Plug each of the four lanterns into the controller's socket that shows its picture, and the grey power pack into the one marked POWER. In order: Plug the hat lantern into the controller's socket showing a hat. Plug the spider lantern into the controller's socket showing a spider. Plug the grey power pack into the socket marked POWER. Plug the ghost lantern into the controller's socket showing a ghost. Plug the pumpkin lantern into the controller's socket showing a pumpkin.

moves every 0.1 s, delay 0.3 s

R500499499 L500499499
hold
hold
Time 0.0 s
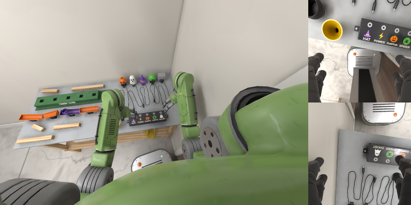C561 R533666336500600500405500469126t518426647i518574647m482574647r482426647e541625263 L454666311500600500595500532126t518574647i518426647m482426647r482574647e448619236

L500500499
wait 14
R500500500500497500500 L500499500t500499500i500501500m500501500r500499500
R501499504501483500500t500506500i500494500m500494500r500506500 L500499505t500494500i500506500m500506500r500494500
R501498510502468500500t500512500i500489500m500489500r500511500 L500500514t500488500i500512500m500512500r500488500
R499497517503459500500t500511500i500489500m500489500r500511500 L499500528500501500500t500489500i500511500m500511500r500489500
R497496524503455500500t500509499i500490499m500490499r500510499 L498500540t500491500i500511500m500511500r500489500
R495495529503454499500t500506500i500489500m500489500r500511500 L498502548t500494500i500511500m500511500r500489500
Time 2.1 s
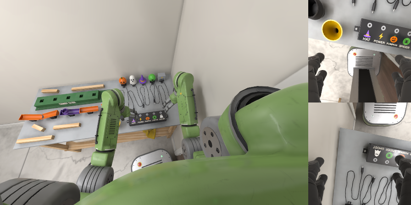C561 R533666337500600501412500453124t518430647i518570647m482570647r482430647e540624264 L454666313500600500595500531123t518570647i518430647m482430647r482570647e448618239

R493494532504454499500t500505500i500489500m500489500r500511500 L499504551501501500500t500495500i500511500m500511500r500489500
R491493533504453498500t500505500i500488500m500488500r500512500 L499507551t500495500i500511500m500511500r500489500
R490492533504453498500t500507500i500489498m500489498r500511498 L498510550t500493500i500511497m500511497r500489497
R489491532504454498500t500508500i500489493m500489493r500511493 L498513549t500492500i500511493m500511493r500489493
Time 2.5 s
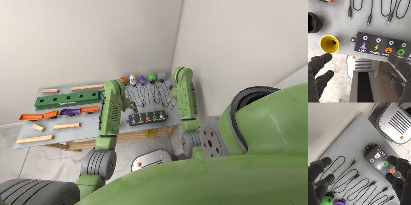C561 R531664350499600504466504406095t518443647i518554647m482554647r482446647e539621273 L453667333500600499595501530094t518557647i518447647m482447647r482553647e449617258

R487490532505454497500t500508500i500488487m500488487r500512487 L498514547502501500500t500492500i500512487m500512487r500488487
R486491532505454496500t500509497i500488486m500488486r500512486 L499513539t500491497i500512487m500512487r500488487
R485491532505454496500t500509493i500489491m500489491r500511491 L499511529502501499500t500491493i500511491m500511491r500489491
R484491531505454496500t500509490i500490496m500490496r500510496 L499508515t500491490i500510496m500510496r500490496
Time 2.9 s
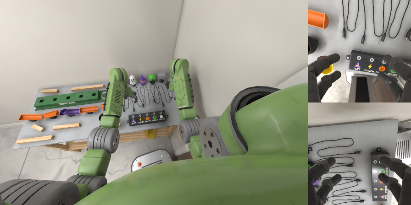C561 R527661362498600507526508404073t518451647i518540642m482540642r482460642e537616285 L452672352500600498596501529073t518549647i518460642m482460642r482540642e449613278

R483491529505454495500t500511487i500490499m500490499r500510499 L499504505t500489487i500509499m500509499r500491499
R483493525505454494500t500511491i500495500m500495500r500505500 L500502499t500490491i500506500m500506500r500494500
R484493521505455494500t500508495i500495500m500495500r500505500 Lt500492495i500505500m500505500r500495500
R486495516505457494500t500506499i500496500m500496500r500504500 Lt500494499i500504500m500504500r500496500
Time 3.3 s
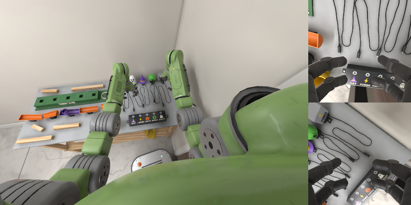C561 R520658378498599512586508449043t518466636i518524631m482524631r482476631e534611295 L452676362500600499596500528043t518534636i518475631m482475631r482525631e449611285

R489497510504461494500t500505500 Lt500495500
R494498505503476496500t500506500 Lt500494500i500502500m500502500r500498500
Rt500503499i500498499m500498499r500502499 Lt500497499i500502499m500502499r500498499
Rt500508496i500490495m500490495r500510495 Lt500492496i500510495m500510495r500490495
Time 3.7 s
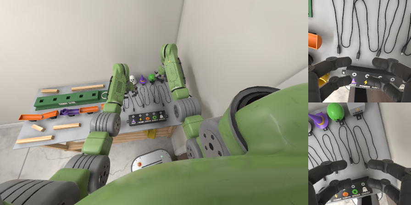C561 R514656386497599516600502504029t518474631i518520631m482520631r482480631e532607301 L452677362500600500596500528029t518526631i518480631m482480631r482520631e449611285

R500499498500500501500t500504500i500499500m500499500r500501500 Lt500496500i500501500m500501500r500499500
R500499498t500504499i500494498m500494498r500506498 Lt500496499i500506498m500506498r500494498
Rt500499501i500505502m500505502r500495502 Lt500501501i500495502m500495502r500505502
Rt500499501 Lt500501501
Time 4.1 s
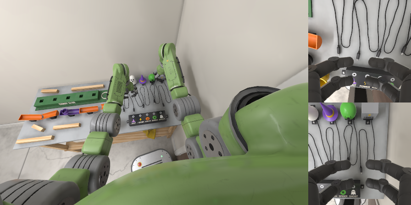C561 R513656387497598517598500518016t518482629i518514628m482514628r482486628e532607301 L452677362500600500596500528016t518518629i518486628m482486628r482514628e449611285

hold
R500499498i500502501m500502501r500498501 L499499498
R500498497
L499499498
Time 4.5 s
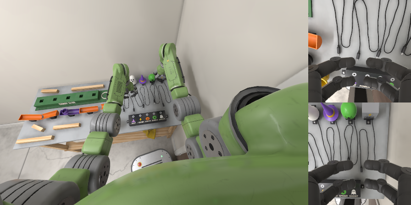C561 R513656387496598517598500518020t518482630i518517630m482517630r482483630e532607301 L452677362500600500596500528020t518518631i518483630m482483630r482517630e449611285

hold
hold
B500501499
B498509491
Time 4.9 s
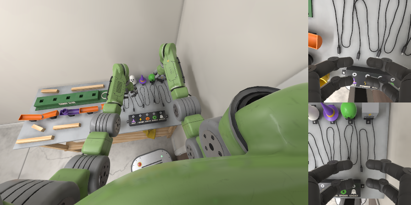C561 R513655386496598517598500518020t518482631i518518630m482518630r482482630e532607301 L452676362500600500596500528020t518518631i518482630m482482630r482518630e449611285

B495524476
B492539462
B490546454
B490545455
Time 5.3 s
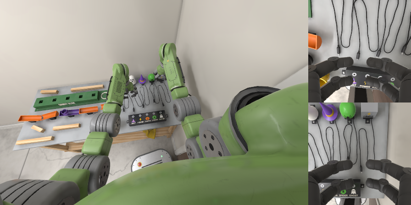C561 R512656385496598517598501518020t518482631i518518630m482518630r482482630e530607299 L451677361500600500596500528020t518518631i518482630m482482630r482518630e447611283

L498498497 B492537464
B496522479
hold
hold
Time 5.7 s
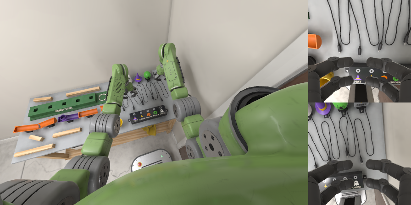C561 R514654387497598518598500518020t518482631i518518630m482518630r482482630e535607305 L453676363501600501596499528020t518518631i518482630m482482630r482518630e452612288

hold
hold
hold
hold
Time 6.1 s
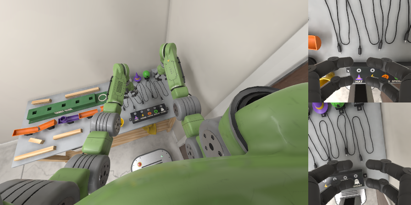C561 R513656386496599517598501518020t518482631i518518630m482518630r482482630e530607299 L452677361500600500596500528020t518518631i518482630m482482630r482518630e448611283

hold
hold
hold
hold
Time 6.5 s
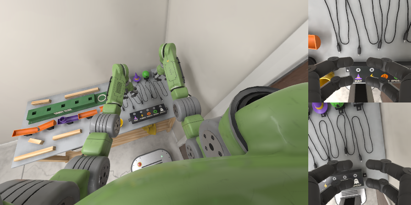C561 R513655386497598518598500518020t518482631i518518630m482518630r482482630e532607302 L452676362501600500596499528020t518518631i518482630m482482630r482518630e450612285

hold
R500502497e500504501 L500502498e500503501
R499508497e499510502 L499509497e500509502
R498516498e499517502 L498516498e500516502
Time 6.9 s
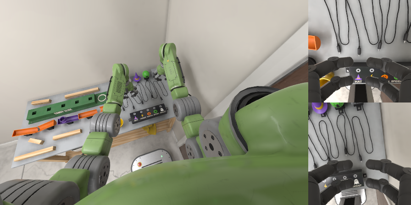C561 R513656386496598517598501518020t518482631i518518630m482518630r482482630e531607300 L452677362500600500596500528020t518518631i518482630m482482630r482518630e449611284

R499522500e499521502 L499522499e499521502
R500528500e500524501 L500528500e500524502
R500526499e500524501 L500527499e500524501
R500523498e500524501 L500523499e500523501
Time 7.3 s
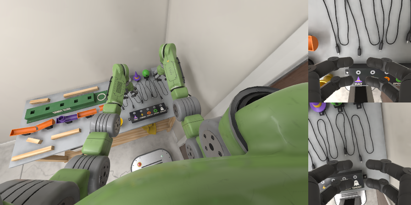C561 R513656386497598517598500518020t518482631i518518630m482518630r482482630e532606301 L452677362501600500596499528020t518518631i518482630m482482630r482518630e449610285

R500521498e500523501 L500521499e500522501
R500520498e500522502 L500520498e500522501
R499520499e499522502 L499520498e500521501
R499521499e499522502 L499521499e500521502
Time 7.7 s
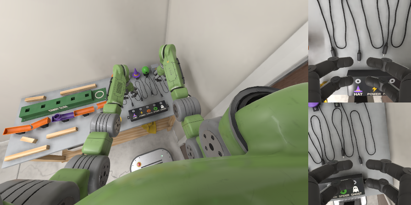C561 R513657386496598517598500518020t518482631i518518630m482518630r482482630e532607301 L452678362500600500596500528020t518518631i518482630m482482630r482518630e449611284

R500521499e500521502 L500521499e500521502
R500520499e500520502 L500520499e500521501
R500515499e499519502 L500516499e500519501
R500509498e499514502 L499510499e500514501
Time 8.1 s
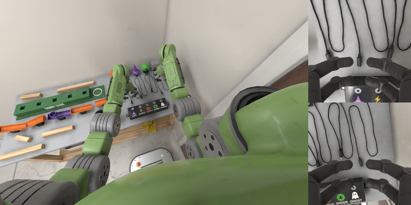C561 R513657386497598517598500518020t518482631i518518630m482518630r482482630e532608301 L452678362500600500596500528020t518518631i518482630m482482630r482518630e449612284

hold
hold
L500499498
hold
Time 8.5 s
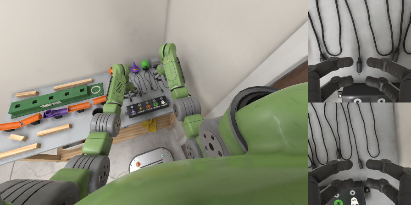C561 R513655386496598517598500518020t518482631i518518630m482518630r482482630e532607301 L452676362500600500596500528020t518518631i518482630m482482630r482518630e449612284

hold
L500503499
L500507499500499500500
L500512499499499500500
L499517499499499500500
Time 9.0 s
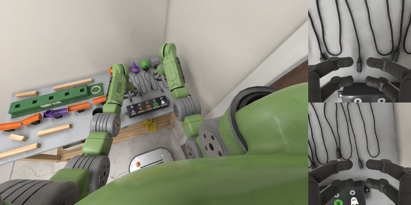C561 R513656386496598517598500518020t518482631i518518630m482518630r482482630e532607301 L452677362500600500596500528020t518518631i518482630m482482630r482518630e449612285

L499519499500499500500
L500519498500499500500t500495500i500502501m500502501r500498501
L500514499t500493500i500504501m500505501r500495501
L500509499i500505500m500505500r500495500
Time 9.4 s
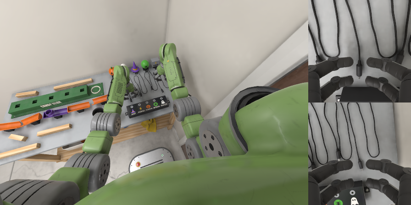C561 R513656386496598517598500518020t518482631i518518630m482518630r482482630e532607301 L452683362500600499596500530020t518518631i518482630m482482630r482518630e449613286

L499504499t500496500i500506500m500506500r500494500
Li500505500m500506500r500494500
Lt500497500i500505500m500500499r500500499
Lt500497500i500506500m500500499r500500499
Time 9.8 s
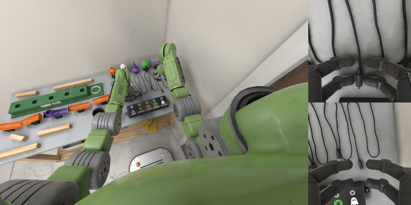C561 R513656386496598517598500518020t518482631i518518630m482518630r482482630e532607301 L452689362500600499595500530009t518511631i518487631m482487631r482513631e449614286

Lt500496500i500506500
L500499499t500496500i500506500
Lt500495499i500506499
Lt500499499i500502499
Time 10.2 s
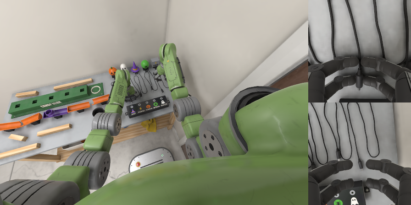C561 R513656386496598517598500518020t518482631i518518630m482518630r482482630e532607301 L452689362500600499595500530001t518508631i518492631m482487631r482514631e449614286

Lt500490492i500516489m500514492r500486492
Lt500482485i500527477m500526482r500474482
Lt500477479i500533466m500532472r500468472
Li500532468r500469474
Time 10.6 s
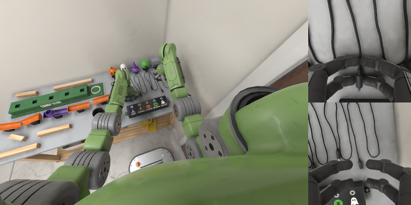C561 R513656386496598517598500518020t518482631i518518630m482518630r482482630e532607301 L452689362500600499595500530000t518507632i518494632m482488630r482512630e449614286

Lm500531474
L500498499
L500494499
R498499499 L499487499
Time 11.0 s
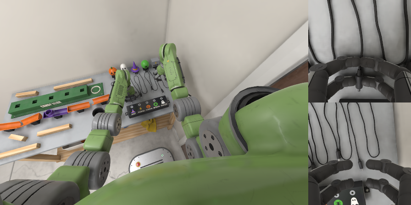C561 R513656386496598517598500518020t518482631i518518630m482518630r482482630e532607301 L452689362500600499595500530000t518506630i518495631m482488629r482511629e449614286

R492500497499500500500 L497476499502500501500
R484501495498500499500 L493465498504500501500
R472503492497499499500 L485458499507500502500
R460507489496499499500 L476455499509500503500
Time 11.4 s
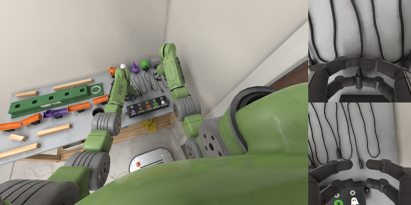C561 R512656386496599517598501518020t518482631i518518630m482518630r482482630e531607301 L452683362500600500595500530000t518506630i518495631m482488630r482511629e449614285

R454514488496500499500 L471456499510500503500
R452519488496500500500 L468457500510500503500
R452524488496499500500 L466459500510500504500
R453527488496499500500 L465463500510500504500
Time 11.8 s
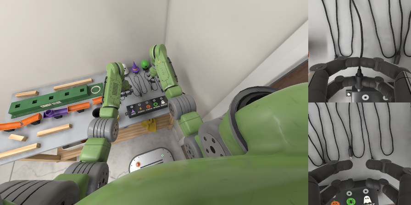C561 R497660382498599511598500518020t518482631i518518630m482518630r482482630e525607303 L443665363497599513595499530000t518506630i518495631m482488629r482511629e446613278

R457528489496499500500 L464472500511501504500
R463527490497500500500 L465481500511501504500
R476523493497500500500 L473490499510500504500
R489518496497500500500 L483495499509500503500
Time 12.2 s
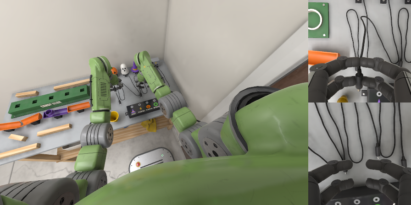C561 R478671378499600504598500519020t518482631i518518630m482518630r482482630e515608307 L428650364492595529596499529000t518506630i518495631m482488629r482511629e442613272

R497512499 L492498499506500502500
R501508499
hold
R501500499500500500500
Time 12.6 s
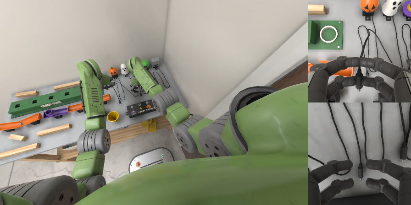C561 R471679376500600500598500519020t518482631i518518630m482518630r482482630e511608310 L419647364488591540596500529000t518506630i518495631m482488629r482511629e441616267

hold
hold
R501501498
R502504498
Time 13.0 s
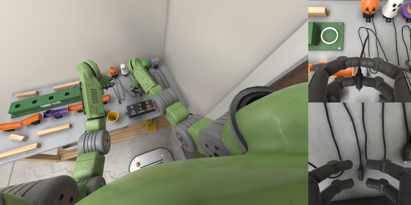C561 R471680376500600500598500520020t518482631i518518630m482518630r482482630e511608310 L419647364488591541596500529000t518506630i518495631m482488629r482511629e440616267

R502508497
R502511497501500500500
R501513497
R501513498t500504500i500497500m500497500r500503500
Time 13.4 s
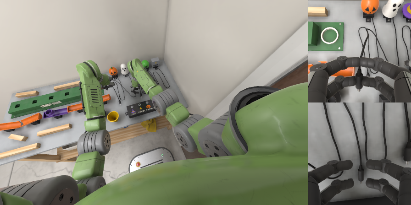C561 R471682375500600500598500519020t518482631i518518630m482518630r482482630e511609310 L419647364488591541596500529000t518506630i518495631m482488629r482511629e440616267

R501509499501501501500t500506500i500495500m500495500r500505500
R501505499i500495500m500495500r500505500
R501502499500500500500t500504500i500495500m500495500r500505500
R500500499t500503500i500495500m500495500r500505500
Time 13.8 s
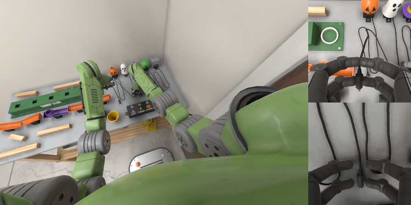C561 R471687375500600501598500519015t518485631i518516631m482516631r482484631e511611309 L419647364488591540596500529000t518506630i518495631m482488629r482511629e440616267

Rt500503500i500495500m500501500r500500499
Rt500503500i500495500m500501500r500499500
Rt500504500i500495500
Rt500504500i500496500
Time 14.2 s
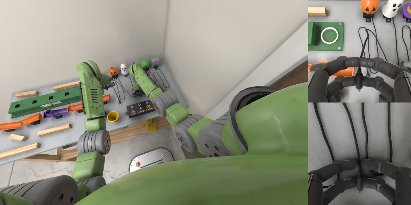C561 R471688375500600501598500519004t518490631i518510631m482513631r482488631e511612309 L419647364488591541596500529000t518506630i518495631m482488629r482511629e440616267

Rt500504500i500495500
Rt500505500i500494500
R501498499t500503499i500498499
R501497499t500510492i500485489m500485492r500514492
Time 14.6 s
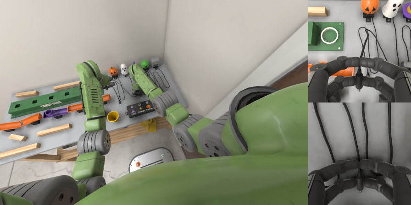C561 R471688375500600501598500519000t518493632i518507632m482514631r482487631e511612309 L419647364488591540596500529000t518506631i518495631m482488629r482511629e440616267

R500492499t500518484i500473476m500473481r500526481
R500487499t500524477i500466465m500468472r500532472
R501485499i500466466
R501486499t500523478r500533472
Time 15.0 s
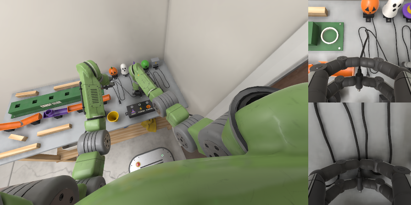C561 R471687375500600501598500519000t518494632i518506632m482512630r482488630e511611309 L419647364488591540596500529000t518506631i518495631m482488629r482511629e440616267

R501491499
hold
hold
R500496500502500500500
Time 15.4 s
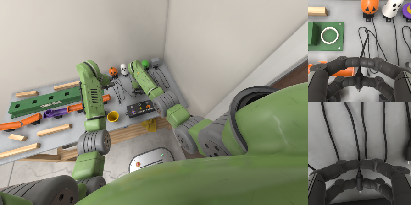C561 R471682375500600501598500519000t518494632i518506632m482512630r482488630e512610308 L419647364488591541596500529000t518506631i518495631m482488629r482511629e440616267

R500491499506499501500
R500485498513497503500
R500480497520496505500
R498476492524495506500
R495475487526495506500
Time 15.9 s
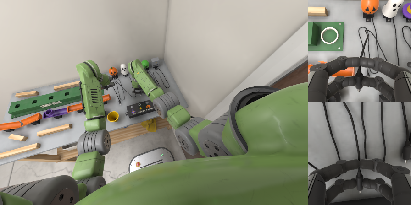C561 R471679375498599511598500521000t518494632i518506632m482512630r482488630e514613302 L419647364488591540596500529000t518506631i518495631m482488629r482511629e441616267

R492479480526495507500
R490485473525495507500
R489491469525495508500
R488495468526495509500
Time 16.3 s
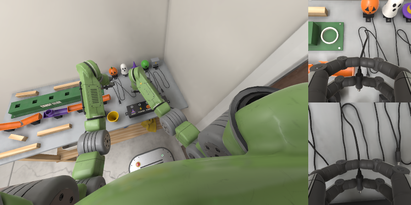C561 R469669371487589545596500528000t518494632i518506632m482512630r482488630e524623283 L419647364488591541596500529000t518506631i518495631m482488629r482511629e440616268

R488497467526495509500
R489498467525495509500
R489498466525495510500
R489499467525495511500
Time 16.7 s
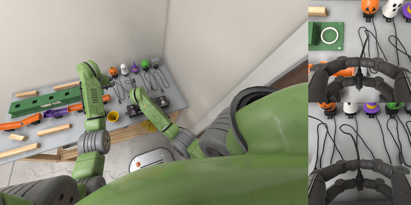C561 R464665361476568569594500534000t518494632i518506632m482512630r482488630e537631263 L419647364488591540596500529000t518506631i518495631m482488629r482511629e440616268

R490499470525494512500
R492500475524494512500
R495503482524494511500
R498505489522495511500
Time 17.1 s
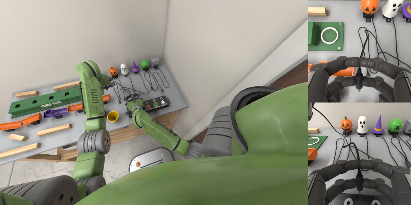C561 R459663348463536586592500539000t518494632i518506632m482512630r482488630e550637255 L419647364488591540596500529000t518506631i518495631m482488629r482511629e440616268

R499506493515496508500
R499505496507497504500
R499503498503499501500
hold
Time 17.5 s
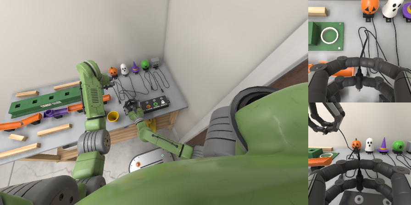C561 R458663342454501589589500546000t518494632i518506632m482512630r482488630e553642254 L419647364488591540596500529000t518506631i518495631m482488629r482511629e440616268

hold
hold
hold
R501503500
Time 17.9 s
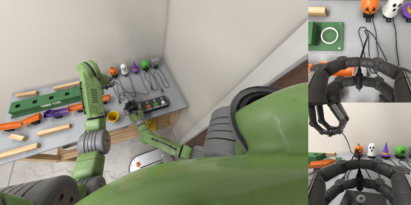C561 R457664341453497588588500547000t518494632i518506632m482512630r482488630e553642254 L419647364488591541596500529000t518506631i518495631m482488629r482511629e440616268

R502507500
R501507499
R501505499
R500504499
R500504499
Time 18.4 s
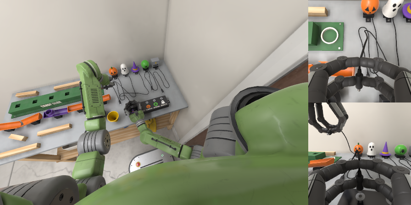C561 R458667342453497588588500547000t518494632i518506632m482512630r482488630e552642255 L419647364488591540596500529000t518506631i518495631m482488629r482511629e440616268

R500505499
R501507499
R502509499
R502510499 L500500500
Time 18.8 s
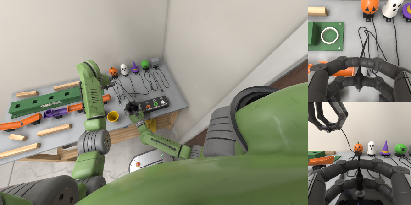C561 R457668342453496588588500547000t518494632i518506632m482512630r482488630e552643255 L419647364488591541596500529000t518506631i518495631m482488629r482511629e440616268

R502512499
R502512498
hold
hold
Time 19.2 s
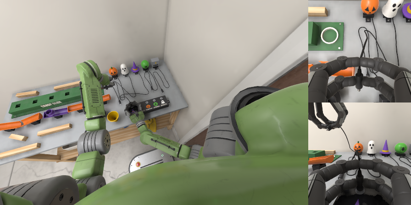C561 R457670342453496588588500547000t518494632i518506632m482512630r482488630e551643256 L419647365488591541596500529000t518506631i518495631m482488629r482511629e440616268

hold
R501505499
R500501499
R500499499
R500498499
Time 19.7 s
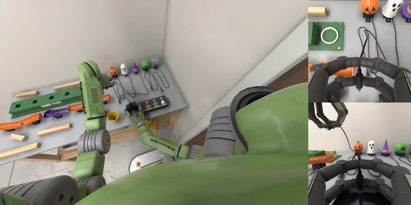C561 R457670342453496588588500547000t518494632i518506632m482512630r482489630e551643256 L419647365488591541596500529000t518506631i518495631m482488629r482511629e440617269

R500499499
R500500499
hold
hold
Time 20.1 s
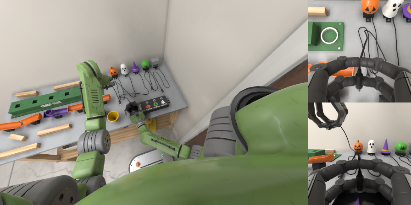C561 R458670341453497588588500547000t518494632i518506632m482512630r482488630e552643255 L419647365488591540596500529000t518506631i518495631m482488629r482511629e440616268

hold
Rt500521481i500469471m500470476r500530476
Rt500509490i500484486m500482488r500518488
Rt500494497i500504497m500499498r500500498
Rt500488499i500512499m500506500r500494500
Rt500488500i500514500m500507500r500492500
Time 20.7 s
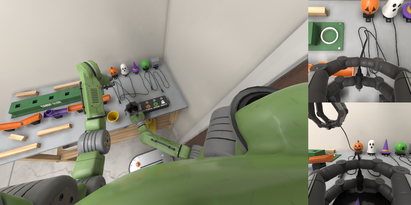C561 R458670341453497588588500547000t518493631i518506631m482512630r482488630e551643255 L419647365488591541596500529000t518506631i518495631m482488629r482511629e440616268

Rt500493501i500510501m500507501r500493501
Ri500504501m500503501r500497501
hold
Rm500499500r500501500
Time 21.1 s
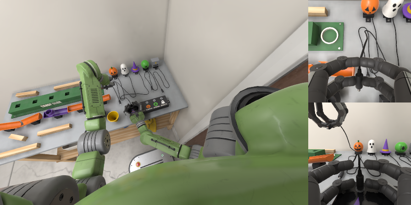C561 R458670341453497588588500547020t518482630i518518630m482518630r482482630e551643255 L419647365488591540596500529000t518506631i518495631m482488629r482511629e440616268

Ri500499500
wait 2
R502498496499500500500
R505495491
R506487489495503497500
R506476491488506494500
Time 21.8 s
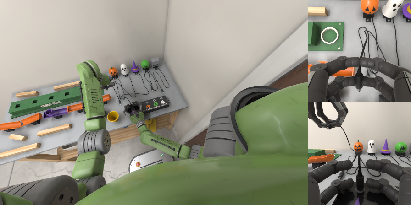C561 R458670341453497588588500547021t518482630i518518631m482518631r482482631e552643255 L419647364488591540596500529000t518506631i518495631m482488629r482511629e440616268

R503468495482507492500
R500467499479507491500
R500473505477506490500
R504482512477505490500
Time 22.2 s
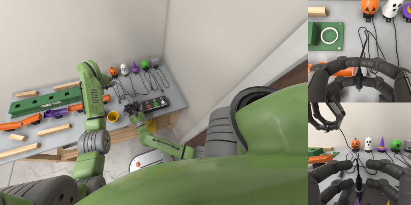C561 R460661338459514590591501541020t518482630i518518631m482518631r482482631e556639254 L419647365488591541596500529000t518506631i518495631m482488629r482511629e440616268

R511491522477505491500
R518498534477504491500
R523501543477503492500
R526501547478502492500
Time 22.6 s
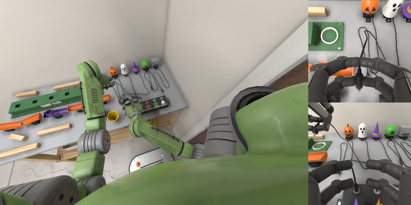C561 R463654343471548583594500533020t518482630i518518631m482518630r482482631e549634256 L419647365488591541596500529000t518506631i518495631m482488629r482511629e440616268

R527501548479501493500
R528502547479501493500
R528502548478501493500
R528502548478501493500
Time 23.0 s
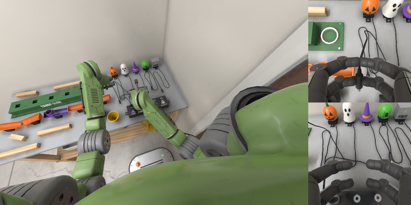C561 R473656362480575563595500530020t518482630i518518631m482518630r482482631e535630267 L419647365488591541596500529000t518506631i518495631m482488629r482511629e440616268

R527509545479500493500
R525521541479500493500
R520533532479500493500
R514542521479501493500
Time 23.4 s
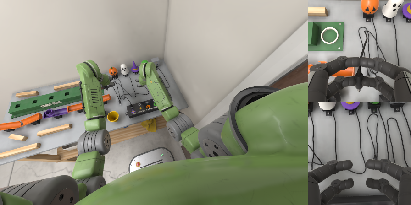C561 R485659382489593536596500529020t518482630i518518631m482518630r482482631e525619292 L419647364488591541596500529000t518506631i518495631m482488629r482511629e440616267

R508541510482501494500
R502532503488500496500
R500519499494500498500
R500507497
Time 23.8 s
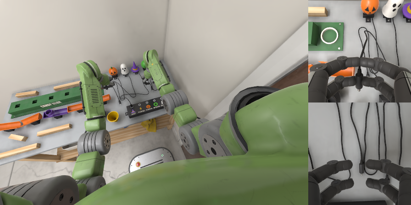C561 R492675391498600506596500528020t518482630i518518631m482518630r482482631e520608315 L419647364488591540596500529000t518506631i518495631m482488629r482511629e440616267

hold
R500500498
hold
hold
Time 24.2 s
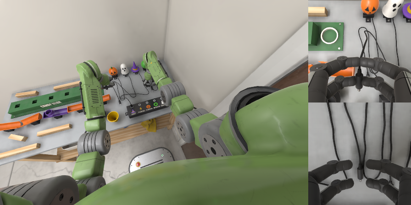C561 R492680391500600500596500528020t518482630i518518631m482518630r482482631e519606319 L419647364488591541596500529000t518506631i518495631m482488629r482511629e440616267

hold
hold
hold
R501500499
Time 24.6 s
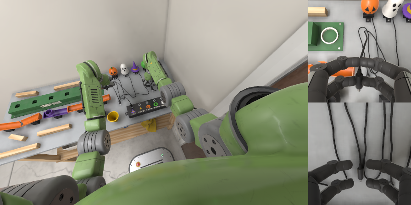C561 R492680391500600500596500528020t518482630i518518631m482518630r482482631e519607319 L419647364488591540596500529000t518506631i518495631m482488629r482511629e440616267

R501503499
R501508499
R500511498501499500500
R500512498
R500512499t500502500i500497500m500497500r500503500
R501509499t500505500i500495500m500495500r500505500
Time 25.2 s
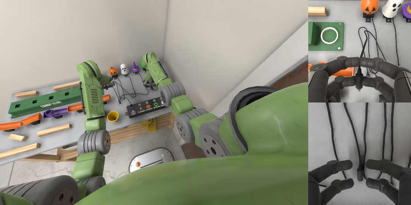C561 R492683391500600500596500528020t518482630i518518631m482518630r482482631e519608319 L419647364488591540596500529000t518506631i518495631m482488629r482511629e440616267

R501505499i500495500m500495500r500505500
R501502499t500504500i500495500m500495500r500505500
R500500499t500503500i500495500m500495500r500505500
Rt500503500i500495500m500499500r500501500
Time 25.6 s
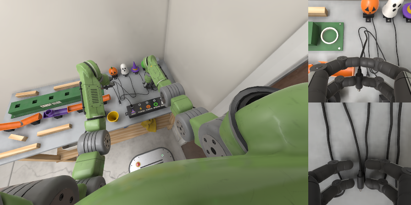C561 R492688391500600501596500529014t518485630i518515631m482515631r482485631e519609319 L419647364488591540596500529000t518506631i518495631m482488629r482511629e440616267

Rt500503500i500495500m500501500r500500499
Rt500504500i500495500
Rt500504500i500496500
Rt500504500i500495500
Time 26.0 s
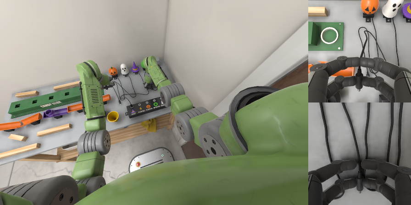C561 R492688391500600501596500529004t518489630i518509631m482513631r482487631e519609320 L419647364488591541596500529000t518506631i518495631m482488629r482511629e440616267

Rt500504500i500494500
Rt500505500i500494499
R501497498t500501499i500497498m500499500
R501492498t500510492i500484488m500485492r500514493
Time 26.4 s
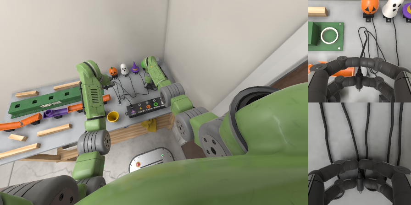C561 R492688391500600501596500529000t518492632i518505632m482514631r482487630e519609319 L419647364488591540596500529000t518506631i518495631m482488629r482511629e440616267

R500487499t500519484i500472475m500473481r500526482
R500484499t500524478i500466464m500468472r500532472
R500485499
Rm500468472r500533471
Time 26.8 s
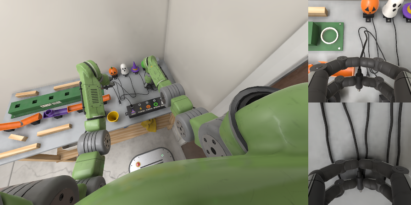C561 R492686391500600501596500529000t518493632i518505633m482512630r482488630e519608319 L419647364488591540596500529000t518506631i518495631m482488629r482511629e440616267

R501496499i500466465
hold
R500499499
hold
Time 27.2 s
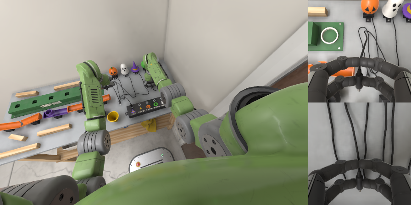C561 R492682391500600501596500529000t518494632i518505632m482512630r482487631e519608318 L419647364488591541596500529000t518506631i518495631m482488629r482511629e440616267

hold
hold
hold
hold
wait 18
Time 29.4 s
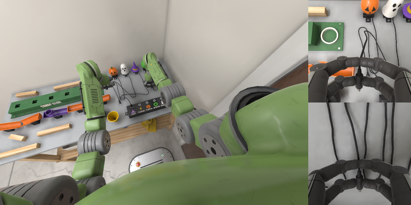C561 R492682391500600501596500529000t518494632i518505632m482512630r482487631e519608318 L419647364488591540596500529000t518506631i518495631m482488629r482511629e440616267

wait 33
R499506498
R497512498
R497513498
R497510498
R499507498
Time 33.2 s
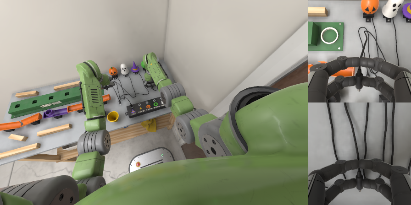C561 R492684391500600501596500529000t518494632i518505632m482512630r482487631e519608319 L419647364488591541596500529000t518506631i518495631m482488629r482511629e440616267

R500503499t500523479m500468473r500533472
R501502499t500517485i500474476m500475481r500527480
Rt500503494i500493491m500490494r500511493
Rt500492499i500509498m500503500r500498499
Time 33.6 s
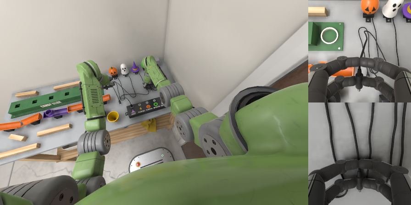C561 R491688391500600501596500529000t518494632i518505632m482512630r482487631e518608319 L419647364488591541596500529000t518506631i518495631m482488629r482511629e440616267

Rt500490499i500512498m500505500r500496500
Rt500491501i500513500m500505501
Rt500496500i500506501
Rt500499500m500501501
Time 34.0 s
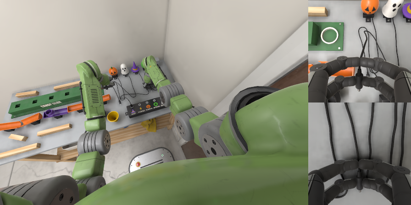C561 R491688391500600501596500529002t518489630i518508629m482512630r482487629e518609320 L419647364488591541596500529000t518506631i518495631m482488629r482511629e440616267

Rt500501500
R500500499
R500501499t500504500i500497500m500497500r500503500
Rt500505500i500495500m500495500r500505500
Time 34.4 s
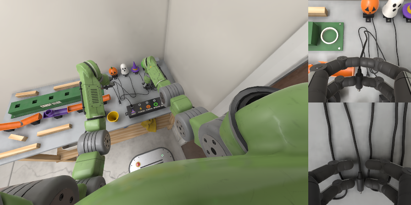C561 R491688391500600501596500529018t518483630i518517631m482516631r482484630e518609319 L419647364488591540596500529000t518506631i518495631m482488629r482511629e440616267

Ri500495500m500495500r500505500
Rt500503500i500495500m500495500r500505500
Rt500503500i500495500m500500499r500499500
Rt500503500i500495500m500500499r500499499
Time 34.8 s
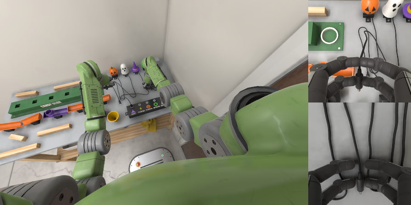C561 R491689391500600501596500529009t518488630i518513631m482513631r482487631e518609319 L419647364488591540596500529000t518506631i518495631m482488629r482511629e440616267

Rt500504500i500495500
Rt500504500i500495500
Rt500504500i500495500
Rt500504499i500494499
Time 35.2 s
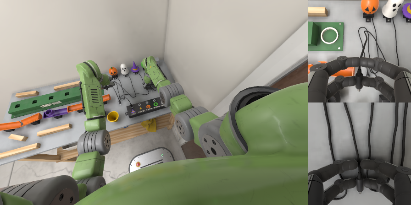C561 R491689391500600501596500529000t518492631i518507631m482514630r482486631e518609319 L419647364488591540596500529000t518506631i518495631m482488629r482511629e440616267

Rt500501499i500497498r500501500
Rt500510492i500484488m500486492r500514492
Rt500518485i500473477m500475483r500526482
Rt500523479i500467467m500469474r500531473
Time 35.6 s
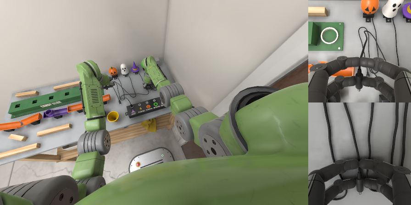C561 R491689391500600501596500529000t518493632i518506633m482514630r482486630e518609319 L419647364488591541596500529000t518506631i518495631m482488629r482511629e440616267

Rm500470475r500531474
hold
Ri500467468r500531475
hold
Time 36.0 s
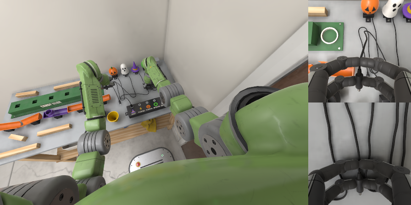C561 R491689391500600501596500529000t518494631i518506631m482511629r482488629e518609319 L419647364488591540596500529000t518506631i518495631m482488629r482511629e440616267

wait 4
R500496499
R500491498
R501487498
R501486498
R500486499
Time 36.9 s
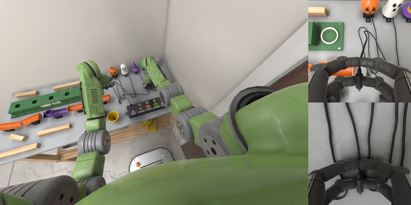C561 R490687391499600501596500529000t518494631i518506631m482512629r482488629e518609319 L419647364488591540596500529000t518506631i518495631m482488629r482511629e440616267

R500491499
hold
hold
R501496499502501500500
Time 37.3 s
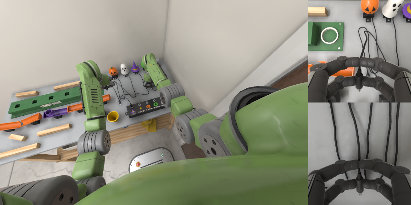C561 R490682391499600501596500529000t518494631i518506631m482512629r482488629e518608318 L419647364488591541596500529000t518506631i518495631m482488629r482511629e440616267

R501491499505501501500
R501485498513503504500
R501479497520506506500
R503475491524508506500
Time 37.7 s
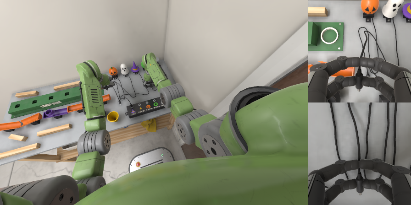C561 R491681391499600505596500528000t518494631i518506631m482512629r482488629e519609316 L419647364488591540596500529000t518506631i518495631m482488629r482511629e440616267

R503474486526508505500
R505479478526508504500
R506484472526508504500
R507490468527507503500
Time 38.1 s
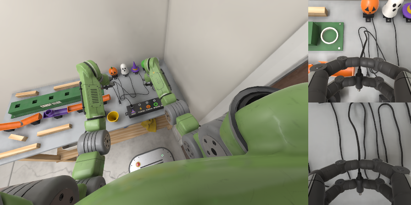C561 R492670388493591541599500517000t518494631i518506631m482512629r482488629e526622295 L419647364488591540596500529000t518506631i518495631m482488629r482511629e440616267

R507494466527507503500
R507497465527505502500
R507498464527503502500
R506498464527501502500
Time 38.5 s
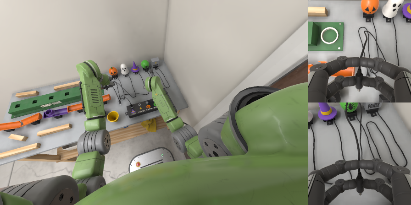C561 R494665378495572569600500507000t518494631i518506631m482512629r482488629e536632268 L419647364488591540596500529000t518506631i518495631m482488629r482511629e440616268

R506498465528499502500
R505499469528496502500
R504500474527494502500
R502501481526492503500
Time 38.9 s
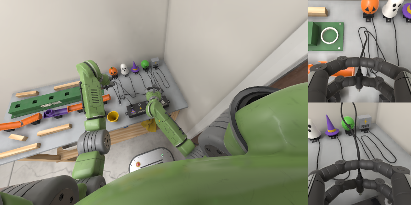C561 R497663364496540591600500505000t518494630i518506631m482512629r482488629e551636249 L419647365488591541596500529000t518506631i518495631m482488629r482511629e440616268

R500503488524492503500
R498506493517494502500
R498505497509496501500
R499502499
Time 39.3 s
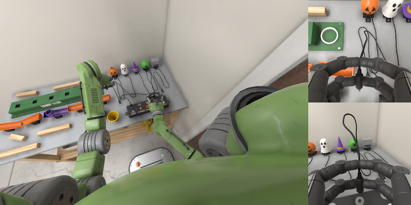C561 R498663356486505599599500514000t518494630i518506631m482512629r482488629e559638242 L419647365488591541596500529000t518506631i518495631m482488629r482511629e440616268

hold
hold
hold
hold
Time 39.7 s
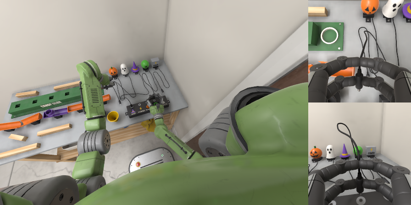C561 R498664355482497598598500518000t518494630i518506631m482512629r482488629e559640241 L419647365488591540596500529000t518506631i518495631m482488629r482511629e440616268

hold
hold
hold
R501503498
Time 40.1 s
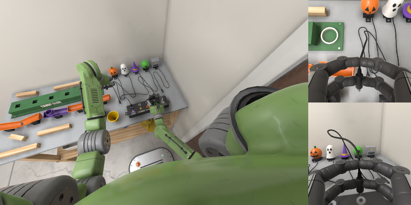C561 R498664355482497598598500518000t518494630i518506631m482512629r482488629e559640241 L419647365488591540596500529000t518506631i518495631m482488629r482511629e440616268

R501506498
R501506499
R500504499
R500504499
R500504499
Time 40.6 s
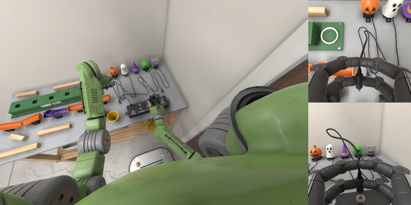C561 R498666355482497598598500518000t518494630i518506631m482512629r482488629e559640242 L419647365488591540596500529000t518506631i518495631m482488629r482511629e440616268

R500505499
R500506499
R501507499
R501508498m500469475
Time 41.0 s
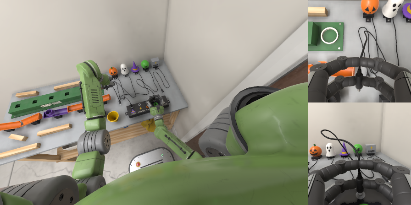C561 R498667355482497598598500518000t518494630i518506631m482512629r482488629e558640242 L419647365488591540596500529000t518506631i518495631m482488629r482511629e440616268

R501510498
R502510498
hold
hold
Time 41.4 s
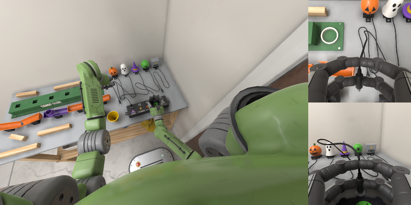C561 R498670356482496598598500518000t518494630i518506631m482512629r482489629e557641243 L419647365488591541596500529000t518506631i518495631m482488629r482511629e440616268

hold
R501505498
R500501499
R500499499
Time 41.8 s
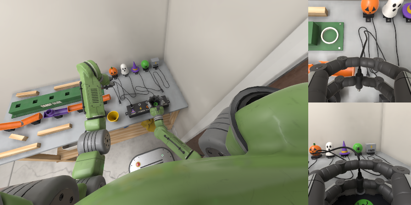C561 R498670356482496598598501518000t518494630i518506631m482512629r482489629e557641244 L419647365488591541596500529000t518506631i518495631m482488629r482511629e440616269

R500498499
R500499499
R500500498
hold
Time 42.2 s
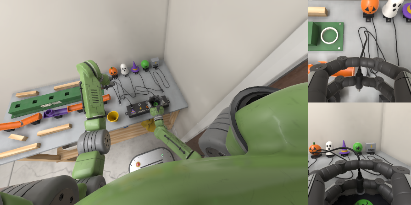C561 R498669355482497598598500518000t518494630i518506631m482511629r482489629e558640242 L419647365488591540596500529000t518506631i518495631m482488629r482511629e440616268

R500500499
hold
hold
hold
hold
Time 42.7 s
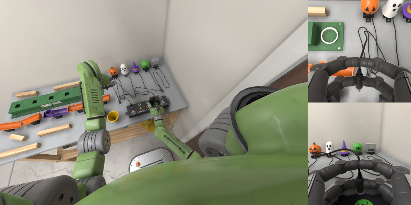C561 R498669355482497598598500518000t518494630i518506631m482511629r482489629e558641243 L419647365488591541596500529000t518506631i518495631m482488629r482511629e440616268

hold
hold
hold
hold
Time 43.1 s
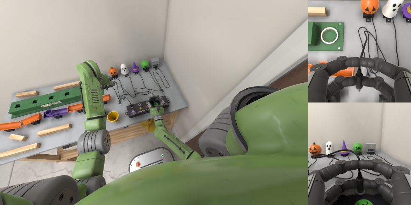C561 R498669355482497598598500518000t518494630i518506631m482511629r482489629e558641243 L419647365488591540596500529000t518506631i518495631m482488629r482511629e440616268

hold
hold
Lt500478481i500532469
hold
hold
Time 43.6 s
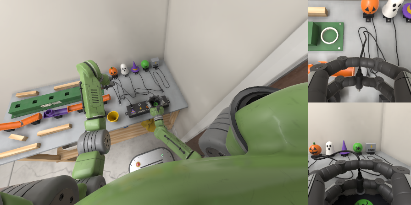C561 R498669355482497598598500518000t518494630i518506631m482511629r482489629e558641243 L419647365488591540596500529000t518506630i518495631m482489629r482511629e440616268

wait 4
Rt500518484i500472474m500473479r500526479
Rt500505493i500488489m500487492r500513492
Rt500492499i500507498m500502500r500497500
Rt500489500i500513500m500507501r500493501
Rt500489501i500514501m500507501r500492501
Rt500494501i500509501m500506501r500494501
Rt500499501i500503501m500502501r500498501
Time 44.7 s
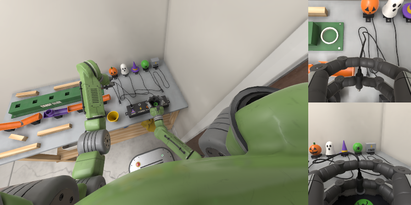C561 R498669355482497598598500518002t518489629i518508629m482513630r482487629e558641243 L419647365488591541596500529000t518506630i518495631m482489629r482511629e440616268

hold
Ri500499500m500499500r500501500
hold
hold
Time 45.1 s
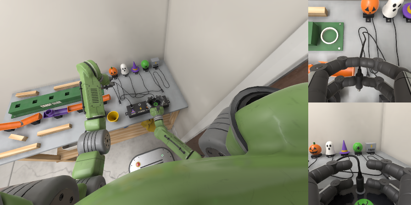C561 R498670355482497598598500518022t518482631i518519631m482519631r482481631e558641243 L419647365488591540596500529000t518506630i518495631m482489629r482511629e440616268

R500499499
R501497495
R502495489498501500500
R503486487493506499500
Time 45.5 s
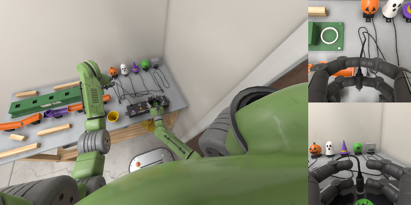C561 R498670355482497598598500518020t518482631i518518631m482518631r482481631e558641243 L419647365488591540596500529000t518506630i518495631m482489629r482511629e440616268

R503475490486511498500
R501469495480512498500
R500469500477512499500
R500475505476510499500
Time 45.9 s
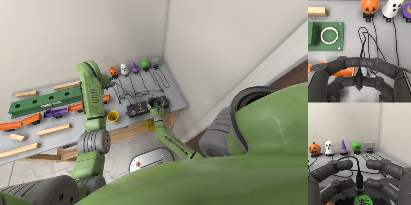C561 R499666351488504599599500512020t518482631i518518631m482518631r482482631e563638243 L419647365488591541596500529000t518506630i518495631m482489629r482511629e440616268

R502483509475507500500
R506491516475503500500
R509497524475500501500
R512501530475497501500
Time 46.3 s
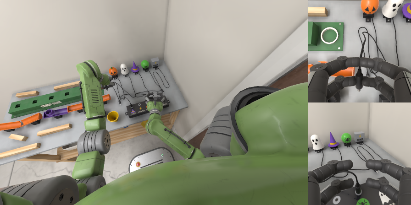C561 R500655352504536593600500496020t518482631i518518631m482518631r482482631e557635247 L419647365488591540596500529000t518506630i518495631m482489629r482511629e440616268

R513502533476493500500
R512502534476490499500
R512501533476488499500
R512502532477486498500
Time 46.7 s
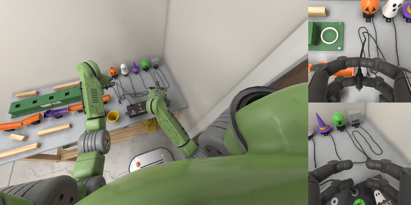C561 R504655363502567574600500497020t518482631i518518631m482518631r482482631e543634257 L419647365488591541596500529000t518506630i518495631m482489629r482511629e440616268

R511504530478485497500
R510512528479485495500
R509522525479485494500
R506535518479486493500
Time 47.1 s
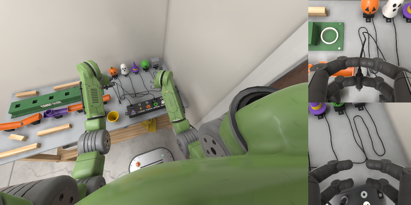C561 R509658376493588546599500515020t518482631i518518631m482518631r482482631e535626281 L419647364488591541596500529000t518506630i518495631m482489629r482511629e440616268

R504544511479486493500
R501540504484489493500
R500528500490494495500
R500515497495497497500
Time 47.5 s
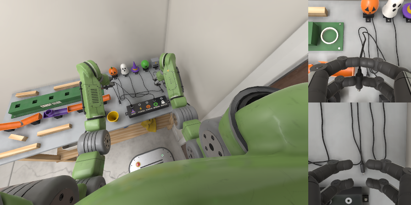C561 R512669385494599515593500536020t518482631i518518631m482518631r482482631e531617304 L419647364488591541596500529000t518506630i518495631m482489629r482511629e440616267

R500505497
hold
hold
hold
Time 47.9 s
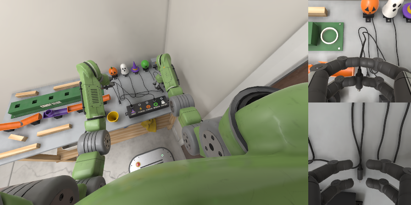C561 R512680385500600500590500544020t518482631i518518631m482518631r482482631e530615310 L419647364488591540596500529000t518506630i518495631m482489629r482511629e440616267

hold
hold
R500500500
hold
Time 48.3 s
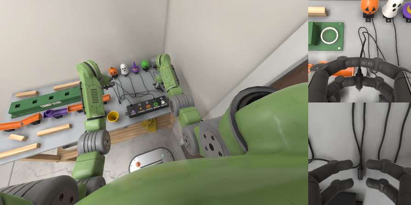C561 R512680385500600500590500544020t518482631i518518631m482518631r482482631e530615310 L419647364488591540596500529000t518506630i518495631m482489629r482511629e440616267

hold
R500501498501501500500
R501504498501502501500
R501508497502503501500
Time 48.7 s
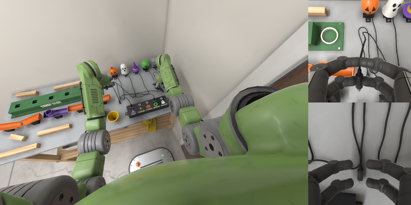C561 R512681385500600500590500544020t518482631i518518631m482518631r482482631e530615310 L419647364488591540596500529000t518506630i518495631m482489629r482511629e440616267

R502511498502503501500
R501513498501502501500
R501512499501502500500t500502500i500497500m500497500r500503500
R500509499501501500500t500505500i500495500m500495500r500505500
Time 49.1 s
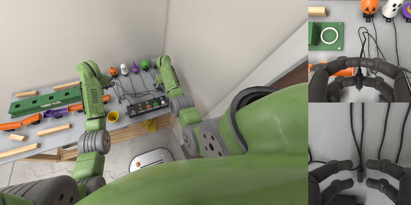C561 R512683385499600502591500541020t518482631i518518631m482518631r482482631e530618308 L419647364488591540596500529000t518506630i518495631m482489629r482511629e440616267

R500505499i500495500m500495500r500505500
Rt500504500i500495500m500495500r500505500
Rt500503500i500495500m500495500r500505500
Rt500503500i500495500m500500499r500500499
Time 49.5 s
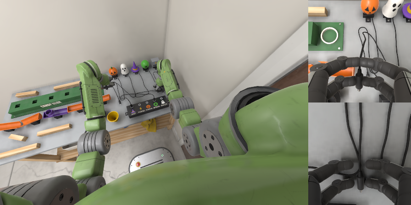C561 R513688385499600503592500539014t518485631i518515631m482515631r482485631e530619308 L419647364488591540596500529000t518506630i518495631m482489629r482511629e440616267

Rt500504499i500495500m500500499r500500499
Rt500504499i500495500
Rt500504500i500496500
Rt500504500i500495500
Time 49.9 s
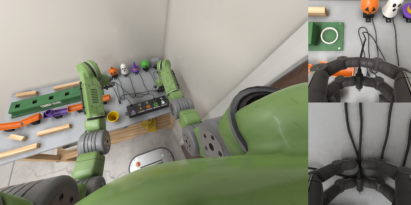C561 R513688385499600503592500539004t518489631i518509631m482513631r482487631e530619308 L419647364488591541596500529000t518506630i518495631m482489629r482511629e440616267

Rt500504500i500494500
R500499499t500505499i500496499
R500497499t500509493i500486490m500487493r500513493
R500493499t500517485i500474477m500474482r500526482
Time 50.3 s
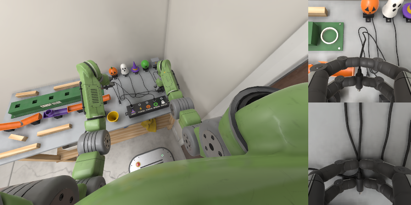C561 R513688385498600503592500539000t518493632i518506632m482513631r482486631e530619307 L419647364488591540596500529000t518506630i518495631m482489629r482511629e440616267

R500488499t500523478i500466465m500468473r500532473
R500485499
R500485499
R500491499i500467467r500532473
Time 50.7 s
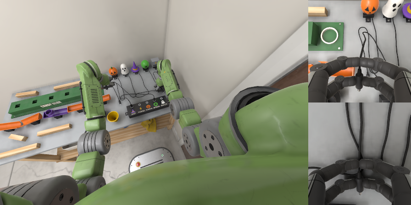C561 R513686385499600503592500539000t518494631i518506632m482512630r482488630e531619307 L419647364488591540596500529000t518506630i518495631m482489629r482511629e440616267

R500496499
Rm500468473
hold
hold
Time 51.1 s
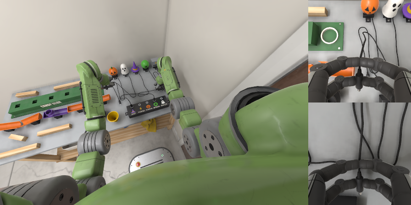C561 R513682385499600503592500539000t518494631i518506632m482512630r482488630e531618307 L419647364488591540596500529000t518506630i518495631m482489629r482511629e440616267

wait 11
R500493499503501501500
R501486499507503503500
R502477499513508505500
R502470499518513506500
R502466498520516505500
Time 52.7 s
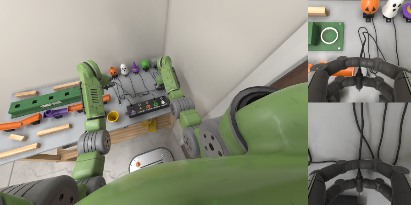C561 R513680385497600506592500538000t518494631i518506632m482511630r482488630e531619304 L419647364488591540596500529000t518506630i518495631m482489629r482511629e440616267

R500465496520517504500
R495466492520517503500
R489468487521517502500
R482473480521517501500
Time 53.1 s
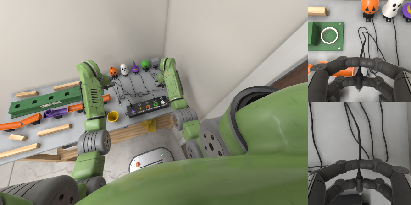C561 R513668386494594532598500520000t518494631i518506632m482511630r482488630e534625290 L419647364488591540596500529000t518506630i518495631m482489629r482511629e440616267

R475478474522515499500
R469486469523513498500
R464492466524510497500
R462496464526504497500
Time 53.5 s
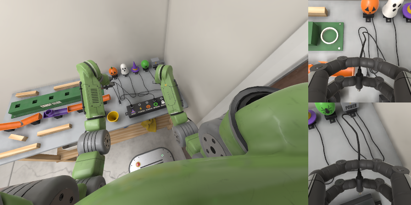C561 R508655380503580560600500495000t518494631i518506632m482511630r482488630e535630273 L419647364488591540596500529000t518506630i518495631m482489629r482511629e440616267

R460498463526498497500
R462499464525492497500
R464498466524487498500
R469499470522484499500
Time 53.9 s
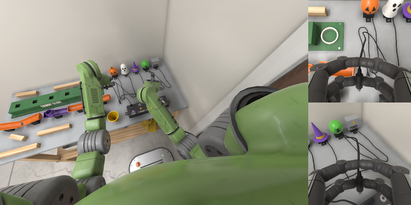C561 R494650367513554583599500484000t518494631i518506632m482511630r482488630e540635261 L419647364488591540596500529000t518506630i518495631m482489629r482511629e440616268

R473500474520481500500
R478501479518479501500
R483501483516478502500
R489503487515479503500
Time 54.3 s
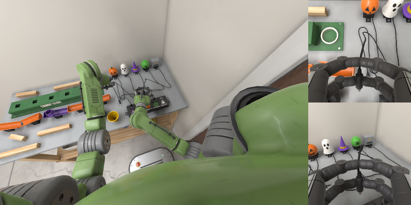C561 R479648354497524597600501503000t518494631i518506632m482511630r482488630e550638256 L419647364488591540596500529000t518506630i518495631m482489629r482511629e440616268

R494509490513481504500
R497524494507488502500
R498537497502495501500
R499535499
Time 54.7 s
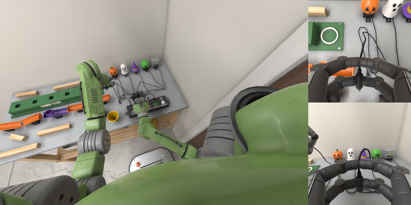C561 R471649348468501595595500532000t518494631i518506632m482511630r482488630e559639250 L419647365488591540596500529000t518506630i518495631m482489629r482511629e440616268

R500527499
R500514499
R501504499
hold
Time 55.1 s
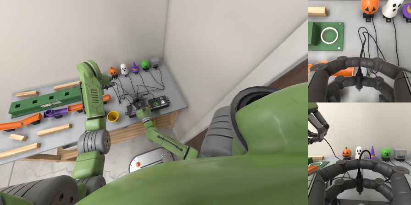C561 R471662346461496592592500539000t518494631i518506632m482511630r482488630e557641250 L419647365488591540596500529000t518506630i518495631m482489629r482511629e440616268

hold
hold
hold
hold
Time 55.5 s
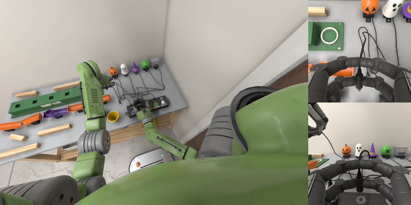C561 R471664346461497592592500539000t518494631i518506632m482511630r482488630e557641250 L419647365488591541596500529000t518506630i518495631m482489629r482511629e440616268

hold
hold
hold
R500503500501500500500
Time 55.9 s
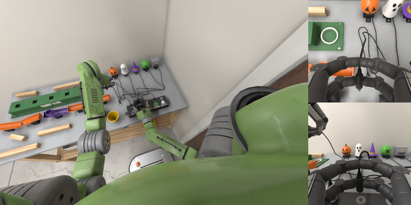C561 R471664346461497592592500539000t518494631i518506632m482511630r482488630e557641250 L419647365488591540596500529000t518506630i518495631m482489629r482511629e440616268

R500507500
R501507499
R501505499
R500504499
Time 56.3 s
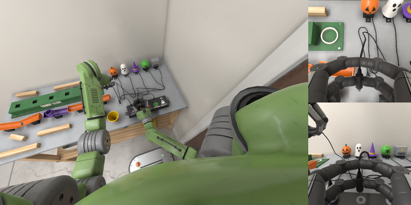C561 R471665347461496592592500539000t518494631i518506632m482511630r482488630e556642250 L419647365488591541596500529000t518506630i518495631m482489629r482511629e440616268

R500504499
R500506499
R501508499
R502510499
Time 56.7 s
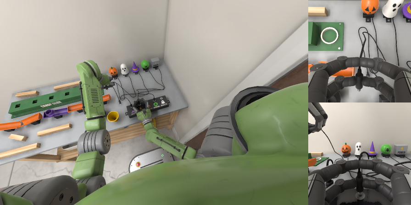C561 R471667347461496592592500539000t518494631i518506632m482512630r482488630e556642251 L419647365488591541596500529000t518506630i518495631m482489629r482511629e440616268

R502512498r500532473
R501513499
R502514499
R502511499
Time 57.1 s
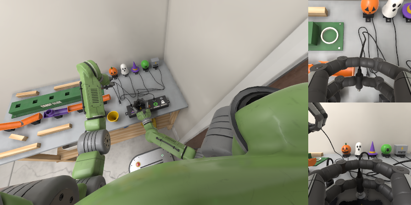C561 R470669347461495592592500539000t518494631i518506632m482511630r482488630e555642252 L419647365488591541596500529000t518506630i518495631m482489629r482511629e440616269

hold
hold
hold
hold
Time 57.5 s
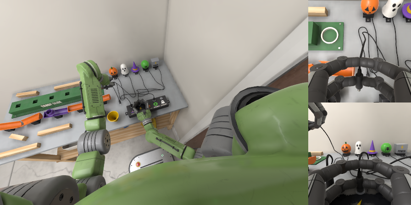C561 R470670347461495592592501539000t518494631i518506632m482511630r482489630e555642252 L419647365488590541596500529000t518506630i518495631m482489629r482511629e440617269

R500506500
R500502500
R500499500
R499498500
R499499500
R500500500
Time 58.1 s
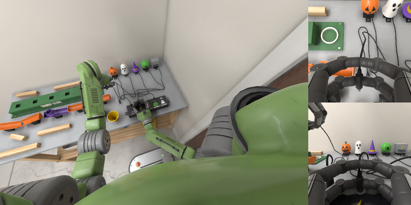C561 R471670347461496592592500539000t518494631i518506632m482511630r482489630e555642251 L419647365488591541596500529000t518506630i518495631m482489629r482511629e440616268

hold
hold
hold
Rt500520482i500469471m500471477r500529477
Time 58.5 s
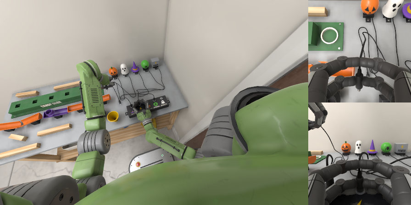C561 R471670347461496592592500539000t518494631i518506632m482511630r482489630e555642251 L419647365488591541596500529000t518506630i518495631m482489629r482511629e440616268

Rt500508491i500484485m500483488r500517488
Rt500493499i500504496m500500498r500500498
Rt500488500i500513499m500507501r500493501
Rt500488501i500514500m500508501r500493501
Rt500493501m500507502r500493502
Rt500498500i500504501m500503501r500497501
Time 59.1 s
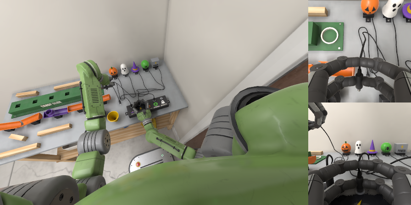C561 R471670347461496592592500539005t518488630i518509629m482513629r482487629e555642251 L419647365488591541596500529000t518506630i518495631m482489629r482511629e440616268

Rm500500501r500500501
Rt500501500i500499500m500499500r500501500
Ri500499500
hold
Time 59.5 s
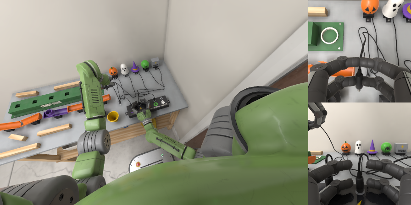C561 R471670347461496592592500539022t518481631i518519631m482519631r482481631e555642251 L419647364488591540596500529000t518506630i518495631m482489629r482511629e440616268

hold
R502498495
R505495487
R506488485497504499500
R505480491491511497500
R504472500486516496500
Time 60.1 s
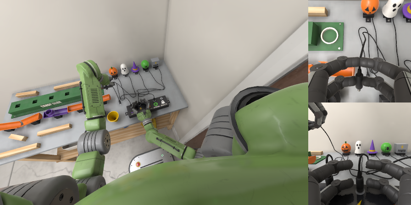C561 R471669345461496592592500539020t518482631i518518630m482519631r482482631e558642250 L419647364488591540596500529000t518506630i518495631m482489629r482511629e440616268

R505466508482518495500
R510459516480517496500t500494500i500506500m500505500r500494500
R518454524479515497500t500488500i500511500m500511500r500489500
R525452532480512498500t500489500i500511500m500511500r500489500
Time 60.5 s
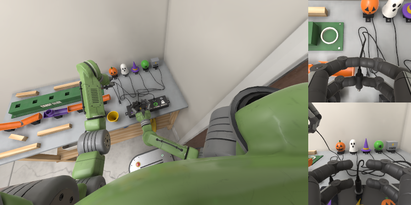C561 R474660343477511597597501523020t518482631i518518630m482518631r482482631e557639253 L419647365488591541596500529000t518506630i518495631m482489629r482511629e440616268

R530452536482509498500
R531454538483506498500 L504499499502499501500
R531455539483503499500 L510499499507498502500
R532455540482501500500 L521498500512497504500
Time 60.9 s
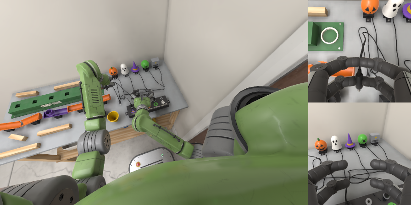C561 R485640357498543590600501502043t518470631i518529631m482529631r482471631e546635257 L419647365488591541596500529000t518506630i518495631m482489629r482511629e440616268

R533456540482500499500 L535497501516496506500
R533459541481499499500 L547497504518495507500
R535464544480497499500 L556497506519495507500
R537471546479496499500 L561498508519495507500
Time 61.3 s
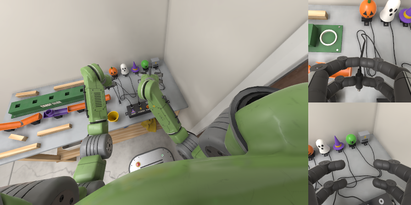C561 R496624371500562578600501500044t518470631i518530631m482530631r482470631e533626273 L425646365482584551595500533000t518506630i518495631m482489629r482511629e445622260

R537480546477495499500 L563498508519495508500
R532489538478496499500 L563497506519496508500
R522496526481497499500 L562498502518497508500
R512500514487499499500 L562498498517498507500
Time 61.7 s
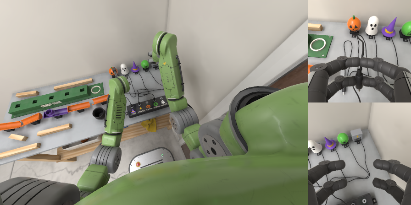C561 R511611390498583556600500504045t518470631i518530631m482530631r482470631e530604301 L448645369470565569592500540000t518506630i518495631m482489629r482511629e454629253

L562498493517499507500
R500500498499500499500 L561498488517500507500
L559498484516501507500
L556502482516502507500
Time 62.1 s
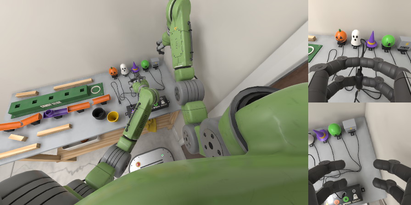C561 R519610399497594534600501508045t518470631i518530631m482530631r482470631e532591313 L475643369460542582590500544000t518506630i518495631m482489629r482511629e462631252

L552508482517502508500
L541518484516503507500
L526529488512503506500
R499499499 L512537493508502504500
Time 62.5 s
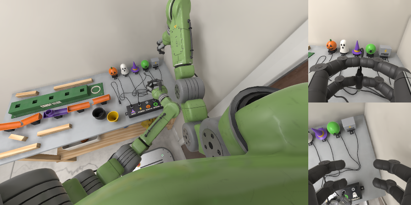C561 R519610399497594534600500508045t518470631i518530631m482530631r482470631e532591313 L503644363458513590591500543000t518506630i518495631m482489629r482511629e473631253

L504538496
L500533498
L499523499
L499512499
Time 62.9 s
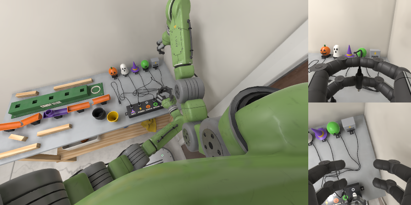C561 R519610400497594534600500508045t518470631i518530631m482530631r482470631e531591313 L510656359460499592592500540000t518506630i518495631m482489629r482511629e480631256

L499504499
hold
hold
hold
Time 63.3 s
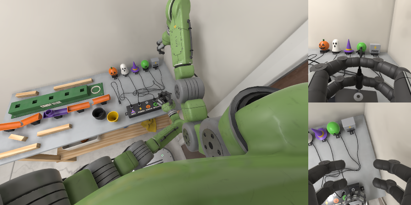C561 R519610400497594534600500508045t518470631i518530631m482530631r482470631e531591313 L510664359460499592592500540000t518506630i518495631m482489629r482511629e482630258

hold
hold
R499498498 L499499499
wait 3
L499502499
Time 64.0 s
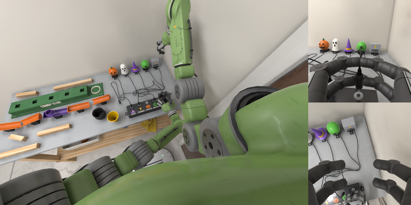C561 R519610399497594534600500508045t518470631i518530631m482530631r482470631e531591313 L510665359460499592592500540000t518506630i518495631m482489629r482511629e482630258

L499505499
L499505499
L499504499
L500504499
L500504499
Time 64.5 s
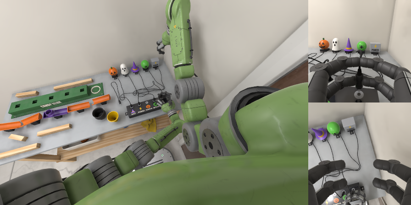C561 R519610399497594534600500508045t518470631i518530631m482530631r482470631e531591313 L510666359460499592592500540000t518506630i518495631m482489629r482511629e483630258

L499505498
L498506498
L498508498
L498509498
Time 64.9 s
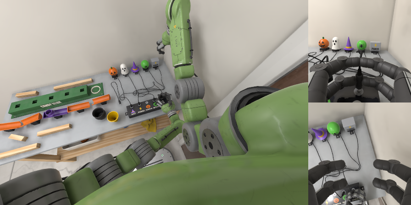C561 R519610399497594534600500508045t518470631i518530631m482530631r482470631e531591313 L510668360460499592592500540000t518506630i518495631m482489629r482511629e484629260

L498510498
L497512497m500532474
hold
L498508498499500500500
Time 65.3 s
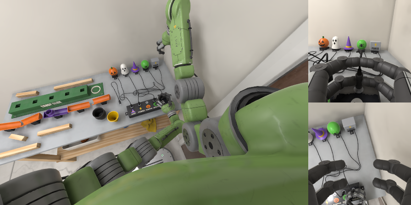C561 R519610400497594534600500508045t518470631i518530631m482530631r482470631e532591314 L511669360460498592592500540000t518506630i518495631m482488629r482511629e486628262

hold
hold
hold
L498504498
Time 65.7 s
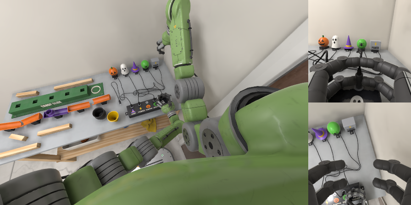C561 R519610400497594534600500508045t518470631i518530631m482530631r482470631e532591314 L511670360460499592592499540000t518506630i518495631m482488630r482511629e487628263

L499501498
L499499498r500469474
L499498498
L499499498
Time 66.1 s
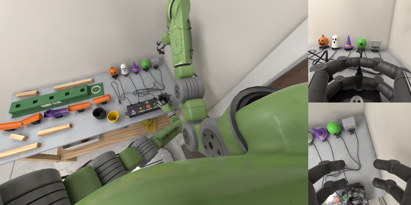C561 R519610400497594534600500508045t518470631i518530631m482530631r482470631e532591314 L510670360460500592592500540000t518506630i518495631m482488630r482511629e486628261

L499500498
hold
hold
hold
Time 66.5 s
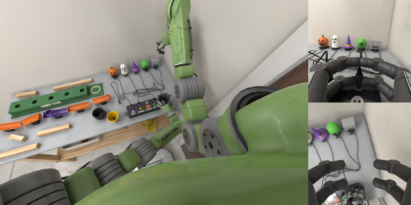C561 R519610399497594534600500508045t518470631i518530631m482530631r482470631e531591313 L510670359460499592592500540000t518506630i518495631m482488630r482511630e485629260

Lt500481483i500529473m500529477r500471477
Lt500492492i500515487m500517489r500484489
L499500499t500507500i500495498m500500499r500500499
Lt500512500i500487500m500494501r500507501
Lt500512501i500486501m500493501r500508501
Lm500493501r500507501
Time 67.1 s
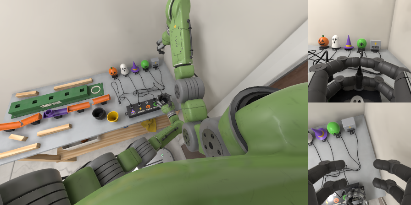C561 R519610400497594534600500508045t518470631i518530631m482530631r482470631e531591313 L510670359460499592592500540000t518508630i518494630m482488630r482512630e485629260

Lt500502500i500496500m500497500r500503500
Lt500499500i500499500r500499500
Li500501500m500501500r500499500
Lr500499500
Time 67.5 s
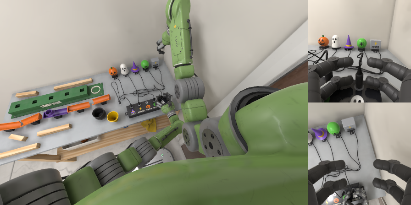C561 R519610399497594534600500508045t518470631i518530631m482530631r482470631e531591313 L510670359460499592592500540022t518519631i518481630m482481631r482519631e485629260

hold
L500499499
L501497496
L503494489498500499500
L504486487493500497500
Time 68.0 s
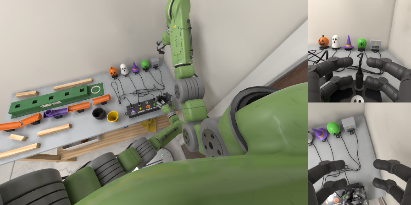C561 R519610399497594534600500508045t518470631i518530631m482530631r482470631e531591313 L510670359460499592592500540020t518518631i518482630m482482631r482518630e485628260

L503473490487500494500
L501464495481499491500
L499463499478499490500
L490471501477500490500
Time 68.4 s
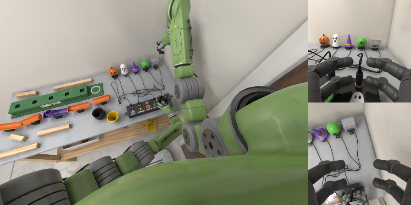C561 R519610399497594534600500508045t518470631i518530631m482530631r482470631e531591313 L512666356460507591592500540020t518518631i518482630m482482631r482518630e479632254

R500500499 L476484501477500490500
L461494499478500491500
L451499497481500492500
L445501496483499492500
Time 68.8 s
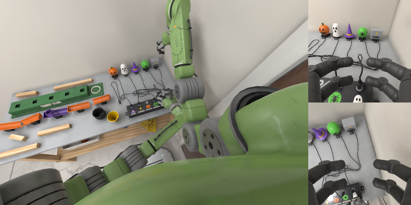C561 R519610400497594534600500508045t518470631i518530631m482530631r482470631e531591313 L509654356464541583592500540020t518518631i518482630m482482631r482518630e473629252

L443501496483499493500
L443501496483499493500
L444502496484499493500
L443502496484499493500
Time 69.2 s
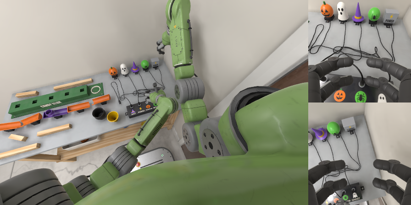C561 R519610399497594534600500508045t518470631i518530631m482530631r482470631e532591313 L489655354470567568591499540020t518518631i518482630m482482631r482518630e462629250

L443501496484499494500
L443502495483500494500
L443502495483500493500
L446505496482499492500
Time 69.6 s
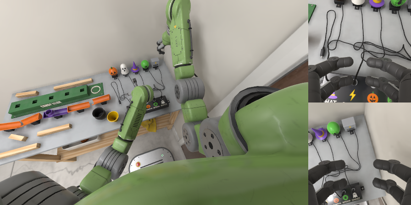C561 R519610399497594534600500508045t518470631i518530631m482530631r482470631e532591313 L465656352478584550591499541020t518518631i518482630m482482631r482518630e454626252

L451511496480499491500
L463524497479500491500
L480540498481500492500
L493544498485499494500
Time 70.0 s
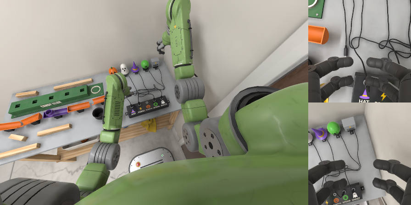C561 R519610399497594534600500508045t518470631i518530631m482530631r482470631e532591313 L442659350489596526591499542020t518518631i518482630m482482631r482518630e447620262

L499536498492499497500
L500522499498500499500
L501509498
hold
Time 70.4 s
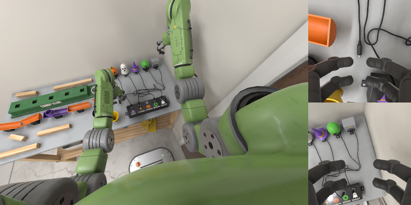C561 R519610399497594534600500508045t518470631i518530631m482530631r482470631e532591312 L434676349500600500591500542020t518518631i518482630m482482631r482518630e443618272

hold
hold
L500502500
L500505499
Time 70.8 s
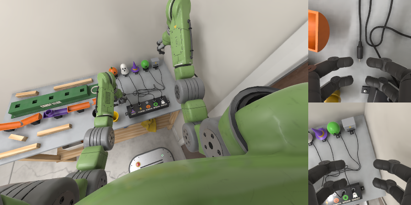C561 R519610399497594534600500508045t518470631i518530631m482530631r482470631e532591313 L434679349500600500591500542020t518518631i518482630m482482631r482518630e443619272

L500510498
L500514498
L500517499
L500516499
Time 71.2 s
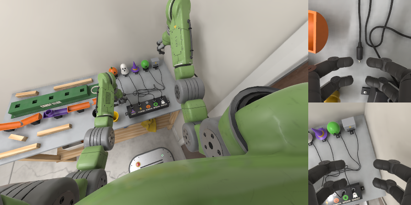C561 R519610399497594534600500508045t518470631i518530631m482530631r482470631e532591313 L435680349500600500591500542020t518518631i518482630m482482631r482518630e443620271

L500512499
L501507500
L503503500
L506500501
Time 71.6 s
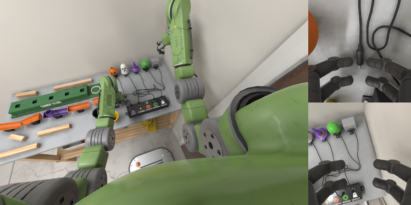C561 R519610399497594534600500508045t518470631i518530631m482530631r482470631e532591313 L435687349500600500591500542020t518518631i518482630m482482631r482518630e443622272

L507500503
L507500504
L506499505
L504499506
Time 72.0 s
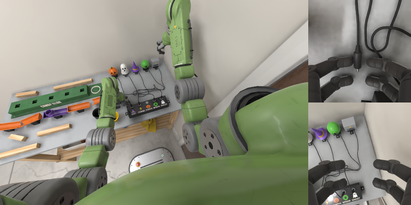C561 R519610399497594534600500508045t518470631i518530631m482530631r482470631e532591313 L436689350500600500591500542020t518518631i518482630m482482631r482518630e443622273

L501499506
L498499505
L497499503
hold
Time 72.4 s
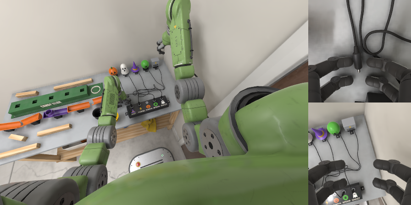C561 R519610399497594534600500508045t518470631i518530631m482530631r482470631e532591313 L438689352500600500591500542020t518518631i518482630m482482631r482518630e444621275

hold
L500500499
hold
hold
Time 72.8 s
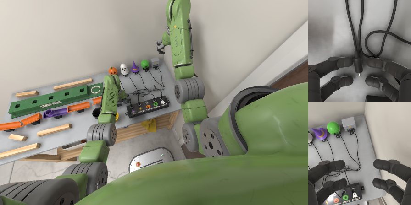C561 R519610399497594534600500508045t518470631i518530631m482530631r482470631e532591313 L438689353500600500591500542020t518518631i518482630m482482631r482518630e444621276

L498500500t500500499
L496500502
L495500505
L495499508
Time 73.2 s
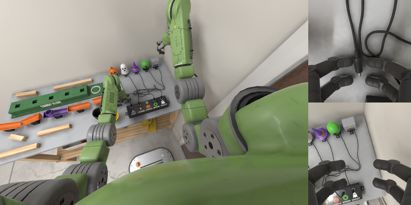C561 R519610399497594534600500508045t518470631i518530631m482530631r482470631e532591313 L438689354500600500591500542020t518518631i518482630m482482631r482518630e443621276

L494499511500498500500t501500501
L494500511500497500500r500500501
L495499509
L496500507
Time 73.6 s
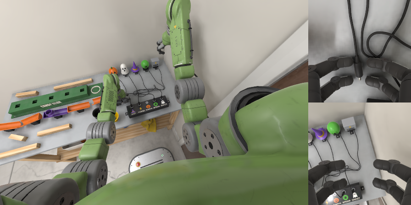C561 R519610399497594534600500508045t518470631i518530631m482530631r482470631e532591313 L436689357500600500591500542020t518518630i518482630m482482631r482518630e442619280

L498500504
L499499501t499500501
hold
Lr500500499
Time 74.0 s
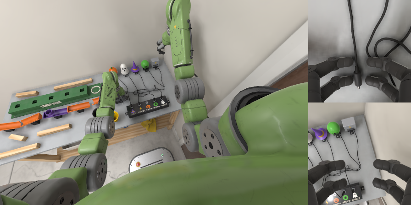C561 R519610399497594534600500508045t518470631i518530631m482530631r482470631e532591313 L434689360501600500590499544020t519518630i518482630m482482631r482518631e442617284

L500500499
hold
L500500499t500498500i500503500m500503500r500497500
Lt500495500i500505500m500505500r500495500
L499500500m500505500
Lt500496500i500505500m500505500r500495500
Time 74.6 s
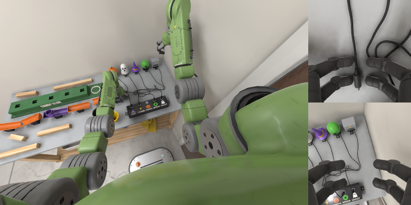C561 R519610399497594534600500508045t518470631i518530631m482530631r482470631e532591313 L434689361500600500590499544019t518517631i518482630m482482631r482517630e442617284

Lt500497500i500505500m500505500r500495500
Lt500497500i500505500m500500499r500501500
Lt500496500i500505500m500499499
Lt500496500i500505500r500501499
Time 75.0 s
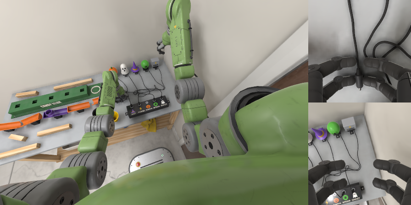C561 R519610399497594534600500508045t518470631i518530631m482530631r482470631e532591313 L434689361500600500590499544008t518512631i518488631m482487631r482513631e441616284

Lt500496500i500505500
Lt500496500i500505500
Lt500501500i500506499
Lt500500499i500504499
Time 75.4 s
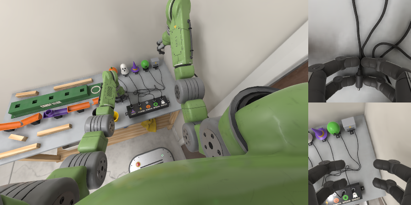C561 R519610399497594534600500508045t518470631i518530631m482530631r482470631e532591313 L434689361500600500590500544000t518509631i518493631m482486630r482514630e441616284

Lt500491494i500514490m500513493r500487493
Lt500482487i500525479m500525483r500475483
Lt500477481i500531468m500531474r500469474
Lt500477481m500530475
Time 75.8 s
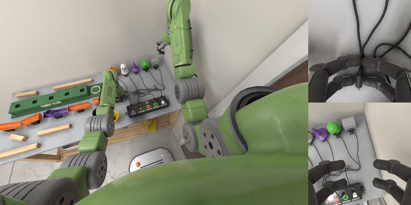C561 R519610399497594534600500508045t518470631i518530631m482530631r482470631e532591313 L434689361500600500590500544000t518509631i518495631m482487630r482512629e442616284

hold
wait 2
L500499498
L500498498
L500494499
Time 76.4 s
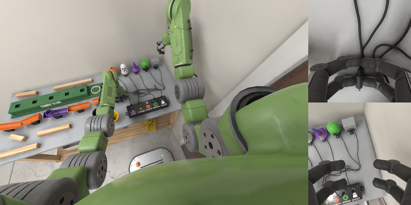C561 R519610399497594534600500508045t518470631i518530631m482530631r482470631e532591313 L434689361500600500590500544000t518508630i518495631m482488629r482512629e442616284

L500488499
L500485499
L500485499
L500489499
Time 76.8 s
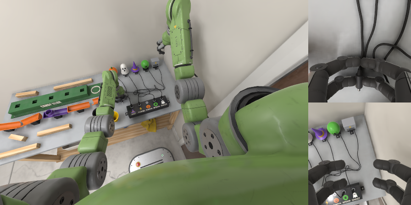C561 R519610399497594534600500508045t518470631i518530631m482530631r482470631e532591313 L434686361500600500590500544000t518508630i518495631m482488629r482512629e442616284

hold
hold
hold
L500493499
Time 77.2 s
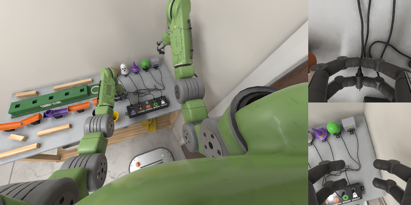C561 R519610399497594534600500508045t518470631i518530631m482530631r482470631e532591313 L434682361500600500590500544000t518508630i518495631m482488629r482512629e442615284

L500485499
L500473499502500501500
L500464499505500503500
L501458498512501506500
L503457497519502510500
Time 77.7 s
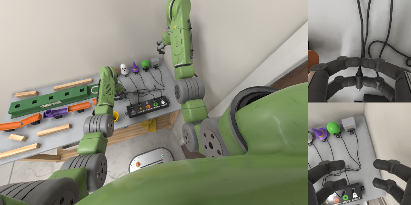C561 R519610399497594534600500508045t518470631i518530631m482530631r482470631e532591313 L434678361500600501590500544000t518508630i518495631m482488629r482512629e442614283

L511462495523502512500
L522468494524502511500
L534479492525502511500
L542488490525502511500
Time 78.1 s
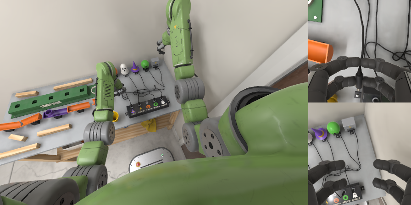C561 R519610399497594534600500508045t518470631i518530631m482530631r482470631e532591313 L435661361490597522591500542000t518508630i518495631m482488629r482512629e446618270

L547495489525503511500
L548497488525503511500
L549498487526503510500
L549498487526503510500
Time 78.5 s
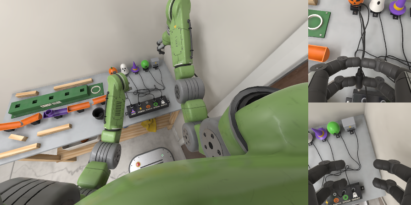C561 R519610399497594534600500508045t518470631i518530631m482530631r482470631e532591313 L451652359475577558592500539000t518508630i518495631m482488629r482512629e452628250

L548499488526503510500
L546499488526503510500
L538500489526503509500
L528503491526503509500
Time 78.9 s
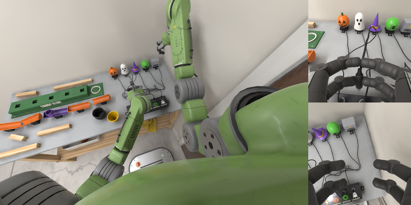C561 R519610399497594534600500508045t518470631i518530631m482530631r482470631e532591313 L469650355468551580593500537000t518508630i518495630m482488629r482512629e452635238

L516518493524503508500i500531470
L507533495520503507500
L502538496512502504500
L501534498505501502500
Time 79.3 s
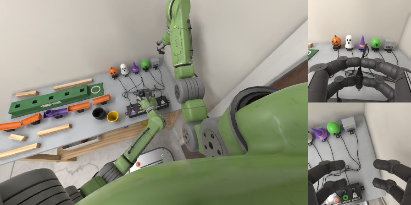C561 R519610399497594534600500508045t518470631i518530631m482530631r482470631e532591313 L483650351467514593594500534000t518508630i518495630m482488629r482512629e453640235

L500521499
hold
hold
hold
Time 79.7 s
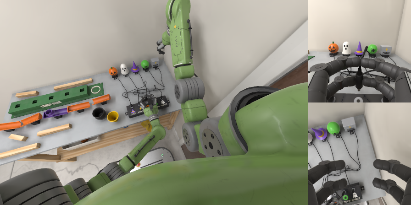C561 R519610399497594534600500508045t518470631i518530631m482530631r482470631e532591313 L484664351468498595595500532000t518508630i518495630m482488629r482512629e455642237

hold
hold
hold
hold
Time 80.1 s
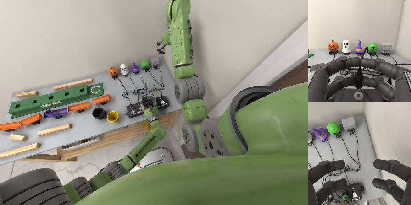C561 R519610399497594534600500508045t518470631i518530631m482530631r482470631e532591313 L484665351468498595595500532000t518508630i518495630m482488629r482512629e454642237

hold
hold
hold
hold
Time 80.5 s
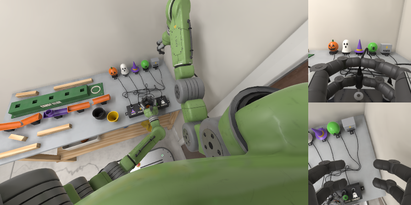C561 R519610399497594534600500508045t518470631i518530631m482530631r482470631e532591313 L484665351468498595595500532000t518508630i518495630m482488629r482512629e454642237

hold
hold
hold
L500502498
L500505498
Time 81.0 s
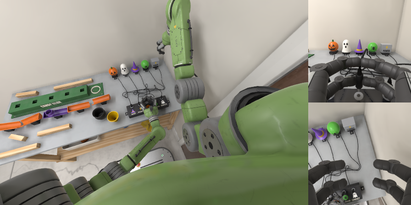C561 R519610399497594534600500508045t518470631i518530631m482530631r482470631e532591313 L484665351468498595595500532000t518508630i518495630m482488629r482512629e454642237

L499506499
L499505499
L500504499
L500504499
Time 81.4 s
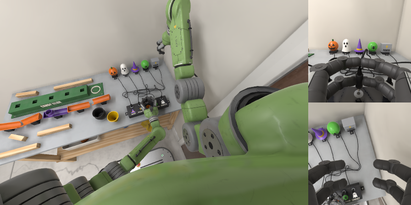C561 R519610399497594534600500508045t518470631i518530631m482530631r482470631e532591313 L484666350468498595595500532000t518508630i518495630m482488629r482512629e455642237

L499505499
L499506498
L499508498r500470475
L499510498
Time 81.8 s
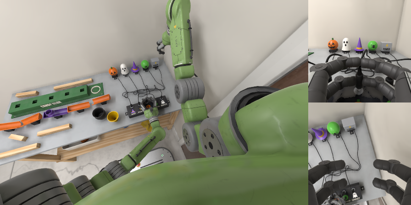C561 R519610399497594534600500508045t518470631i518530631m482530631r482470631e532591313 L484668351468498595595500532000t518508630i518495630m482488629r482511629e455642238

L498511497
L498511497
hold
L498509497499500500500
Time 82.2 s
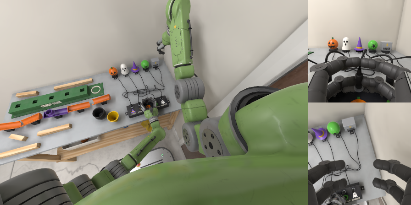C561 R519610400497594534600500508045t518470631i518530631m482530631r482470631e532591314 L484670351468497595595500532000t518508630i518495630m482488629r482511629e456642239

hold
hold
L499505498
L500502498
L500500498
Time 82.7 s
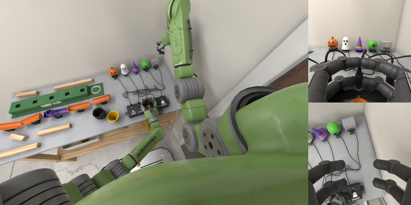C561 R519610400497594534600500508045t518470631i518530631m482530631r482470631e532591314 L484670351469497595595499531000t518508630i518495630m482488629r482511629e456642240

L500498498
L500499498
L500500498
hold
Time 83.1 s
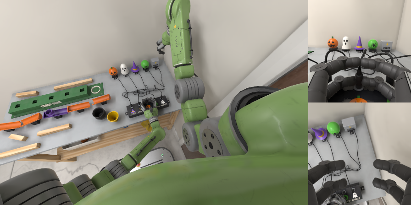C561 R519610400497594534600500508045t518470631i518530631m482530631r482470631e532591313 L484670351468498595595500532000t518508630i518495630m482488629r482511629e456642238

hold
hold
Lt501480484i500529474m500528478r500473478
Lt501491492i500514487m500517489r500484489
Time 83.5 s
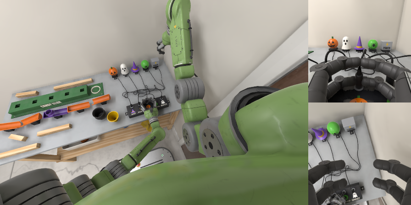C561 R519610399497594534600500508045t518470631i518530631m482530631r482470631e532591313 L484670351468498595595500532000t518508630i518495630m482488629r482511629e456642238

Lt501505499i500495498m500500499r500501499
Lt500510500i500487500m500494501r500507501
Lt500511501i500485501m500493501r500508501
Lt500507502i500489502m500493502r500507502
Lt500502501i500496501m500497501r500503501
Lm500500501r500500501
Li500501500m500501500r500499500
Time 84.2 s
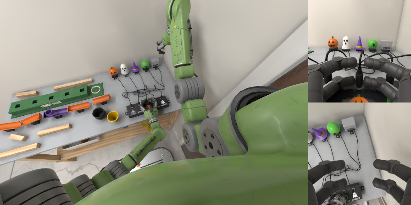C561 R519610399497594534600500508045t518470631i518530631m482530631r482470631e532591313 L484670350468498595595500532019t518518630i518483630m482483630r482517630e456642238

hold
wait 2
L501499495
L503497488
L504493485499500500500
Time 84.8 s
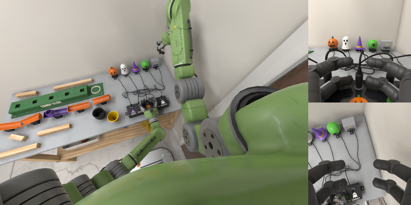C561 R519610399497594534600500508045t518470631i518530631m482530631r482470631e532591313 L484670350468498595595500532021t518519631i518482631m482481631r482518631e456642238

L504486486497500499500
L504478488496500498500t500505500i500494500m500495500r500505500
L504473487496500498500t500511501i500489500m500489500r500511500
L504470486495500498500t500511501i500489500m500489500r500511500
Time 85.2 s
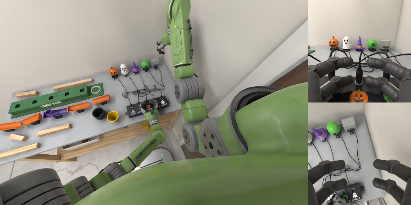C561 R519610399497594534600500508045t518470631i518530631m482530631r482470631e532591313 L486667346468500595595500532021t518519631i518482631m482481631r482518631e453642235

L504468485495500498500
L504469485495500499500t500503500
L504473485495500499500t500501499
L503479488495500498500
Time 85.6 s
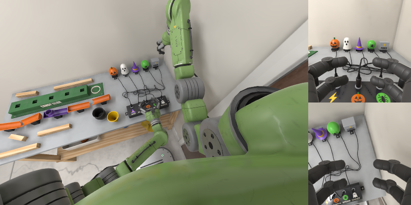C561 R519610399497594534600500508045t518470631i518530631m482530631r482470631e532591313 L488655340469508595595500531043t518530632i518471631m482471631r482529631e449640231

L503486491496500498500
L502492495497499499500
hold
L500499499
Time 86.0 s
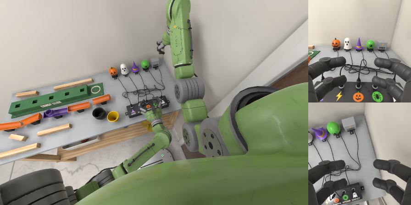C561 R519610400497594534600500508045t518470631i518530631m482530631r482470631e532591313 L489647335470516594595500531045t518531631i518470631m482470631r482530631e447639229

hold
hold
hold
hold
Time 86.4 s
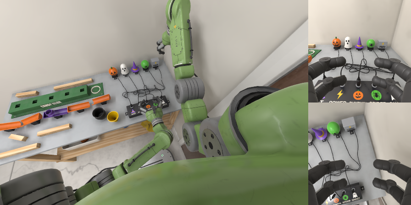C561 R519610400497594534600500508045t518470631i518530631m482530631r482470631e532591313 L490646335469518593595500532045t518531631i518470631m482470631r482530631e448639230

hold
hold
hold
hold
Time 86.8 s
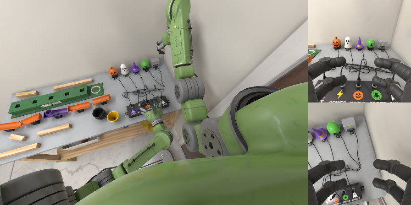C561 R519610400497594534600500508045t518470631i518530631m482530631r482470631e532591313 L490646335469518593595500532045t518531631i518470631m482470631r482530631e448639230

hold
hold
hold
hold
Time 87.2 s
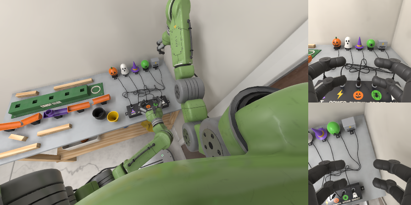C561 R519610400497594534600500508045t518470631i518530631m482530631r482470631e532591313 L490646335469518593595500532045t518531631i518470631m482470631r482530631e448639230

done
